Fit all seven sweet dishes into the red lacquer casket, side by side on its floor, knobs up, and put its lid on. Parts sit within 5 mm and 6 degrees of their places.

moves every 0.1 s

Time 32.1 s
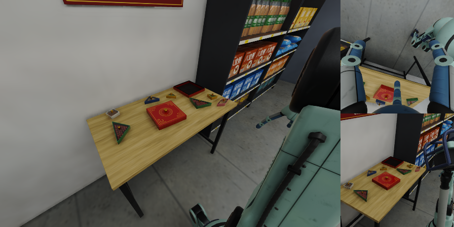C540 R616596334500600500415500448142t500418647i571541647m429541647e551512279

hold
B504500501
B515499503
B531499506
B545498509
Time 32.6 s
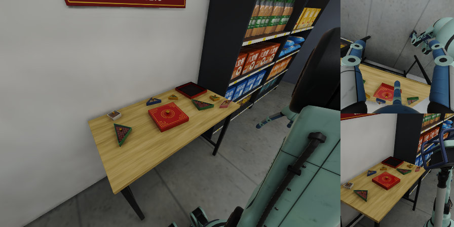C540 R616596334499600500415500448142t500418647i571541647m429541647e552512278

B554498511
B558498512
B557498511
B552498510
B544498509
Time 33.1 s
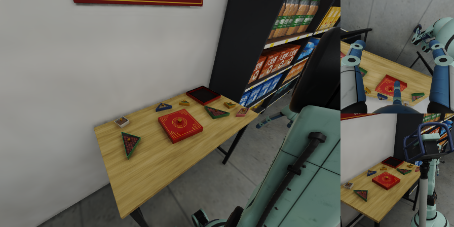C540 R616596333500600500415500448142t500418647i571541647m429541647e552512279

B532498507
B517499504
hold
B499500500
B500500500
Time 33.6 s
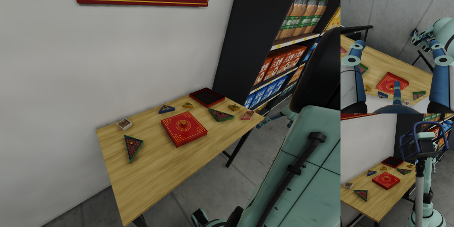C540 R616596334500600500415500448142t500418647i571541647m429541647e551512280

B503500500
B505500501
B505500501
B506499501
B507499501
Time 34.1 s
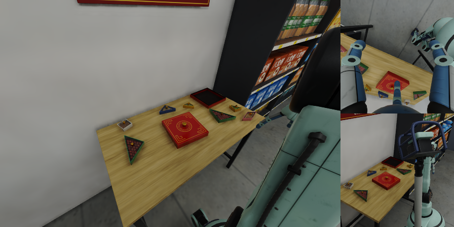C540 R616596334500600500415500448142t500418647i571541647m429541647e551512279

B507500501
B508500502
B508500502
B509499502
B509499502
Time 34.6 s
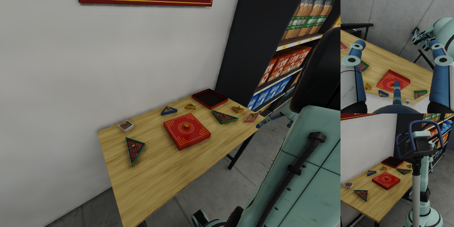C540 R616596334500600500415500448142t500418647i571541647m429541647e552512279

B510500502
B510500502
B510500502
B511499502
B511499502
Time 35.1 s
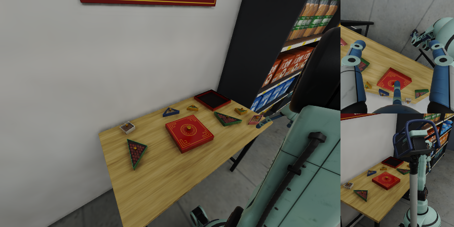C540 R616596334500600500415500448142t500418647i571541647m429541647e552512279

B511499502
B510500502
B510500502
B510500502
B510499502
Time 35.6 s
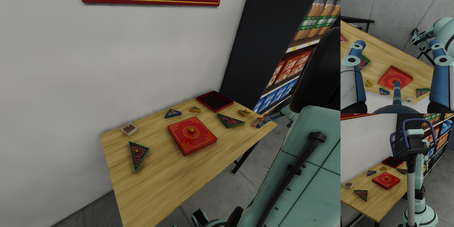C540 R616596334500600500415500448142t500418647i571541647m429541647e552512279

B510499502
B510499502
B509500502
B508500502
B507500501
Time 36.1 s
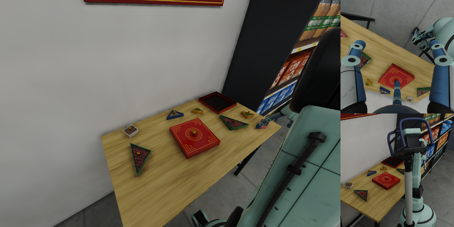C540 R616596333500600500415500448142t500418647i571541647m429541647e552512279

B507500501
B506500501
B505499501
B504499501
B503500501
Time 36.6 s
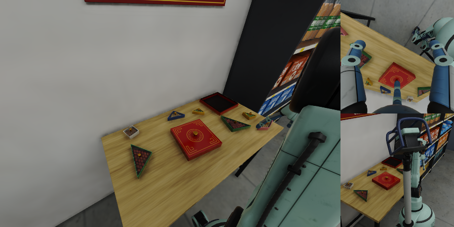C540 R616596333500600500415500448142t500418647i571541647m429541647e551512279

B503500501
hold
hold
hold
hold
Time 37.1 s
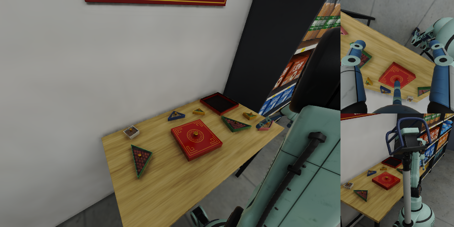C540 R616596334500600500415500448142t500418647i571541647m429541647e551512279

hold
hold
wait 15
R500498500
R500493500e500493500
R500484500e501484500
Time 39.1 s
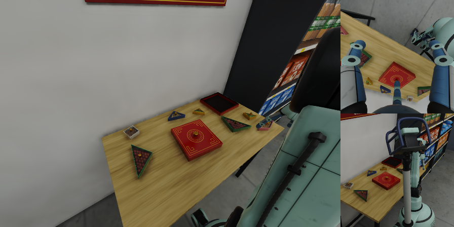C540 R616595334500600500415500448142t500418647i571541647m429541647e551511279

R500477501e500478499
R499474501e500477499
R499475501e500477499
R500478500e501477499
R500481500e502477500
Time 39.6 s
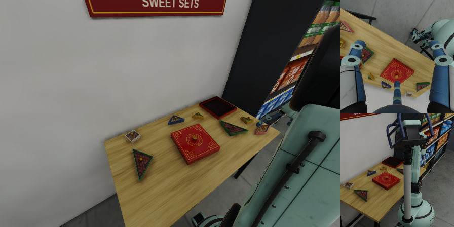C540 R615594334500600500415500448142t500418647i571541647m429541647e551510279

R500482500e502476500
R501488500e503477501
R501496499
hold
hold
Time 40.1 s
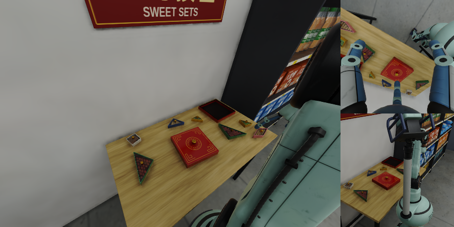C540 R615598334500600499415499448142t500418647i571541647m429541647e552511279

hold
hold
R497500502t500507500i494497500m506497500
R494500502t500512500i490494500m510494500
R485501504t500511500i490494500m510494500
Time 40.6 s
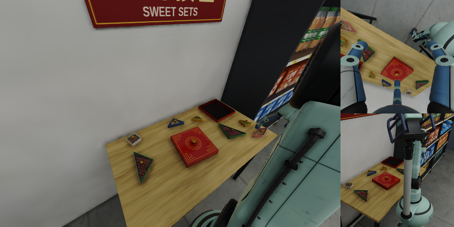C540 R614597335500600500415500448133t500425647i565537647m435537647e551511279

R474503508500501500500t500509499i491495499m509495499
R462505512t500506500i491495500m509495500
R455506514500501500500t500505500i490495500m510495500
R452509514t500505500i490494500m510494500
R451512514500502501500t500507500i490494500m510494500
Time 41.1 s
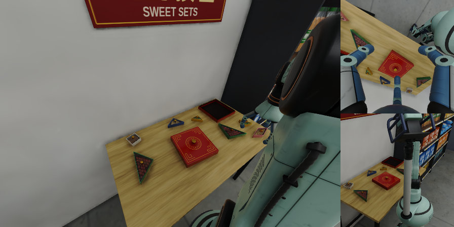C540 R594600341501600499414500449103t500437647i550529647m450529647e544510276

R450515515t500508500i490494500m510494500
R449517515501501501500t500508500i490494500m510494500
R451518515501501501500t500508500i490494500m510494500
R450519515501502501500t500509500i490494500m510494500
R450520515t500509500i489494500m511494500
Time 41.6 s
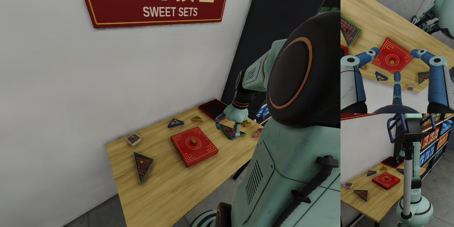C540 R569608348501600499413500451075t500448647i536521647m464521647e540509275

R450520515500501501500t500511500i489494500m511494500
R449520515500502501500t500512500i489494500m511494500
R449520516t500512500i490494500m510494500
R450520515501501501500t500512500i495497500m505497500
R450521515t500513500i496498500m504498500
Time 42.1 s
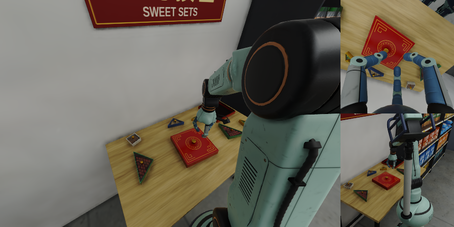C540 R542619356501600499411501454039t500466647i521512647m479512647e537512283

R450520515500502501500t500504500i497498499m503498499
R450520516t500506497i489493495m511493495
R451520516501501501500t500505500i499499500m501499500
R450520515501501502500t500508498i492496497m508496497
R449520515500502502500t500514494i485492491m515492491
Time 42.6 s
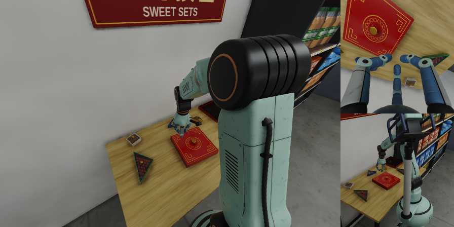C540 R512631365501600500410501456019t500479646i514508645m486508645e529518296

R450521516500502501500t500500501i504503502m496503502
R450521516i510505504m490505504
R450521516501501501500
R451520515501502501500
R450520515
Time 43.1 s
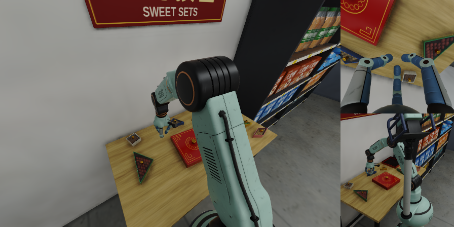C540 R485642373501600500409501459025t500479647i518510646m482510646e516529309

R450520516500501501500
R450520516500501501500
R450519516500502501500
R450517516
R450514516501501501500
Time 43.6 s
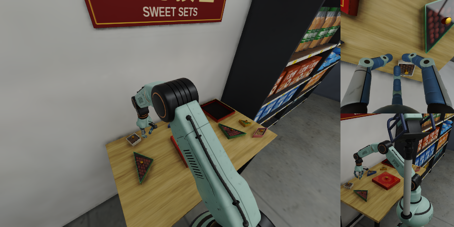C540 R458652381501600499408500461026t500479647i518510646m482510646e500546320

R451512515501501501500
R453511514501501501500
R458511513501501500500
R469511511500501500500
R479510507500501501500
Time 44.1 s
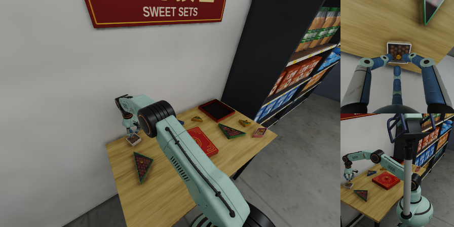C540 R436657388501600500407501462026t500479647i518510646m482510646e487568325

R490508504
R497506501
R499504501
hold
R500501500
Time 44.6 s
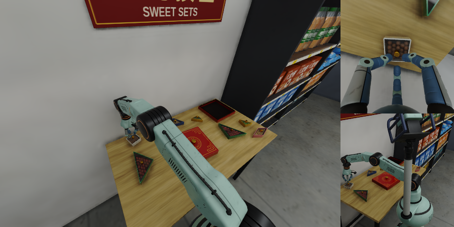C540 R432661389500600500407500463026t500479647i518510646m482510646e486573326

hold
hold
hold
R501504500
R502508500
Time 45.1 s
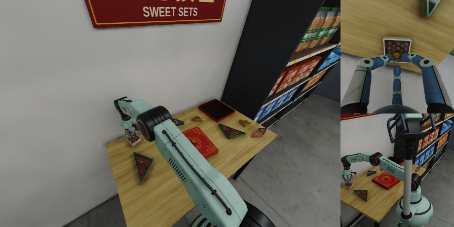C540 R432662389500600500407500463026t500479647i518510646m482510646e486573326

R503512500
R503514499
R501515499
R500513500t500501500m501500500
R500509500t500505498i494497498m506497498
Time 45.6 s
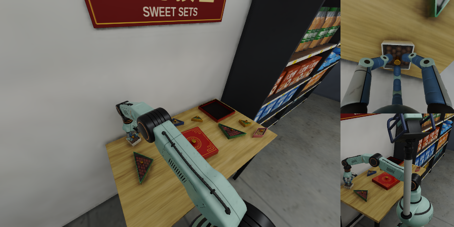C540 R433669389500600500407500463025t500480647i518510646m482510646e485576327

R500505500t500501500i499500500m501500500
Rt500506498i493496497m507496497
Rt500499501i501501501m499501501
Rt500503500i498499501m502499501
Rt500503501m497502502
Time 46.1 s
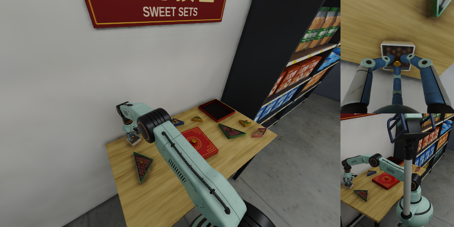C540 R433670389500600500407500463018t500483646i515508646m485508646e485576327

Ri497498501
Rt500504500i496498500
Rt500499500i496498500
Rt500504498i495497497m505497497
Rt500512494i486491491m516491492
Rt500515492i483490488m518489489
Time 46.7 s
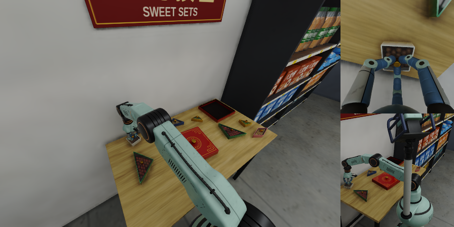C540 R433670389500600500407500463011t500487646i510506646m486508645e485576327

Rt500516491i482489487m519489488
Rt500517491i481488487m519488488
hold
Rt500516491
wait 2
R500497500
R500492500
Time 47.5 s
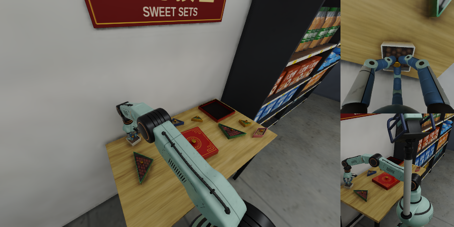C540 R433670389500600500407500463009t500488646i510506645m487508645e485576327

R500482500
R500471500
R501463500t500517490i481487486m521486486
R502462498t500520488i478486483m523485483
R505469491t500522486i475484480m526483481
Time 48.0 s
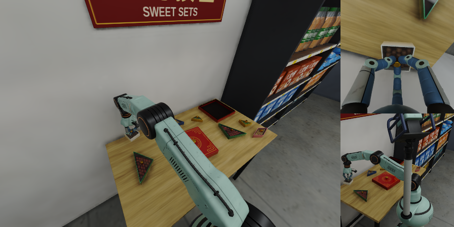C540 R433656389500600500407500463009t500488646i510506645m487508645e487568325

R510479483t500523485i474484479m527483479
R517489472
R521495464
R521498464
R519500469
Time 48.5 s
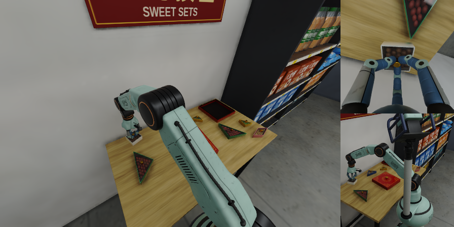C540 R441649375500600500407500463009t500489645i509505645m487508645e494547315

R513500480
R506499490
R502500497
hold
hold
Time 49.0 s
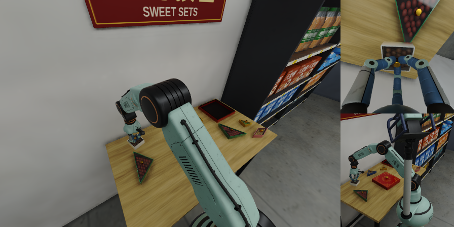C540 R446649368500600500407500463009t500489645i509505645m487508645e496542312

R500499500m527482479
hold
B500498500
B500495500
B500492500
B500489501
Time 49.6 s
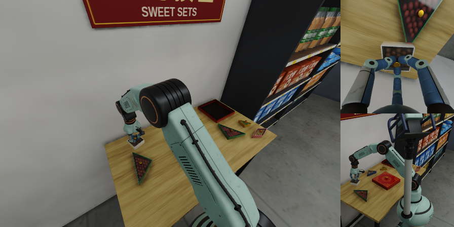C540 R446649368500600500407500463009t500489645i509505645m487508645e495542312

B500486501
B501483501
B501480500
Ri475484480m526481479 B500477500
B500474501
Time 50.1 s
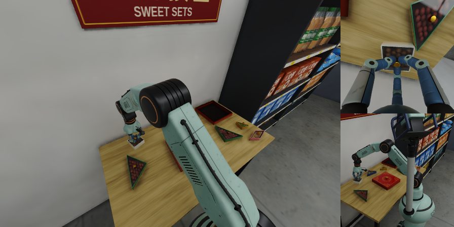C540 R446649368500600500407500463009t500489645i509505645m487507645e495542311

B501472501
B501469501
B500468501
B500466502
B501465502
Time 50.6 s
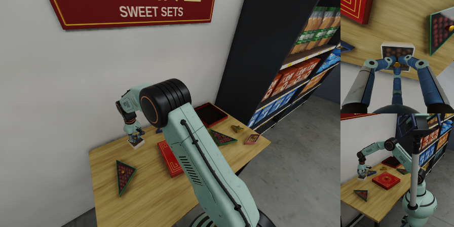C540 R446649368500600500407500463009t500489645i509505645m487507645e494542311

B501463501
B501462501
B501461501
B501461501
B500461501
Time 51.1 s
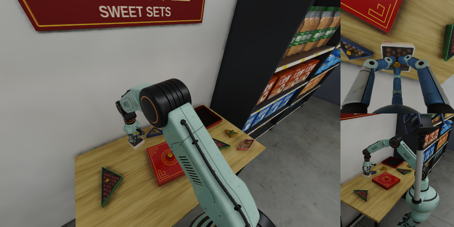C540 R446649368500600500407500463009t500489645i509505645m487507645e494542311

B500461502
B501462502
B501462501
B501463501
Ri476484480m526481478 B501464501
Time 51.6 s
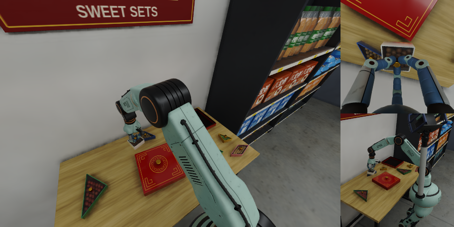C540 R446649368500600500407500463009t500489645i509505645m487507645e494542311

B501465502
B500467501
B500469501
B501471501
B501473501
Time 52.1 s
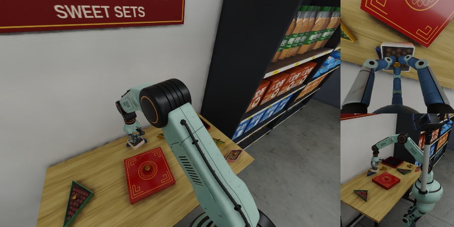C540 R446649368500600500407500463009t500489646i509505645m487507645e495542311

B500476501
B500479501
B500482501
Ri477484481 B500484500
B501487500
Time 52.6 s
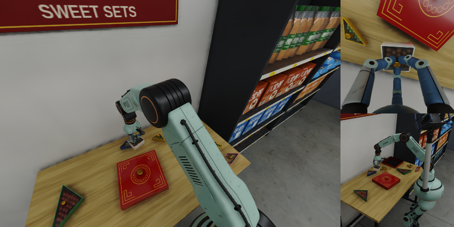C540 R446649368500600500407500463009t500489646i509505645m487507645e495542312

B501491500
B500495501
B500498500
hold
hold
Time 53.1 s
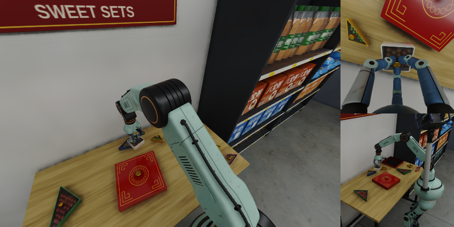C540 R446649368500600500407500463009t500489646i509505645m487507645e496542312

R502500502
R507500504500499500500
R516500510500498500500
R526500517500496500500
R536500524500495500500
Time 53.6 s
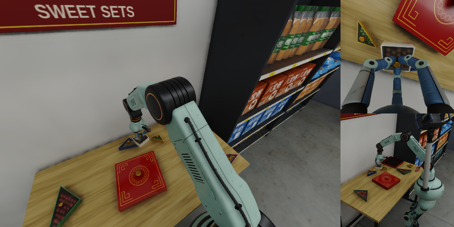C540 R455649373500600500409500459009t500489646i509505645m487507645e499541314

R543500529500494500500
R546501530500493500500
R546501530500493500500
R546501530501494499500
R546501531501494499500
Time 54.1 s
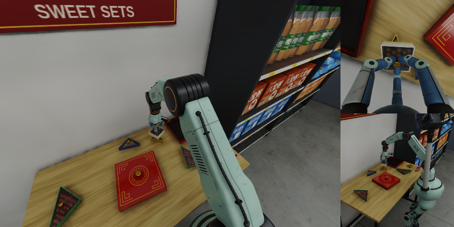C540 R479650390500600500414500448009t500489646i509505645m487507645e510542321

R546501531500493500500t499523485i477485482m526480478
R547501531500493500500
R547501530501493499500
R547501530501493499500
R546501530500494500500
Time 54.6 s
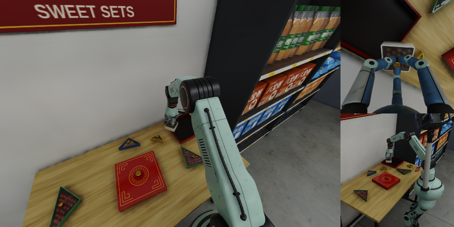C540 R505650407500600500422500437009t500489646i509505645m487507645e521547330

R546501531500494500500
R546501531501493499500
R546502530501493499500
R544503529501494500500
R542504528500494500500
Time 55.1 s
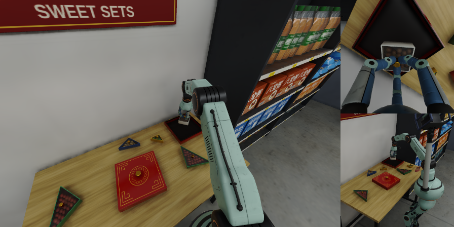C540 R530652423500600500430500428009t500489646i509505645m487507645e533559340

R534508522500495500500
R525512516501497500500t499523485i478484483
R514512509
R506510504
R501507501
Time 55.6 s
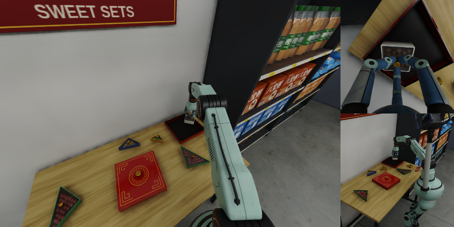C540 R539657429500600500433500426009t500488646i509505645m487507645e540571345

R500504500
R499502500
hold
hold
R500499500500499500500
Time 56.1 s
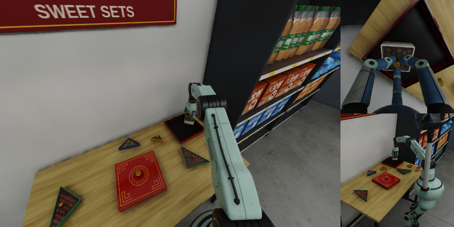C540 R539658429500600500433500425009t500488646i509505645m487507645e539571345

hold
hold
R501500498
R503500496500499500500
R503499496
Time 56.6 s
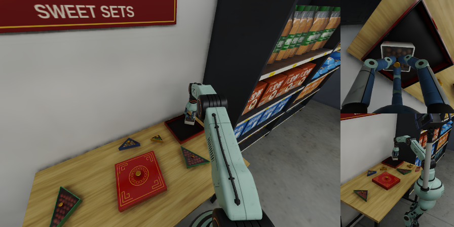C540 R540658428500600500434500424009t500488646i509505645m487507645e540570345

R503499496500499499500
R502502497500499499500
R500504499
R500504500
R500504500
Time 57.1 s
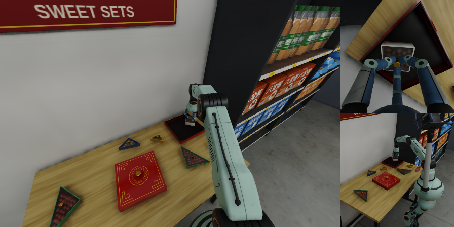C540 R541660427501600500435501424009t500488646i509505645m487507645e540569345

R500504500
R500505500
R500506500
R500508500
R500508500t499524485i479485484
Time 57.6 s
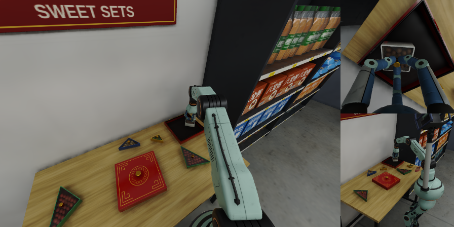C540 R541663427501600500435500424009t500488646i509505645m487507645e540571345

R500508500
R500507500
R500507500
R500505500
R500503500
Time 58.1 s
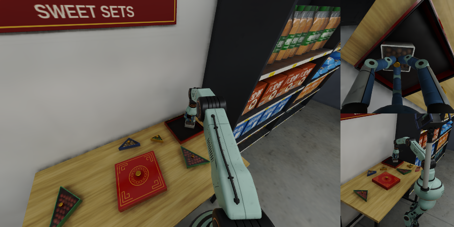C540 R541667427501600500435501424009t500489646i509505645m487507645e540573346

hold
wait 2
R500500500t500513493i489492493m514489491
Rt500499500i499500500m501500500
Rt500498500i502501500m498501500
Rt500497500i503502500m497502500
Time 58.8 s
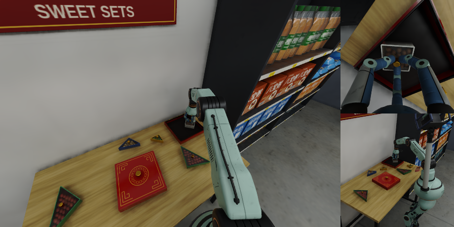C540 R541667427501600500435501424013t500486646i511506646m485508646e540573346

Rt500497499i503502499m497501499
Rm498501500
Rt500497500i503502500m500500501
Ri503502501
R500498500t500497501i504502501m500501501
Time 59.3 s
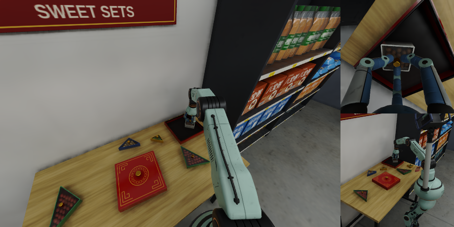C540 R541667427501600500435501424020t500482646i515508646m483509646e540573346

R500495500t500497501i503502501
R500488500m499501501
R500480499m499501500
R499478497
R499482492
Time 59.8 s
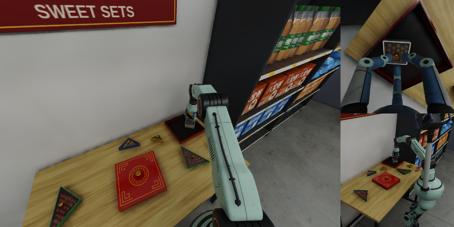C540 R540659426501600500435501424025t500479647i518510646m482510646e540568344

R498489483
R497496470
R496499458
R496499451
R496500447
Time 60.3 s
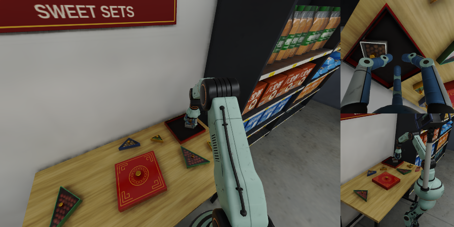C540 R539657406501600501435501424025t500479647i518510646m482511646e538549334

R496500445
R495500445
R495500446
R495500446
R495500445
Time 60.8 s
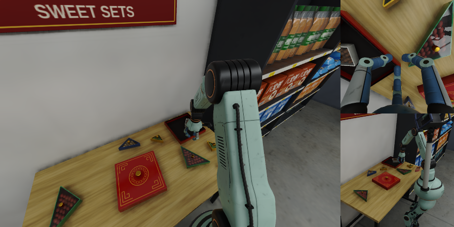C540 R536657379501600501435501424025t500479647i518510646m482511646e535531318

R496501446
R496502449
R496504457
R497507467
R498508479499500501500
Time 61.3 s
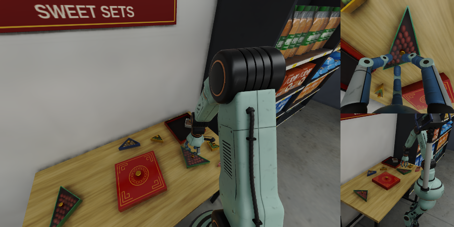C540 R534659353501600501435501424025t500479647i518510646m482511646e534523307

R499507490
R500506497499500500500
R500504500
hold
R500501500
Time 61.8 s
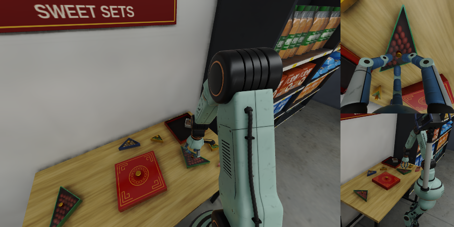C540 R534661352500600500435500424025t500479647i518510646m482511646e534523308

hold
R500500500
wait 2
R500503499
R501507498
R501511498
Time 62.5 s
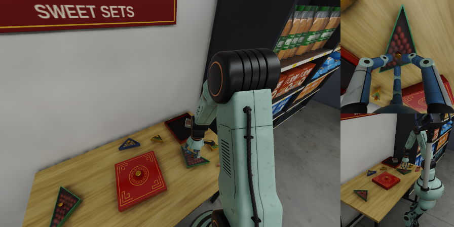C540 R534662351500600500435500424025t500479647i518510646m482511646e534524309

R501514498
R500514499
R500512500t500501500i499500500
R500509500t500505498i494497498m505497498
R500505500t500501500i499500500m500499500
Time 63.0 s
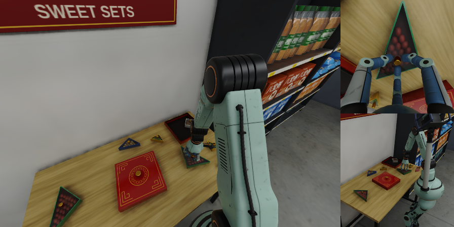C540 R534669351500600500435500424022t500481646i516510646m483510646e533528314

Rt500505498i494496497m507496497
Rt500499501i502501501m499500501
Rt500503501i498499501m502499501
hold
Rt500504501i497498501m503498501
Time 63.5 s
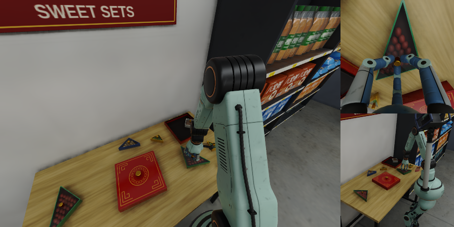C540 R534670351500600500435500424015t500485647i513508647m486508646e533528314

Rt500505500i496498500m504498500
Rt500506500i500499500m504498500
Rt500506497i493496496m506496496
Rt500515491i481489488m518490488
Rt500522485i472484479m526484479
Rt500518489i477487484m521487485
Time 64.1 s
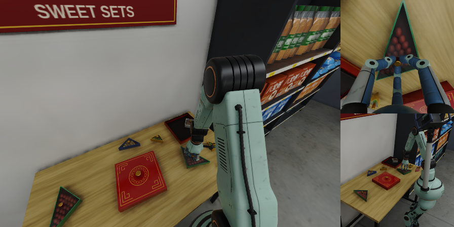C540 R534670351500600500435500424010t500488647i512507646m489507646e533528314

Rt500517490i478487485
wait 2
R500496500
R500491500
R500482500
R500471500t500518489i477486483m523487484
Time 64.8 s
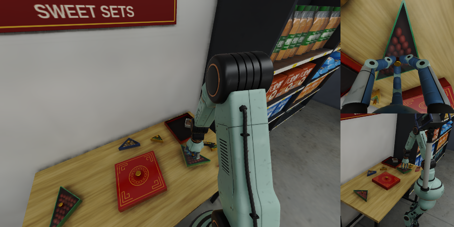C540 R534664351500600500435500424009t500488646i511507646m489507646e534526311

R500465500t500520488i474484481m525486482
R500466502500502500500t500522486i472483478m528484478
R501476507500508500500t500523485i470483476m529483477
R501486513499514500500
R501494521499522500500
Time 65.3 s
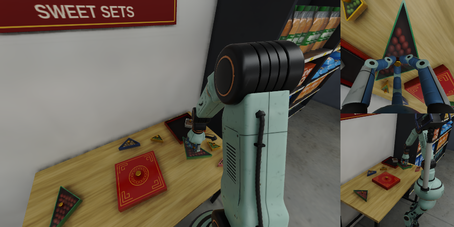C540 R534652354500600500427500432009t500489646i511507646m489507646e535519302

R501498527500529500500
R502499530500532500500
R502499531500533500500
R502499531501534500500
R502500531501534500500
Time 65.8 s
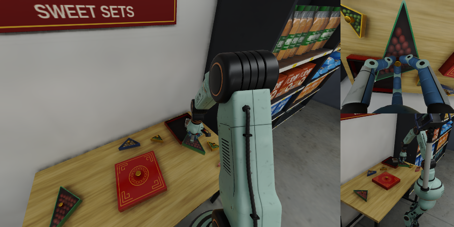C540 R535651370500600500401500484009t500489646i511507646m489507646e535525310

R502500531500534501500
R502499532500534501500
R501499532501534500500
R501499531501534500500
R501499531500534500500
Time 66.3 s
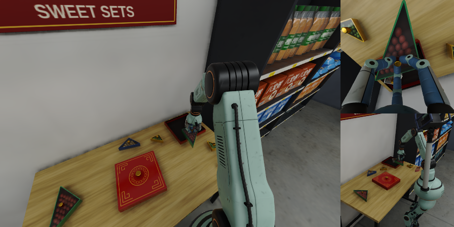C540 R536651389500600500415500552009t500489646i511507646m489507646e536533320

R502500531500534500500
R502501530501533500500
R502503528501531500500
R502507523501525500500
R501511516501518500500
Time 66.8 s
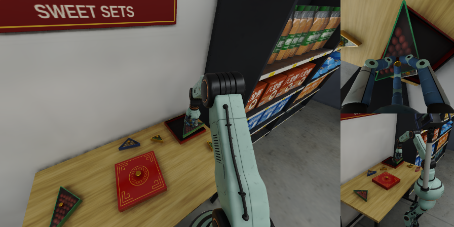C540 R537654403500600500455500589009t500489646i511507646m489507646e537543330

R500511509501510500500
R500510503
R500506501500501500500
R500504500
hold
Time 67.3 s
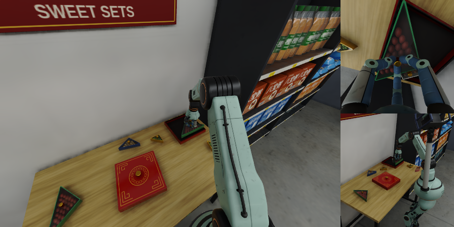C540 R537658405500600500461500592009t500489646i511507646m489507646e537547333

hold
hold
R501500499501499501500i471482476m530484477
R501501498
R501502498
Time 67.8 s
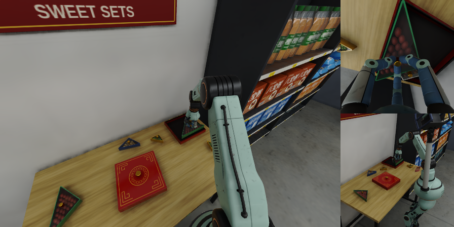C540 R537659404499600501460499592009t500489646i511507646m489507646e537546332

R501502499500499500500
R500503500
R500503500
R500504500
R500504500
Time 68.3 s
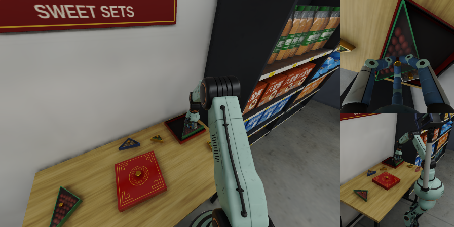C540 R538661404499600500459499591009t500489646i511507646m489507646e537547333

R500505500
R500507500
R500509500
R500510500
R500509500
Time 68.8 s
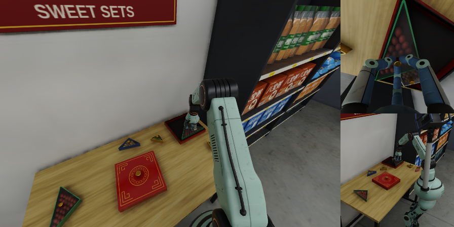C540 R538666404499600500459499591009t500489646i511507646m489507646e537550335

R500507500
R500504500
R500502500
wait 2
R500501499t500512494i484490490m516491490
Rt500500501i499500500m501500500
Rt500498500i502501500m498501500
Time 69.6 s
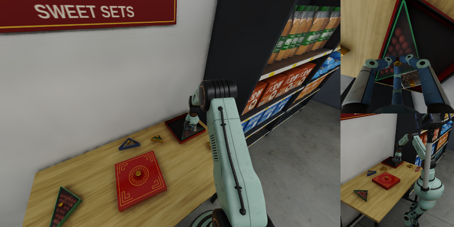C540 R538667404499600501459499591012t500487647i512508647m488508646e537551336

R500502500t500496500i503502500m497502500
R500502500t500494499i505502499m496502499
Rt500494500i505502500m495502500
Ri503501500m497501500
Rm499500501
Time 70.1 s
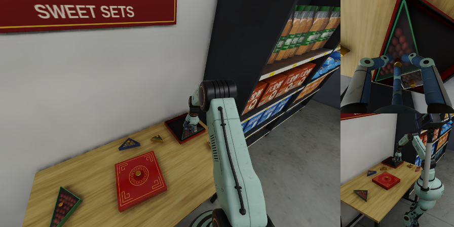C540 R538668404499600500459499591024t500480646i517510646m483510646e537551336

R500498500t500498500i501500500m499500500
R500494500t500499500
R500487500
R500478500
R498476498
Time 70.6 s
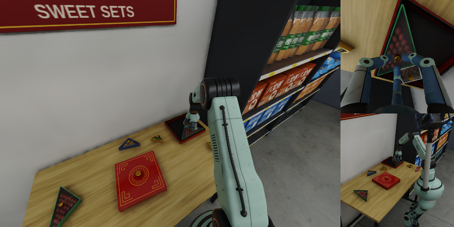C540 R538662404499600501459499591025t500479646i518510646m482510646e537548334

R494481495500499500500
R484489489500498500500
R473496482500497500500
R464499475499496500500
R458499471499495500500
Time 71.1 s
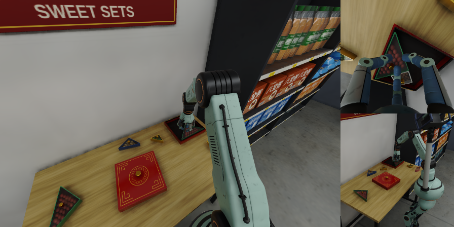C540 R524657395499600500454499589026t500479646i518510646m482510646e532541327

R456500469500495500500
R455500468500495500500
R454500469500495500500
R453500469500495501500
R454500468499495501500
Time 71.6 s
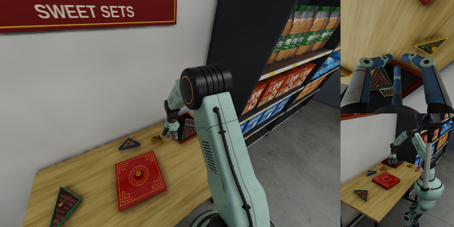C540 R499657378499600501446499584026t500479646i518510646m482510646e520534318

R455500468499495500500
R454500468499495500500
R455500468499495501500
R454500468500494501500
R454500468500494500500
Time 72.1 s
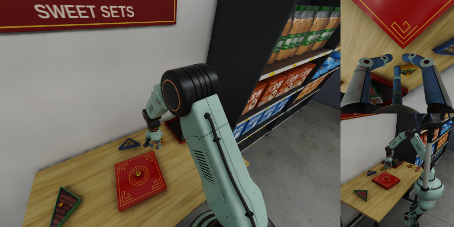C540 R474657360500600501438499578026t500479646i518510646m482510646e509532310

R454500468499495500500
R455500468499495501500
R454500468500495501500
R454500468500495501500
R455500468499495500500
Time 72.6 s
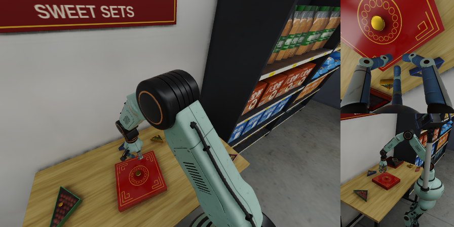C540 R449657343500600501430499572026t500479646i518510646m482510646e498533303

R454500468499495500500
R455500469500495501500
R454500468500495501500
R454500468499495501500
R454501468499495500500
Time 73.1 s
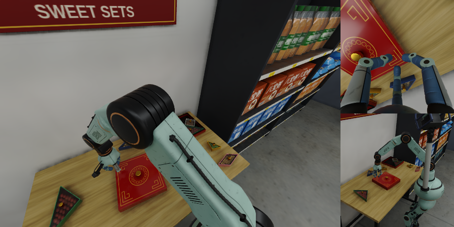C540 R424657326500600500424500565026t500479646i518510646m482510646e485538295

R455500468500495500500
R455500468500494501500
R455500468500495501500
R455500468499495501500
R454500468499495501500
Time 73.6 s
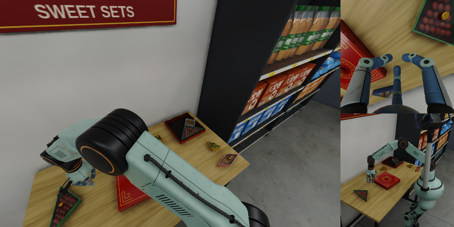C540 R399656308500600500418500557026t500479646i518510646m482510646e472548287

R454500468500495500500
R455501468500495500500
R457502469500495501500
R462504473500495501500
R470506479500496501500
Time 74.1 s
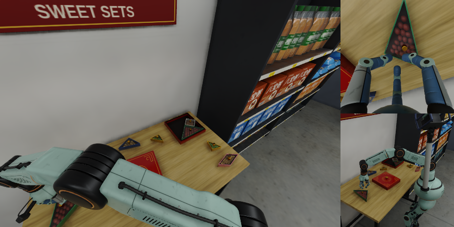C540 R377658292501600500413500549026t500479646i518510646m482510646e459565278

R480508487
R490508494
R497506498
R500503500
R500502500
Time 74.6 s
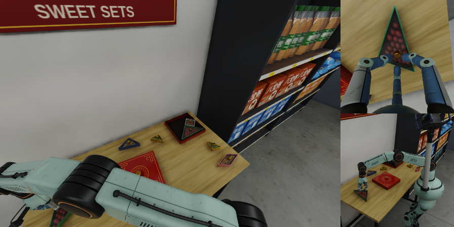C540 R373661290500600500413500549026t500479646i518510646m482510646e455573276

hold
R500501500
hold
hold
hold
R500503500
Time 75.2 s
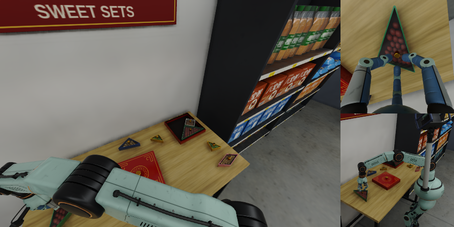C540 R373661290500600500413500549026t500479646i518510646m482510646e455573276

R501507500
R501512500
R501515500
R501516500
R500513500
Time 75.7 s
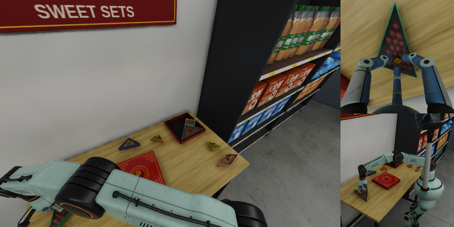C540 R373668290500600500413500549026t500479646i518510646m482510646e454576276

R500509500t500505498i493496497m506497497
R500505500t500502500i498499500m502499500
R500502500t500507497i492495496m508495496
Rt500498501i502501501m498502501
Rt500505499i494497498m506497498
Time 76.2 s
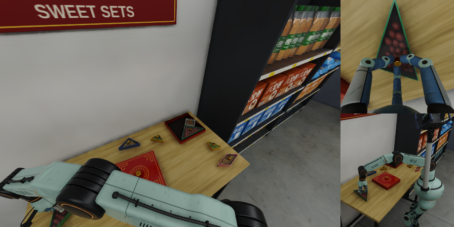C540 R373670290500600500413500549017t500483645i514508645m486508644e454577276

Rt500511495i485492492m514492493
Rt500520489i476486483m524486484
Rt500516490i478488484m521488485
Rt500515491i479489485m520489486
hold
Rt500515491i478488484m521489485
Rt500516491
Ri477488483m522489484
Rt500517490m523488483
Ri476487482
hold
R500498500
hold
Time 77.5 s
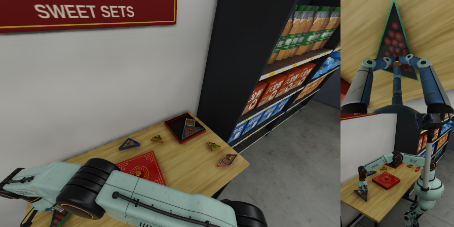C540 R373670290500600500413500549009t500487644i511506644m489506644e454577276

hold
hold
R500496500
R500491500
R501481500
R501470500
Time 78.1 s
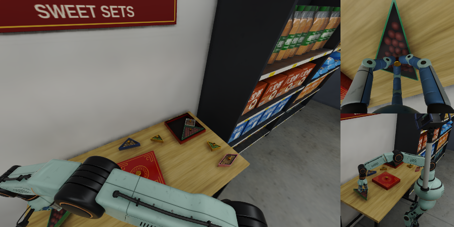C540 R373664290500600500413500549009t500487644i511506644m489506644e455575276

R501464501i475487482m524488482
R503465502
R510475508500499499500
R519485516
R529493526500499500500
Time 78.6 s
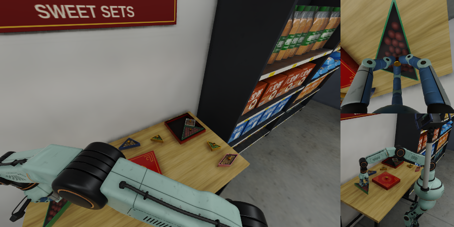C540 R379651295500600500412500548009t500487644i511506644m489506644e459563278

R537496533500499500500
R542498537500499500500
R543499537500498500500
R542499537
R542499537500499499500
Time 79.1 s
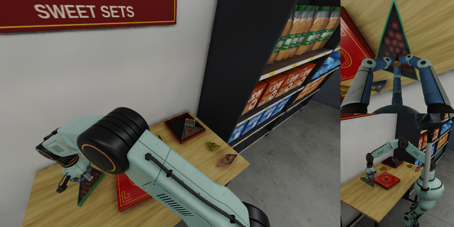C540 R402651314499600500411499545009t500487644i511506644m489506643e473547288

R542499537500499499500
R542499537500498499500
R542499537
R542499537500499499500
R542499537500499499500
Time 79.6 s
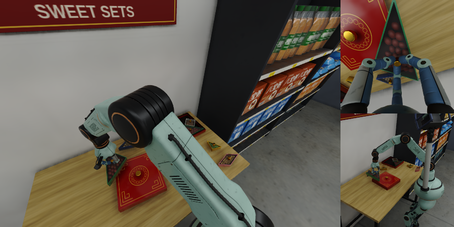C540 R425651335500600499410500543009t500487644i511506644m489506643e485539297

R543500537
R543499537501498500500
R543499537
R542499537
R542499537500499499500
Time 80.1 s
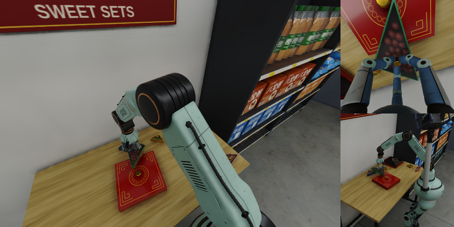C540 R446651353499600500409499541009t500487644i511506644m489506643e496536305

R542499537500498499500
R542499537
R542499537501499499500
R542499537
R542500537500499500500
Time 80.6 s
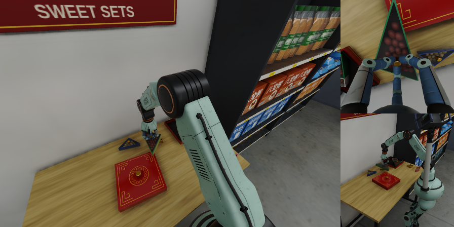C540 R471651375500600500408500539009t500487644i511506644m489506643e507536314

R543500537500498500500
R543499537
R543499537501499499500
R542499537501498499500m525489482
R541499536
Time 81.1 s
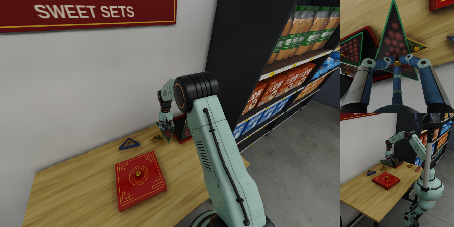C540 R494651395500600500406500535009t500487644i511506644m489506643e517541324

R541501536500499500500
R540503534500499500500
R533507529
R523511521501499499500
R513512511
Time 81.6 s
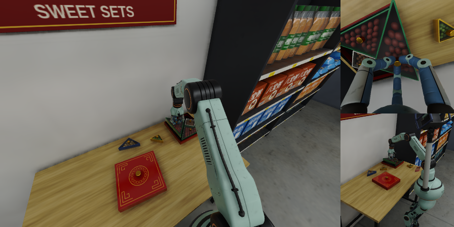C540 R511654410500600499406500534009t500487644i511506644m489506643e525551334

R505510504
R501507501
R500504501
R500501500
hold
hold
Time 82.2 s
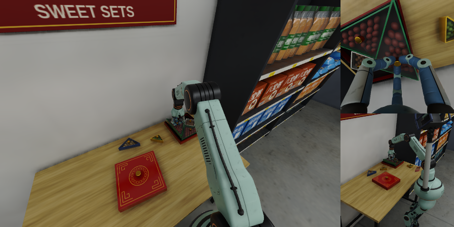C540 R512658411500600500406500534009t500487644i511506644m489506643e525554335

hold
R500500500500501501500i474488481
R500501500499501501500
R500502500499501501500
R500503500
R500503500
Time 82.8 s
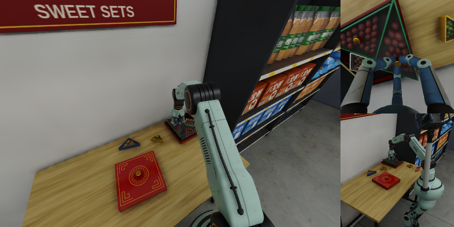C540 R512659411499600499406499535009t500487644i511506644m489506644e526555336

R500503500
R500504500
R500504500
R500505500
R500507500
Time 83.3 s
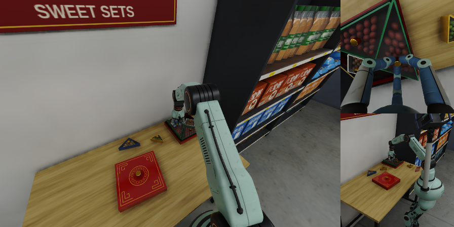C540 R512662411499600499406499535009t500487644i511506644m489506644e525556337

R500509500
R500510500
R500509500
R500507500
R500504500
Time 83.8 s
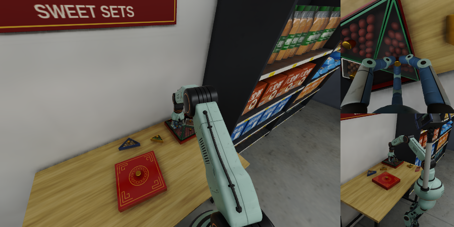C540 R512667411499600499406499535009t500487644i511506644m489506644e525559338

R500502500
hold
R500500500
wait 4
R500500500
hold
Rt500516491m525489481
R500501500
hold
Rt500512494i480490487m520491487
Rt500504498i493496496m507497496
Rt500499500i501500500m499500500
R500498499t500498500i502501500m498501500
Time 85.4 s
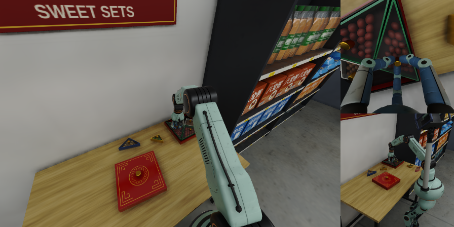C540 R512667411499600499406499535012t500486644i513507644m488507644e525559339

R500493499i501501500
R500483500
R499475500
R495477498500502500500t500499501i501501501m499501501
R489485496500503500500t500496502i503502502m497502502
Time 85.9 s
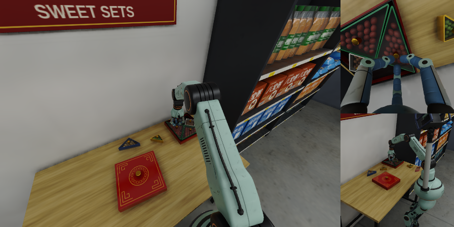C540 R511659411499600500407499536015t500485644i514507644m487507644e525554336

R477493491499505500500t500496502i504502502m496502502
R464497486499508500500t500496501i503502501m497502502
R454499483500510500500m498502501
R450500481500511500500m498501501
R448501480500512500500i501501500
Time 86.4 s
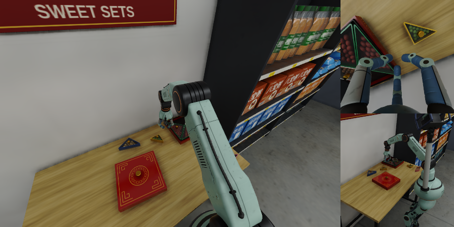C540 R489657402499600499415500552024t500480646i517510646m482510646e516552332

R448500480500512500500
R447500480500511500500
R448500480500511500500t500499500
R447500480500512500500
R448500480500512501500
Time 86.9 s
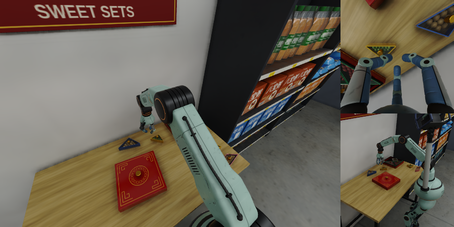C540 R460657391500600500428500570026t500479646i518511646m482510647e502553326

R448500480500512501500
R449500481500511500500
R449501481500511500500
R452502482500511501500
R461505485500508501500
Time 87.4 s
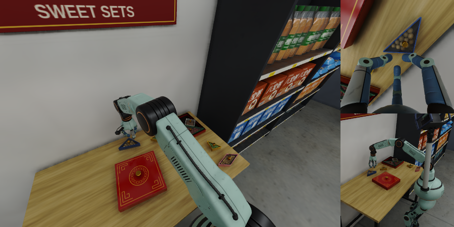C540 R436657382500600500443500582026t500479646i518511646m482510647e488561322

R472508489500506500500
R484508494
R493507498500501501500
R498505500
hold
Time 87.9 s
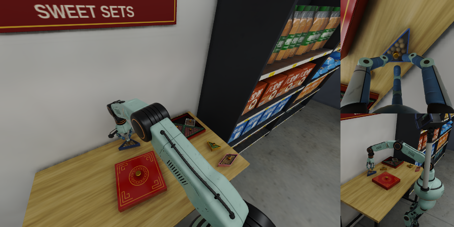C540 R427661379500600500448500585026t500479646i518511646m482510647e483566321

R501501500
hold
R500500500
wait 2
R501504499
R502508499
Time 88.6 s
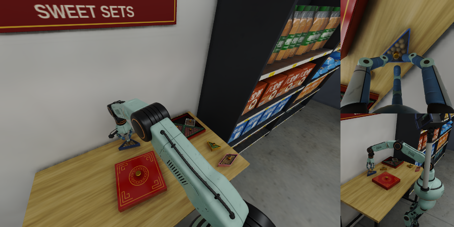C540 R427662379500600500448500585026t500479646i518511646m482510647e484566321

R502512499
R502514499
R501514500
R500513500m501500500
R500509500t500505498i493496497m508496496
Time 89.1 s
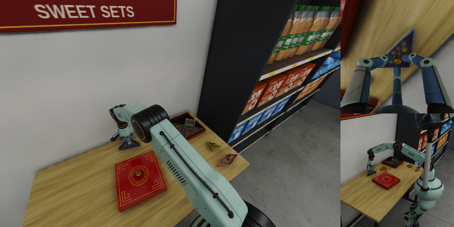C540 R428669378500600500448500585026t500479646i518511646m482510647e483569322

R500505500t500502500i498499500m502499500
Rt500507498i491495496m509495496
Rt500499502i502501502m497501502
Rt500504499i495497498m505497498
Rt500510495i486492492m514492492
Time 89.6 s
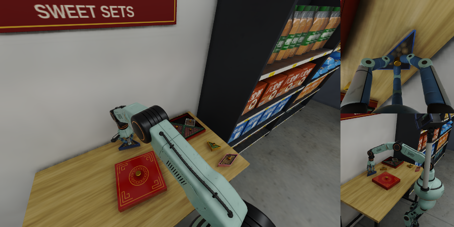C540 R428670378500600500448500585016t500483646i514508645m487507645e483570322

Rt500520488i475486482m525486482
Rt500521488i474485481m526485480
Rt500520489
Rt500519489i475486482
hold
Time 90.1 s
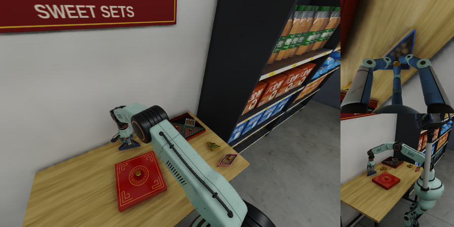C540 R428670378500600500448500585009t500487644i511506644m489505644e483570322

Ri475486481m526486481
hold
hold
hold
R500498500
R500494500
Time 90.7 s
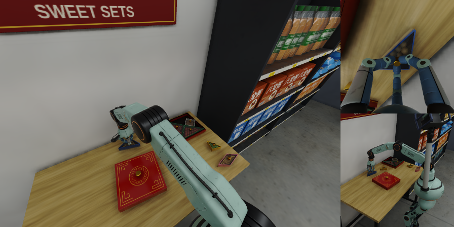C540 R428670378500600500448500585009t500487644i511506644m489505644e483570322

R500485500
R500476500
R501467500
R501463499
R503467495
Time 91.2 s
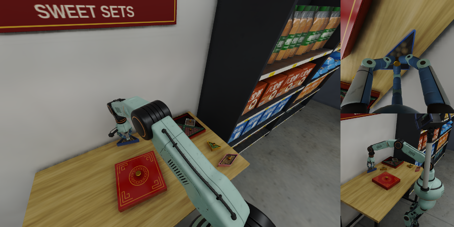C540 R428656378499600500448499585009t500487644i511506644m489505644e485562320

R506475489
R512485480
R516493473
R517497472
R516499475
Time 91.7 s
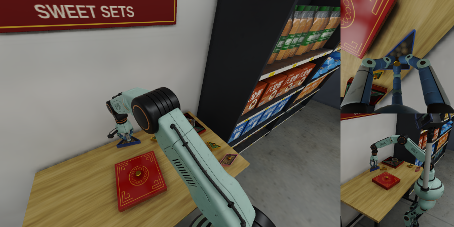C540 R435649368499600501448499585009t500487644i511506644m489505644e490547312

R511500483
R505500491
R502499497
hold
hold
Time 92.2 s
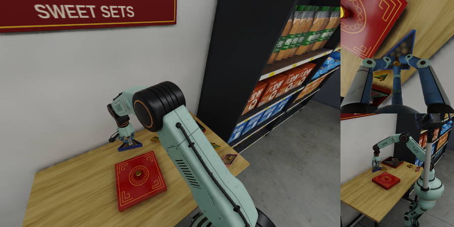C540 R438649363500600500448500585009t500487644i511506644m489505644e492543310

hold
B500499500
B500494500
B499488499
B499481499
B499476499
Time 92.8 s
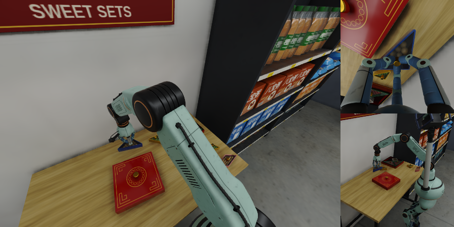C540 R438649363500600500448500585009t500487644i511506644m489505644e493543310

B499471499
B499468498
B499466498
B498465498
B498466498
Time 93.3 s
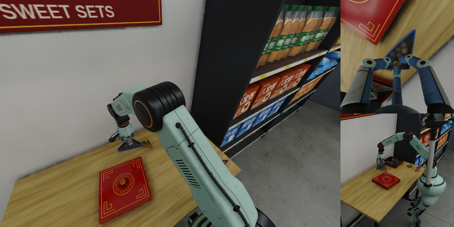C540 R438649363500600500448500585009t500487644i511506644m489505644e492543310

B499467498
B499470498
Ri474487481m526486480 B499474499
B499479499
B499485499
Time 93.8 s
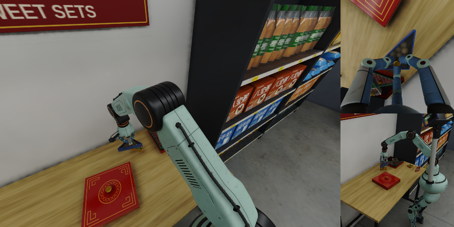C540 R438649363500600500448500585009t500487644i511506644m489505644e492543310

B500491500
hold
hold
hold
hold
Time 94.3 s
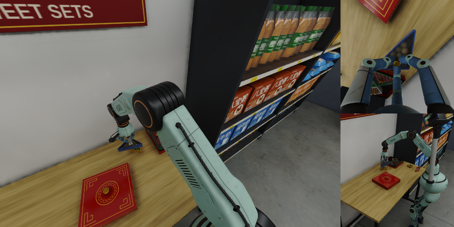C540 R438649363500600500448500585009t500487644i511506644m489505644e492543310

hold
hold
hold
R502500502
R505500505500501500500
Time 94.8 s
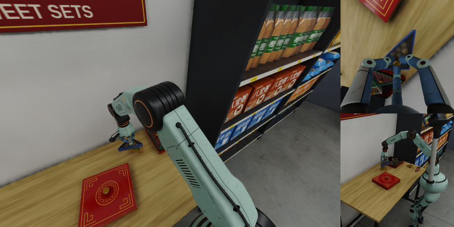C540 R438649363500600500448500585009t500487644i511506644m489505644e492543310

R513500514500504500500
R522500523500506500500
R530501531500507500500
R534501537500508500500
R537501540500510500500
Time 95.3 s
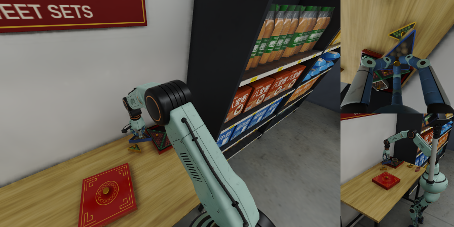C540 R453649379499600500459500591009t500487644i511506644m489505644e498544316

R538501540500510500500
R539501540500510499500
R538501541501510499500
R538502540501509500500
R538501540501509500500
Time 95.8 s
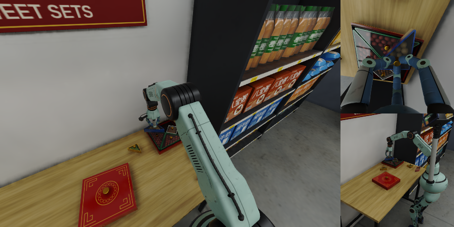C540 R474650400500600500477500597009t500487644i511506644m489505644e507551327

R538501540500510500500
R538502540500510500500
R537503539501509499500
R535504537501509499500
R528508529501507500500
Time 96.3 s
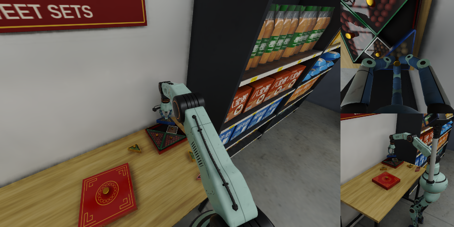C540 R493652421500600500494500600009t500487644i511506644m489505644e516566339

R520512521501505500500
R511512512500503500500
R504511505
R501507501
R500504500
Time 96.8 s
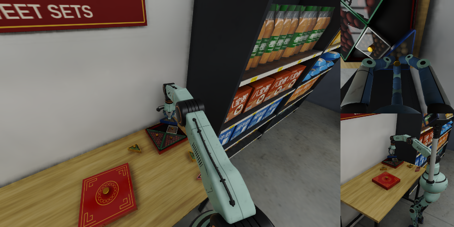C540 R498657426500600500498500600009t500487644i511506644m489505644e519575344

hold
hold
Rm527487479
hold
hold
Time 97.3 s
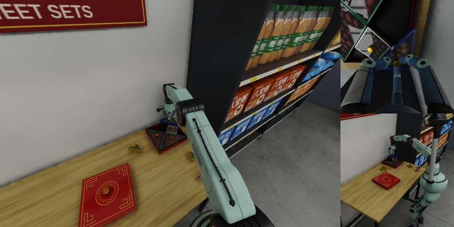C540 R498658426500600500498500600009t500487644i511506644m490506644e519575344

R500500501
R500501502500499501500
R500502501500498501500
R500503501
R500504500500499500500
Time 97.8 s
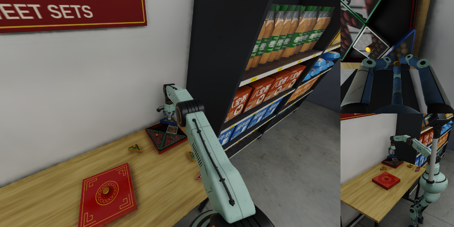C540 R497659426499600500496500600009t500487644i511506644m490506644e519577344

R500504500
R500504500
R500505500
R500506500
R500507500
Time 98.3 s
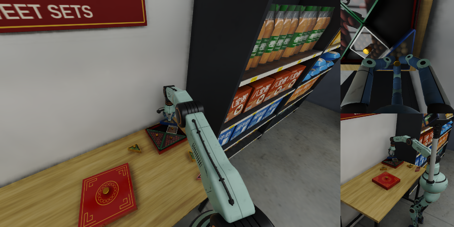C540 R497662426499600500495500600009t500487644i511506644m490506644e519578344

R500508500
R500509500
R500509500
R500508500
R500505500t500518490i474486480
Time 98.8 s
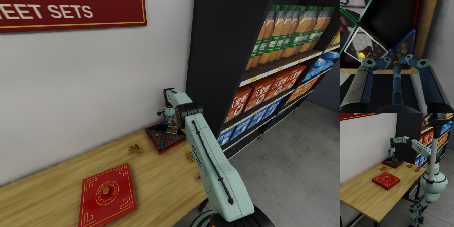C540 R497667426499600500495500600009t500487644i511506644m490506644e519581345

R500502500
R500501500
hold
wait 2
Rt500509495i486493491m515493491
Rt500499500i499500500m501500500
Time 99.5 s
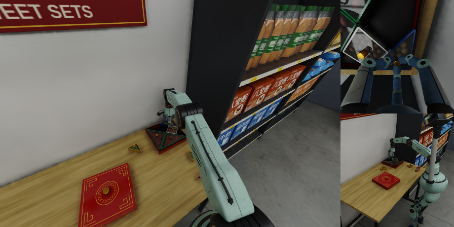C540 R497667426499600500495500600009t500486644i511506644m489506644e519581345

Rt500498500i502501500m498501500
hold
R500498500
R500495500t500499500
R500488500
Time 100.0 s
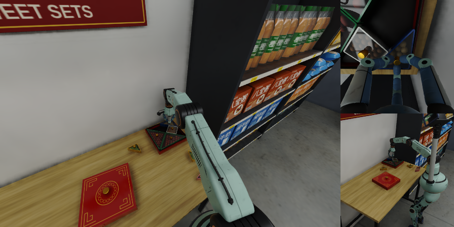C540 R497666426499600500495500600015t500484645i513507644m487507644e519581345

R501479500
R502477497i502501501m498502501
R504482493t500498501i503502501m496503501
R509489485t500497502i504503502m496503502
R515495474m497502501
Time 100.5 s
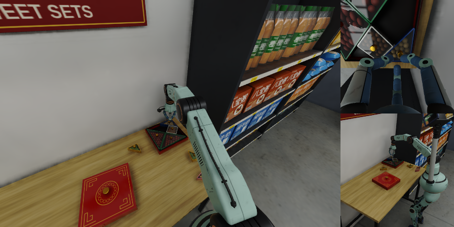C540 R500657423499600500495500600020t500481646i516509645m484509645e520569342

R521499464t500498501i502502501m498501501
R525500457
R527499454t500499500
R528500453i501500500
R528500452
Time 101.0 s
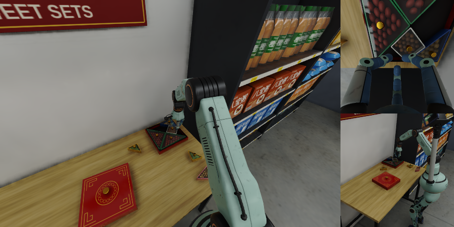C540 R513657400499600501495499600025t500479647i517510646m483510646e526544329

R527500453
R528500453499500499500
R528501453
R527500453
R527500453
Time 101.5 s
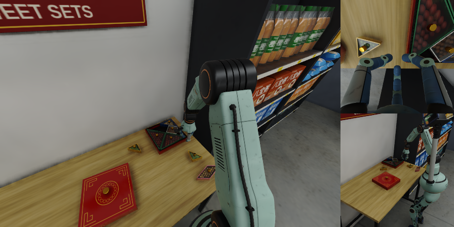C540 R528657374499600501495499600025t500479647i518510646m483510646e532529316

R528500453
R528500454
R527500454
R527500454
R527501454
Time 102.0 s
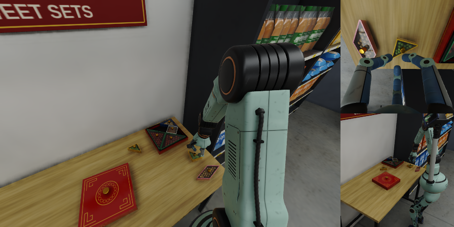C540 R543656349499600501495499600025t500479647i518510646m483510646e538520303

R526502455
R523504461
R517507472
R511508482
R505508492
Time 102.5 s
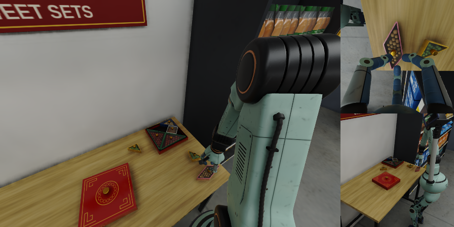C540 R553659331499600500495500600025t500479647i518510646m483510646e542517297

R502506498500500499500
R500504500
hold
hold
hold
hold
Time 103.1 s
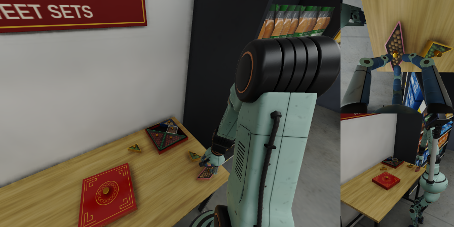C540 R554661330500600500495500600025t500479647i518510646m483510646e543517299

R501504498
R501508496
R501512496
R501514497
R500514499
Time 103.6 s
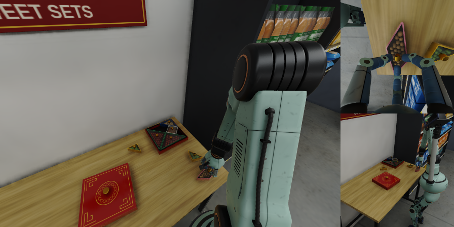C540 R554666328500600500495500600025t500479647i518510646m483510646e544520303

R500513500t500501500
R500509500t500505498i495497498m505497498
R500505500t500502500i498499500m501499500
Rt500505498i494497497m506496497
Rt500498501i502501501m499501501
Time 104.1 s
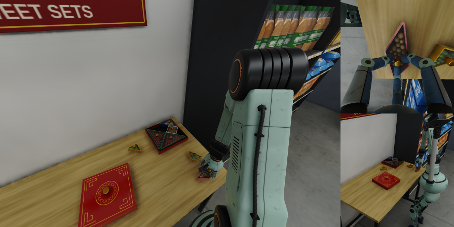C540 R554670328500600500495500600016t500484645i514508645m486508645e545523308

Rt500498501i502501501
Rt500502501i499499502m501500502
Rm503498501
Rt500505500i496498500m504498500
Rt500505500i495498500m505497500
Rt500505500i499500500m501499500
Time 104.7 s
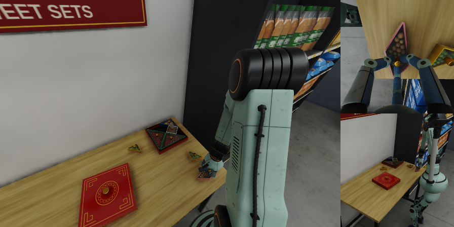C540 R554670328500600500495500600013t500486647i514508647m487507647e545523308

Rt500504498i494496497m507496497
Rt500513492i482489488m519489487
Rt500521486i472484478m529483477
Rt500523485i470483476m530483475
hold
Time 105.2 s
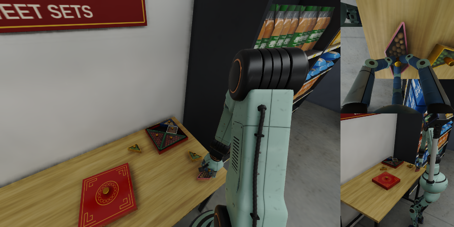C540 R554670328500600500495500600009t500489645i512506646m489506646e545523308

hold
R500497500
R500492500
R500482500
R500473499
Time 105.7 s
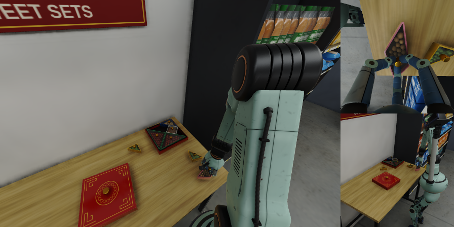C540 R554664328500600501495499600009t500489645i512506646m489506646e544520304

R500466500
R498466502
R492474508499501500500
R485485516
R476493527500502500500
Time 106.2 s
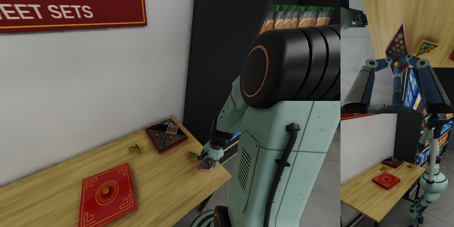C540 R550651333500600500497500600009t500489645i512506646m489506646e540514290

R469498535500502500500
R464500538500502500500i470485477
R463500539500503500500
R462500540500503501500
R462500541501503501500
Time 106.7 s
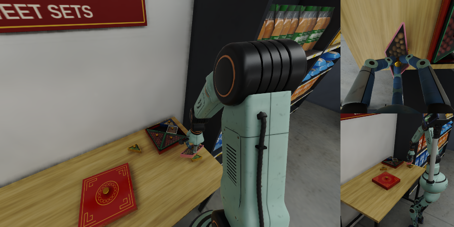C540 R530651354501600499502501600009t500489645i512507646m489507646e534519300

R463500541501503501500
R463500540500503501500
R462500541500503501500
R462500541501503501500
R463500540501503501500
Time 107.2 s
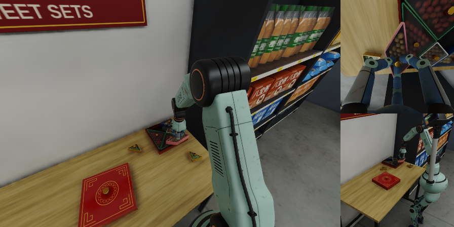C540 R512651374501600499507501600009t500489645i512507646m489507646e525528313

R464499540501502501500
R463499540501502501500
R463500540501503500500
R463500540501503500500
R463500540500503501500
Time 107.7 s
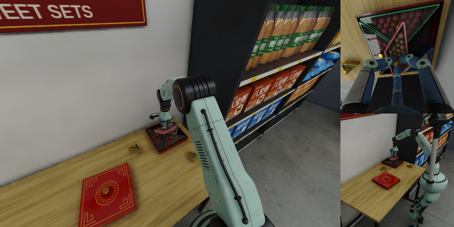C540 R492651396501600500512500599009t500489645i512507646m489507646e516544326

R465502539
R467505536501502501500
R473508529
R481512521501502500500
R490512512
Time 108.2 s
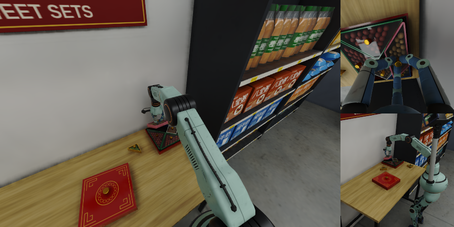C540 R476655414501600499516501599009t500489645i512507646m489507646e508567337

R496511505
R499506502
R500504500
hold
hold
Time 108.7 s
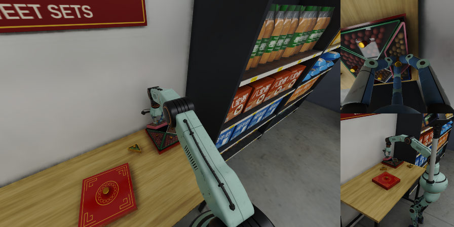C540 R475658415500600500516500599009t500489645i512507646m489507646e507571338

R500500500
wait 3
R500500500501500500500
R500501499502500500500
R500502499503500499500t500521487i470485477m530484476
R500502499
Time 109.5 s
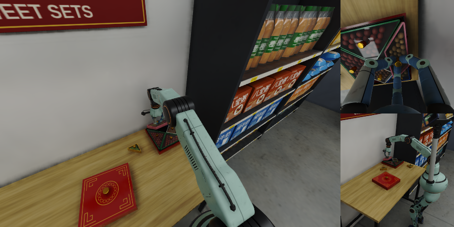C540 R475659415501600502516497599009t500489645i512507646m489507646e507569337

R500503499501500500500
R500504499
R500504500
R500505500
R500506500
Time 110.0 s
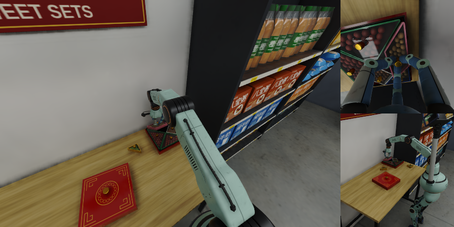C540 R475661414501600503516497599009t500489645i512507646m489507646e507569337

R500507500
R500509500
R500510500
R500509500
R500507500
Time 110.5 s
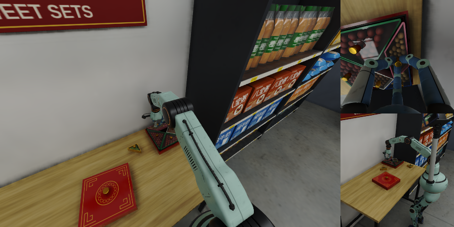C540 R475666414501600503516497599009t500489645i512507646m489507646e507571338

R500505500
R500503500
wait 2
R500500500t500516491i476489484m524487483
Rt500506497i491496495m509495495
Rt500499500i501500500m499500500
Rt500497500i502501500m498501500
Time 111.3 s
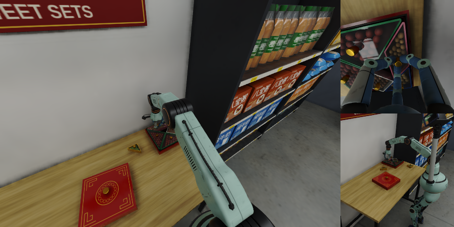C540 R475668414501600503516497599013t500487646i514508646m488508647e506572338

Rt500495500i504502500m496502500
Rt500494500i504503500m495503500
hold
Rt500497501i501501500m498501500
Rt500498501i501500500m498501500
R500497500m499500500
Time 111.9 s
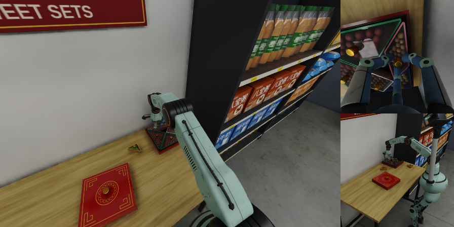C540 R475668414501600503516497599024t500481646i518510646m483510647e506572338

R500492500t500498500
R500483500
R500476499
R503478497500498500500
R507483493500495500500
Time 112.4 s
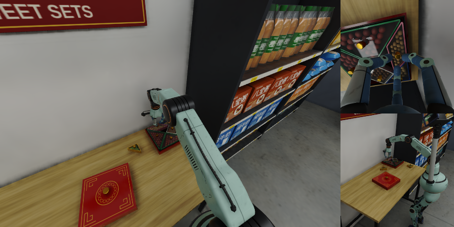C540 R475659414501600504515496599026t500479646i518510646m482510647e507567336

R516491485499490499500
R525497477499484499500
R533500470499479499500
R537499465499476500500
R539499463499475500500
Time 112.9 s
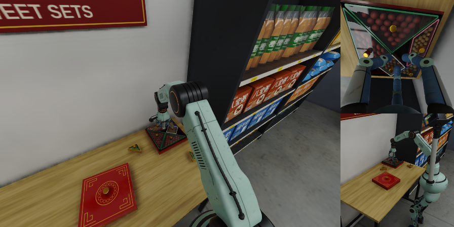C540 R487657402501600503488497599026t500479646i518510646m482510647e514548329

R539500463499475499500
R540500463498475498500
R539500464498475499500
R539500464499475499500
R540500463499475499500
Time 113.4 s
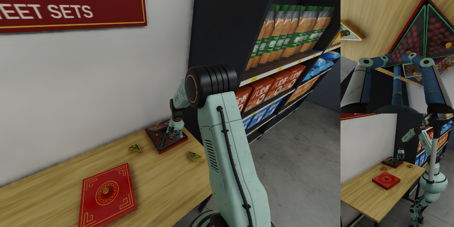C540 R511657380500600502440498580026t500479646i518510646m482510647e525533318

R539500463498475499500
R539501463498474499500
R538502465499475499500
R536503467499477499500
R528505474499482499500
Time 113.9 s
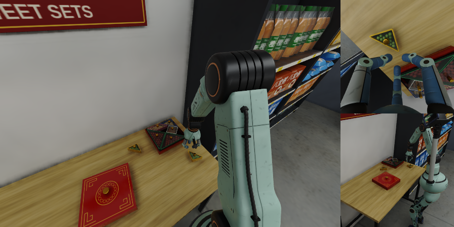C540 R532657360500600501410499544026t500479646i518510646m482510647e533524309

R519507482499487500500
R510508490499493500500
R504507496
R501504499500499499500
R500502500
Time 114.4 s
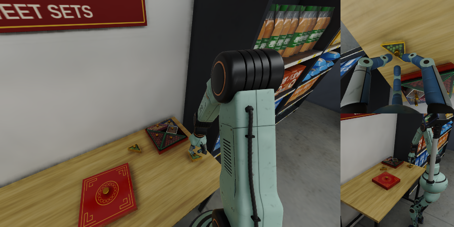C540 R537660355500600500406500533026t500479646i518510646m482510647e536524309

R500502500
hold
hold
hold
R500503499
R501507498
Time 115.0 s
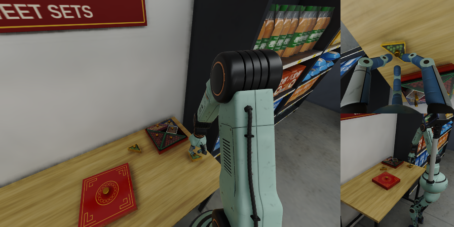C540 R537661355500600500405500533026t500479646i518510646m482510647e536524310

R501512498
R501515498
R501515499
R500513500m501500500
R500509500t500505498i493496497m507496497
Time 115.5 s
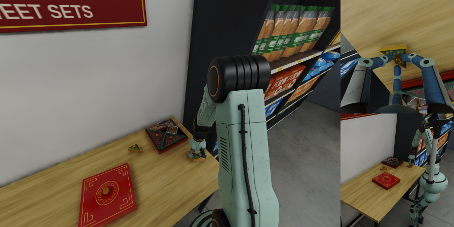C540 R538669354500600500405500532026t500479646i518510646m482510647e535528315

R500505500t500502500i498499500m501499500
Rt500506498i492496497m508495496
Rt500498501i502501501m498501501
Rt500504498i494497497m506496497
Rt500511495i486492492m514492492
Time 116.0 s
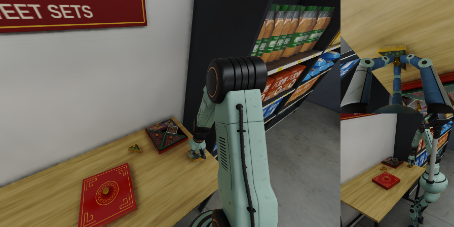C540 R538670354500600500405500533016t500483645i513508645m487507645e535529316

Rt500521489i475486482m525486482
Rt500520488i475486481m525486481
Rt500519489i476486482
Rm524486482
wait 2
R500498500
R500494500
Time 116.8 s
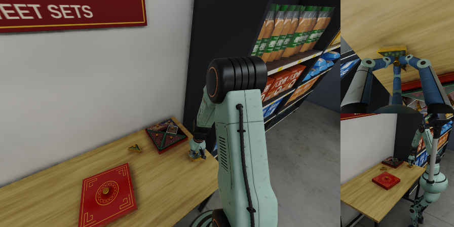C540 R538670354500600500405500533009t500486644i510506643m490505643e535529316

R500484500
R500474500
R500468499
R499466501499501500500
R497473508499503500500
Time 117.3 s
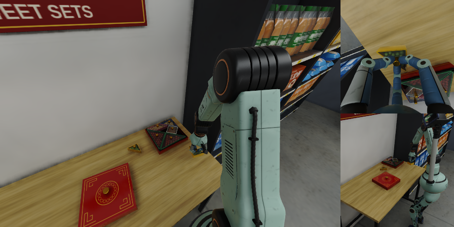C540 R538656354500600500406500533009t500486644i510506643m490505643e536521305

R494482516500505500500
R488491527500508500500
R484497537500512500500
R482500544500514500500
R480500547500515501500
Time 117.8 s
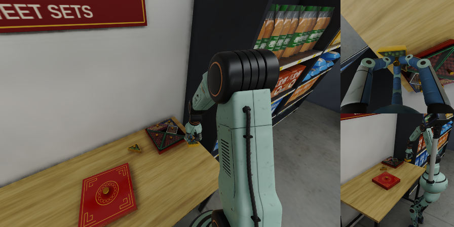C540 R532651368500600500412500547009t500486644i510506643m490505643e533525310

R479500548500516501500
R480500547501516500500
R481503545501515500500
R482506541501513500500
R487510531501510501500
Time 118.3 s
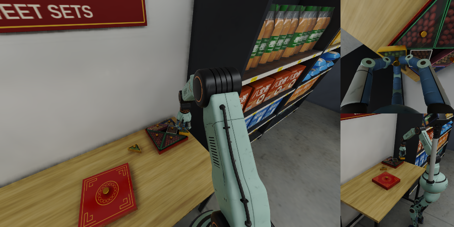C540 R520652395501600499430501572009t500486644i510506643m490505643e529539325

R492512520501507501500
R496512510
R498510503
R500506500
R500504500
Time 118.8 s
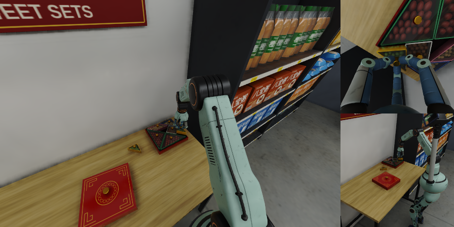C540 R518658401500600500435500576009t500486644i510506643m490505643e528545330

hold
hold
hold
R500501500499500500500
R500502501498500499500
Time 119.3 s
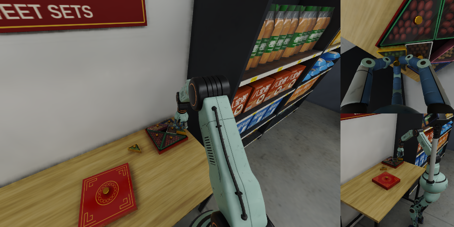C540 R518658401500600500435500576009t500486644i510506643m490505643e528546331

R500502502498499499500i477486483
R499503501498499499500
R500504500
R500504500
R500504500
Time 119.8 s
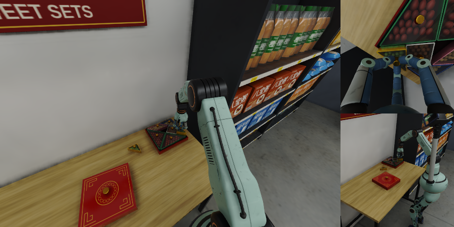C540 R518660401501600497434503575009t500486644i510506644m490505643e527548332

R500505500
R500506500
R500508500
R500509500
R500510500
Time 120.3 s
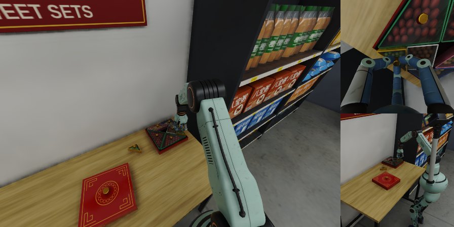C540 R518665401501600497434503575009t500486644i510506644m490505643e527550334

R500509500
R500508500
R500505500
R500503500
Rt500520488m523486482
hold
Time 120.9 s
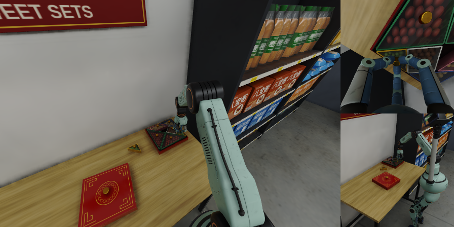C540 R518668402501600497434503575009t500485644i511506644m490505644e527552335

hold
Rt500510495i488492493m512493493
Rt500499500i499500500m501500500
R500499500t500498500i502501500m498501500
R500496500
R500488500
R500478500
R498476499500499500500i501500500m499501500
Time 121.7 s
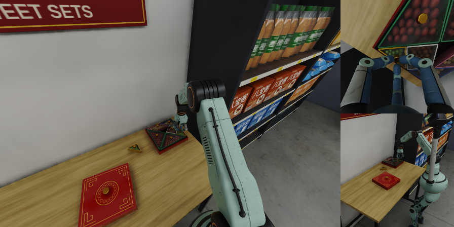C540 R518664401501600497434503575014t500483644i512507644m488507644e527549333

R495480497500498500500t500499501i503502501m496502501
R487487495500494500500t500497502i504503502m495503502
R476495490500489501500t500497502i504503502m496503502
R467499487500486501500t500497501m497502502
R461500485500483500500i502501501
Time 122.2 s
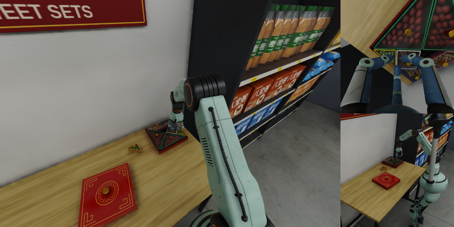C540 R510656398501600498426502567022t500481646i516510646m484509645e523545329

R458501483500481500500
R457500483500481501500
R457500482500481501500
R457500482500481501500
R457500483500481501500
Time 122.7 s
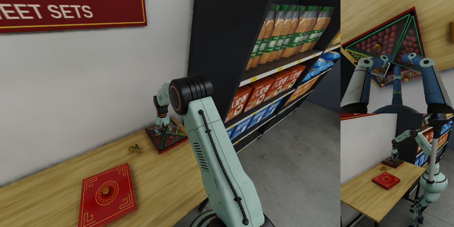C540 R487657389501600498407502537025t500479646i518510646m482510646e512543324

R457500483500481501500
R457500483500481501500
R458500483501481501500
R457500483501481501500
R457500482500481501500
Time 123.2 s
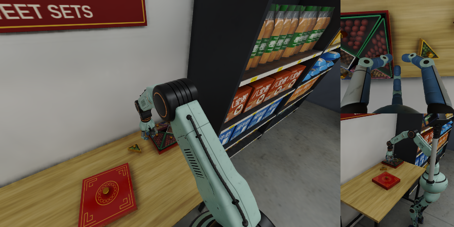C540 R462657379500600500400500498025t500479646i518510646m482510646e501545319

R458501482500481500500
R460501484500482500500
R464503486500484501500
R472507489500488501500
R482508493500492501500
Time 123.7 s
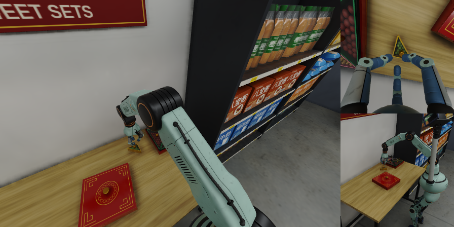C540 R442658371500600500405500468025t500479646i518510646m482510646e491550316

R492507497
R497506498500499500500
R499504499
R500502500
hold
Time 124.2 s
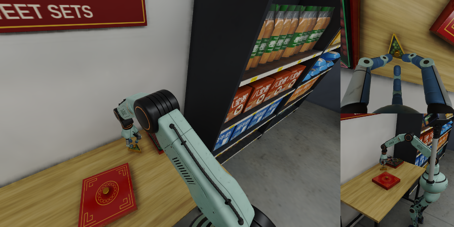C540 R439661370500600500407500464025t500479646i518510646m482510646e490552316

hold
hold
R501504500
R502508499
R502512499
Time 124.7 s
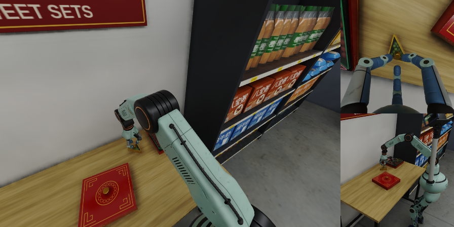C540 R440663370500600500407500464025t500479646i518510646m482510646e490552317

R501515500
R501515500
R500513500
R500509500t500505498i494496497m506496497
R500505500t500501500i500499500m501500500
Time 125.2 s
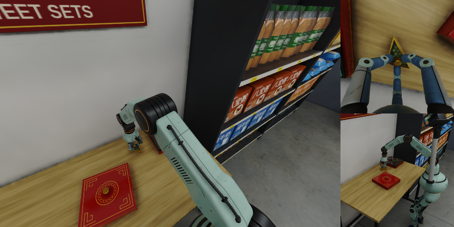C540 R440670370500600500407500464019t500481645i515509645m485509645e488556318

Rt500506498i492495497m508495497
Rt500511495i486492492m514492492
Rt500501500i498500500m502499500
Rt500506497i491496495m509496495
Rt500514492i480490487m520490487
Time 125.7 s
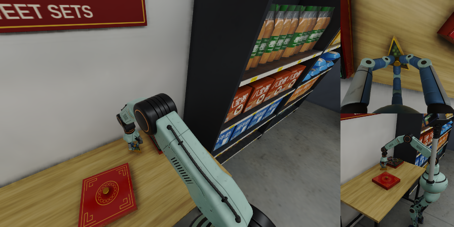C540 R440670370500600500407500464011t500486644i512506644m488506644e488556318

Rt500520489i475486481m526486481
Rt500518489
Ri476487482m524487482
hold
Rt500517490
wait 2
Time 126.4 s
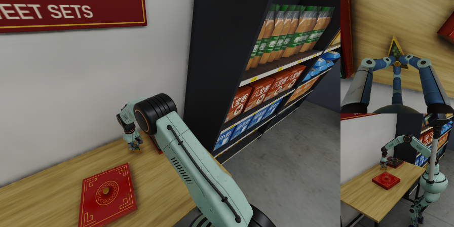C540 R440670370500600500407500464009t500487643i511506644m489506644e488556318

R500497500
R500492500
R500481500
R500471500
R501465500500501500500
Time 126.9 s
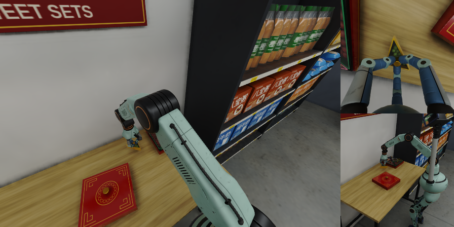C540 R440660370500600500407500465009t500487643i511506644m489506644e490552317

R502466501500503500500
R506475505500508500500
R510486509500515500500
R516494514500523500500
R521498518500530500500
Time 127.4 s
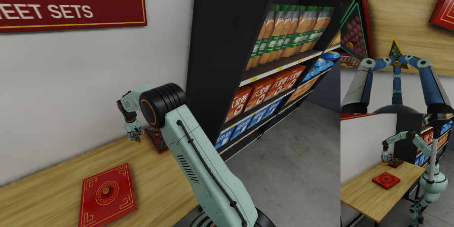C540 R446651374500600500400500492009t500487643i511506644m489506644e494546315

R523500519500534500500
R524500520500535500500
R524500520500535500500
R523500519500534500500
R523500519500534500500
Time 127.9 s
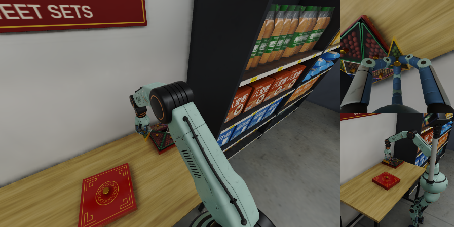C540 R457651384500600500413500549009t500487643i511506644m489506644e500547320

R524500520500535500500
R524500520500535500500
R523500519500534500500
R524500519500535500500
R523499520500534500500
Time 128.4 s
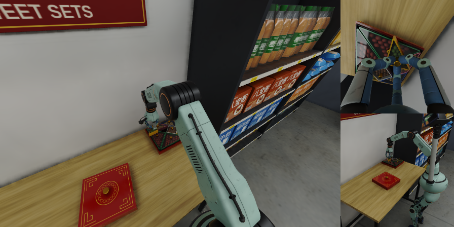C540 R471651396500600500467500594009t500487643i511506644m489506644e506549326

R524499520500535500500
R524500520501535500500
R523501519501534500500i475488482m525488481
R522503518500532500500
R518508515500527500500
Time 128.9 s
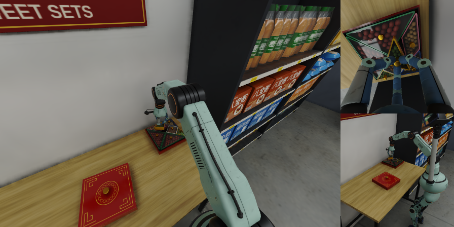C540 R484652406500600500529500596009t500487643i511506644m489506644e512553331

R513511511500520500500
R507511507500511500500
R503511502500504500500
R501507500
R500504500
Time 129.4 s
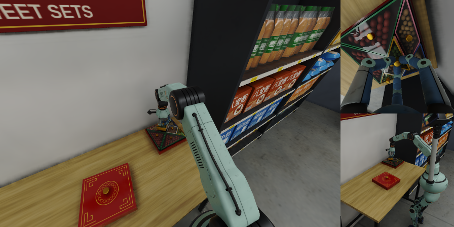C540 R487657408500600500543500590009t500487643i511506644m489506644e513557334

R500502500
hold
R500500500
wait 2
R500501500500500499500
hold
R500502500500499499500
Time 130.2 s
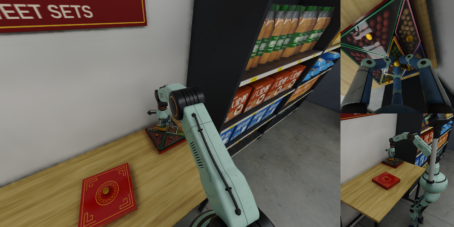C540 R487658408501600500543500590009t500487643i511506644m489506644e513558334

R500503501
R500504501
R500503500
R500504500
R500505500
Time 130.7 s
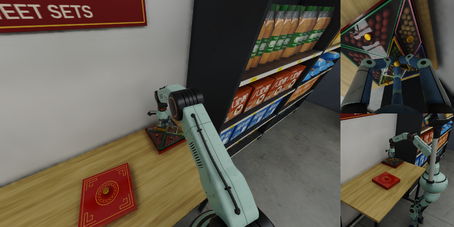C540 R487660408501600500542500591009t500487643i511506644m489506644e513559335

R500506500
R500508500
R500511500
R500512500
R500510500
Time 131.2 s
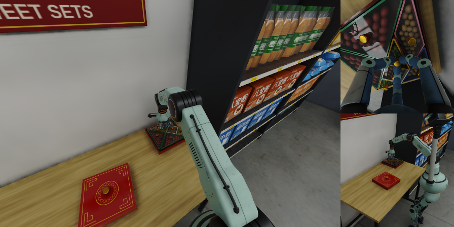C540 R487665408501600500542500591009t500487643i511506644m489506644e512562336

R500508500
R500505500
R500503500
hold
hold
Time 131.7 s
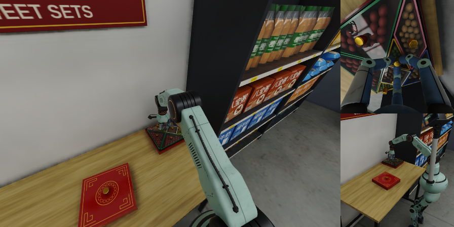C540 R487668409501600500542500591009t500487643i511506644m489506644e512563337

Rt500512493i480491487m520490486
Rt500504498i493497496m507496496
Rt500499500i501500500m499500500
R500497500t500497500i503501500m498502500
R500492500t500495500i504502500m496502500
R500483500t500488501i510507501m489507501
R500475499t500489502i510507502m489506502
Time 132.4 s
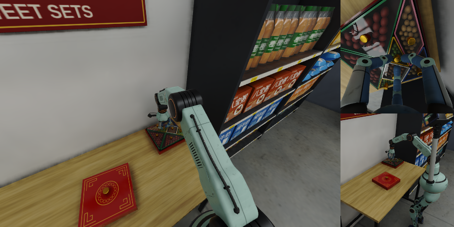C540 R487662408501600500542500591028t500477645i519510645m481511645e512561336

R498475496
R495481491
R488489482t500499501i502501501
R481496472t500499501m499501501
R476499462500501500500
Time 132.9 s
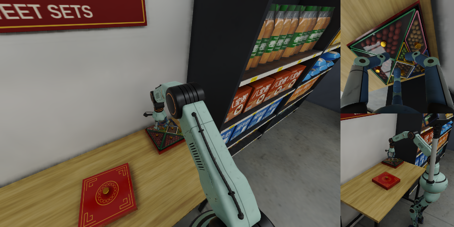C540 R480656399501600500542499591040t500472646i525514646m475514646e511552330

R472500455
R470500453500501500500
R471500454499501500500
R471500454499501501500
R471500453
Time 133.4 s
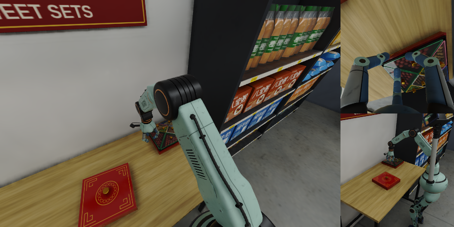C540 R465655373501600501544499590041t500472647i525514646m475514647e504541317

R470500453499501500500
R470500453499501500500
R471500453
R471500452500501501500
R471500454500502500500
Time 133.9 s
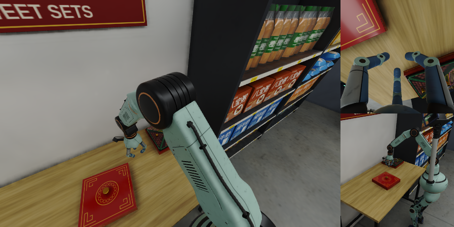C540 R449655348501600501546499589041t500472647i525514646m475514647e497535305

R470500454
R470500453499501501500
R471500453499501501500
R471500453
R471500453499501500500
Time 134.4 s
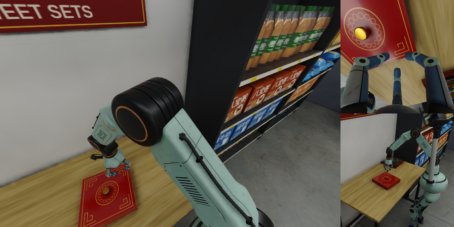C540 R432655322501600501547499588041t500472647i525514646m475514647e489533294

R471501454
R473502457499501501500
R478504465
R484505476
R491506487
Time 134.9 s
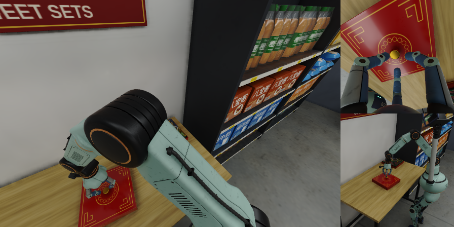C540 R421657304500600500549500587041t500472647i525514646m475514647e482535285

R496506494
R499504498
R500502500
hold
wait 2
R502504500
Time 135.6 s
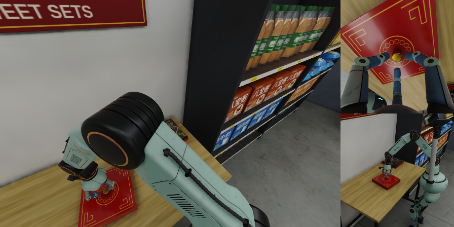C540 R420659303500600500548500587041t500472647i525514646m475514647e481536285

R503508499
R503512499
R502515499
R501515500
R500513500t500501500i499500500m501499500
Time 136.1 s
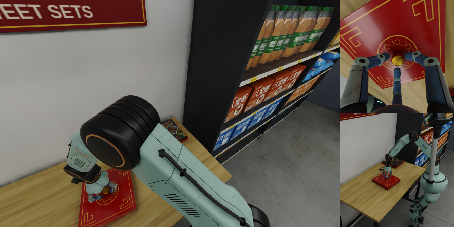C540 R421664302500600500548500587041t500472647i525514646m475514647e479539286

R500509500t500505499i494497498m507496498
R499505500t500501500i499500500m501499500
Rt500506498i493496497m508496497
Rt500499501i501500501m498501501
Rt500503501i498499501m503499501
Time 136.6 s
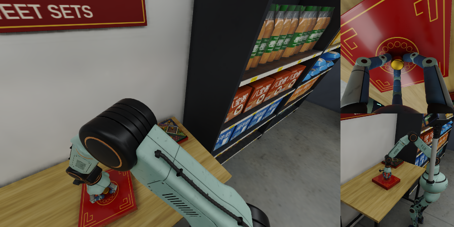C540 R421668302500600500548500587030t500476646i520512645m481511645e477541286

Rt500503501i499499502
Rt500505500i497498501m504498500
Rt500505500i496498500m504497500
Rt500501500i499499500m504497500
Rt500509496i488493494m511493494
Rt500519490i477486486m522487486
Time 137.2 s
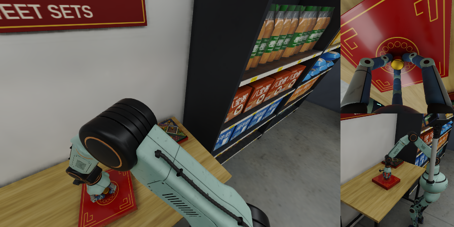C540 R421668302500600500548500587025t500479647i519511647m483510647e477541286

Rt500526485i469482477m530483477
Ri470483479m529484479
hold
Rt500523487m528484480
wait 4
R500498500
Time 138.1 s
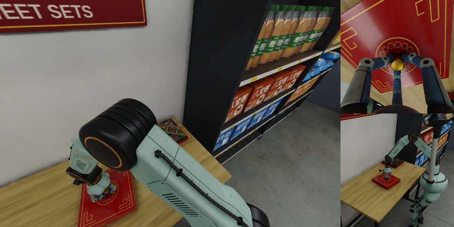C540 R421668302500600500548500587021t500482646i517510646m485509646e477541286

hold
hold
hold
R500496500
R501491500
R501480500
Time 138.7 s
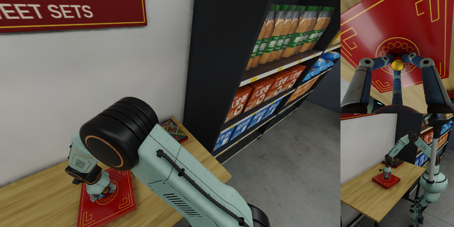C540 R421665302500600500548500587021t500482646i517510646m485509646e478540286

R500470500
R501464501
R502465503
R507473510
R514484519
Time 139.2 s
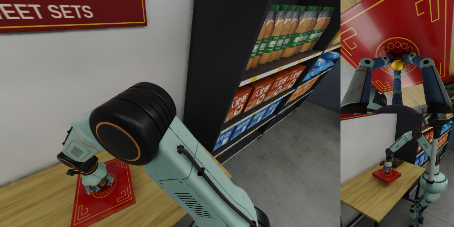C540 R423650305500600500548500588021t500482646i517510646m485509646e486531284

R521493530500499500500
R528498539500498500500
R531499544500498500500
R532499545501498499500i472482480m529485480
R533499545501498499500
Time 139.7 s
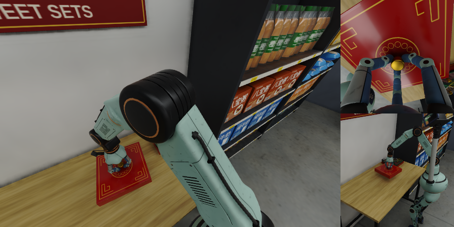C540 R439649327500600500545500589021t500482646i517510646m485509646e494529292

R533499545
R533499545500498500500
R532499545
R532499546501498499500
R532499546501498499500
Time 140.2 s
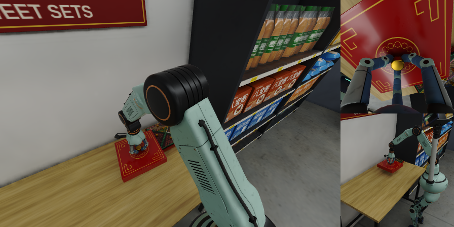C540 R457648352500600500542500591021t500482646i517510646m485509646e502530302

R533499545
R532499545500498500500
R532499545501498500500
R532499545501498500500
R532499545
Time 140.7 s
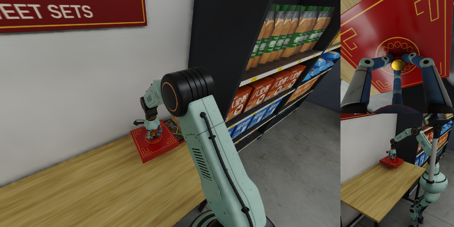C540 R474648377499600499539501592021t500482646i517510646m485509646e509535314

R532500544500498499500
R532501544501498499500
R530502542501498500500
R524507534
R517511524
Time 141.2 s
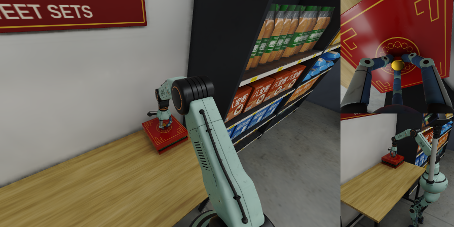C540 R490651398500600499536501593021t500482646i517510646m485509646e515545326

R509512513
R504510505
R501507501
R500503500
R500501499
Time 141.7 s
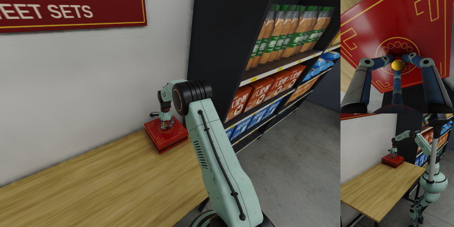C540 R492656401500600500536500593021t500482646i517510646m485509646e516549329

hold
R500499500
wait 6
R500500500
hold
hold
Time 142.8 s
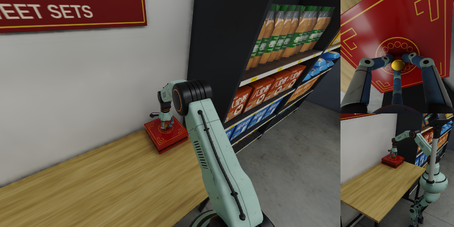C540 R492656401500600500536500593021t500482646i517510646m485509646e516549330

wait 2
R501500499
R501502499
R500502500
R500503500
R500504500
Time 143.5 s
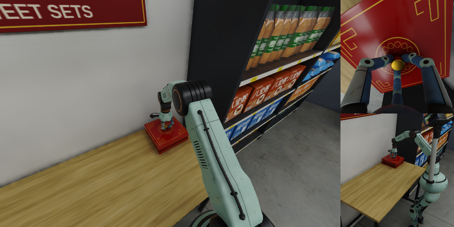C540 R492657400500600500536500593021t500482646i517510646m485509646e516549330

R500506500
R500507500
R500506500
R500503500
R500501500
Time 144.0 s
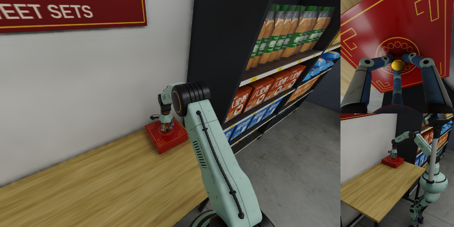C540 R492661400500600500536500593021t500482646i517510646m485509646e515551331

hold
hold
R500501500500501500500t500512495i484490492m516492492
Rt500501500i499500500m501500500
R500501500500500500500t500498500i502501500m498501500
R500502500t500496500i503502500m497502500
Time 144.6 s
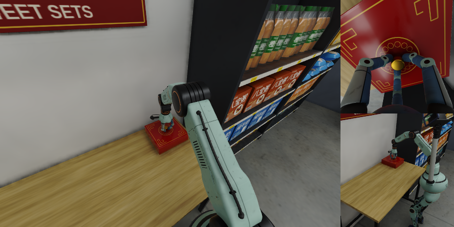C540 R492661401500600500537500593025t500480646i519511646m483510646e515551331

Rt500494500i505503500m493504500
Rt500492501i506504501m492504501
Rt500492501i506504501m492504501
Rt500493501i505503501m493504501
R500501500t500485500i513507500m486508500
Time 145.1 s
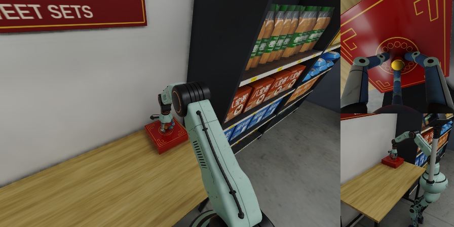C540 R492661401500600500537500593041t500471646i525514646m475514646e515551331

R500498499t500485500i513508500m486508500
R500491499t500487500i512507500m488507500
R500479500t500501500i502501500m498501500
R501467499t500506500i496498500m504498500
R502458497i495497500
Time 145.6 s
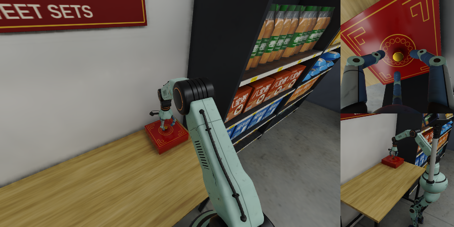C540 R492650400500600500537500593062t500462646i534520646m466520646e516547328

R504455489m504498500
R507458478
R510468471
R511479468
R509489473
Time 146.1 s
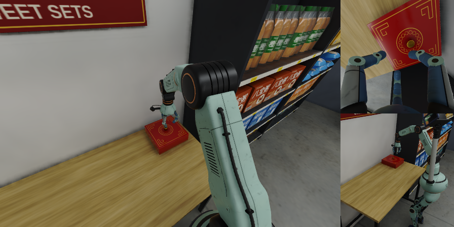C540 R496633387499600500537500593057t500464646i532518646m469518646e521531315

R506496483
R503500493
hold
R500500500
hold
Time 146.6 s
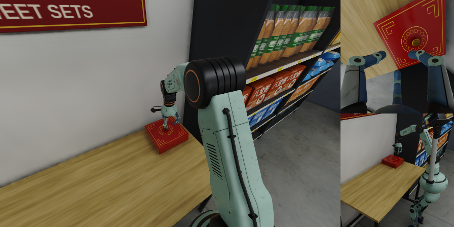C540 R498632384500600500537500593057t500464646i532518646m469518646e522528311

hold
hold
hold
hold
hold
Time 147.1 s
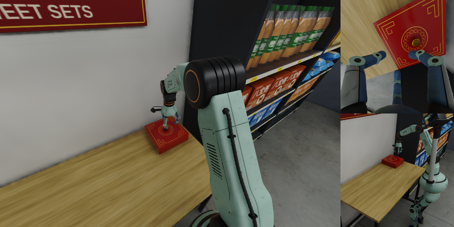C540 R498632384500600500537500593057t500464646i532518646m469518646e522528311

done
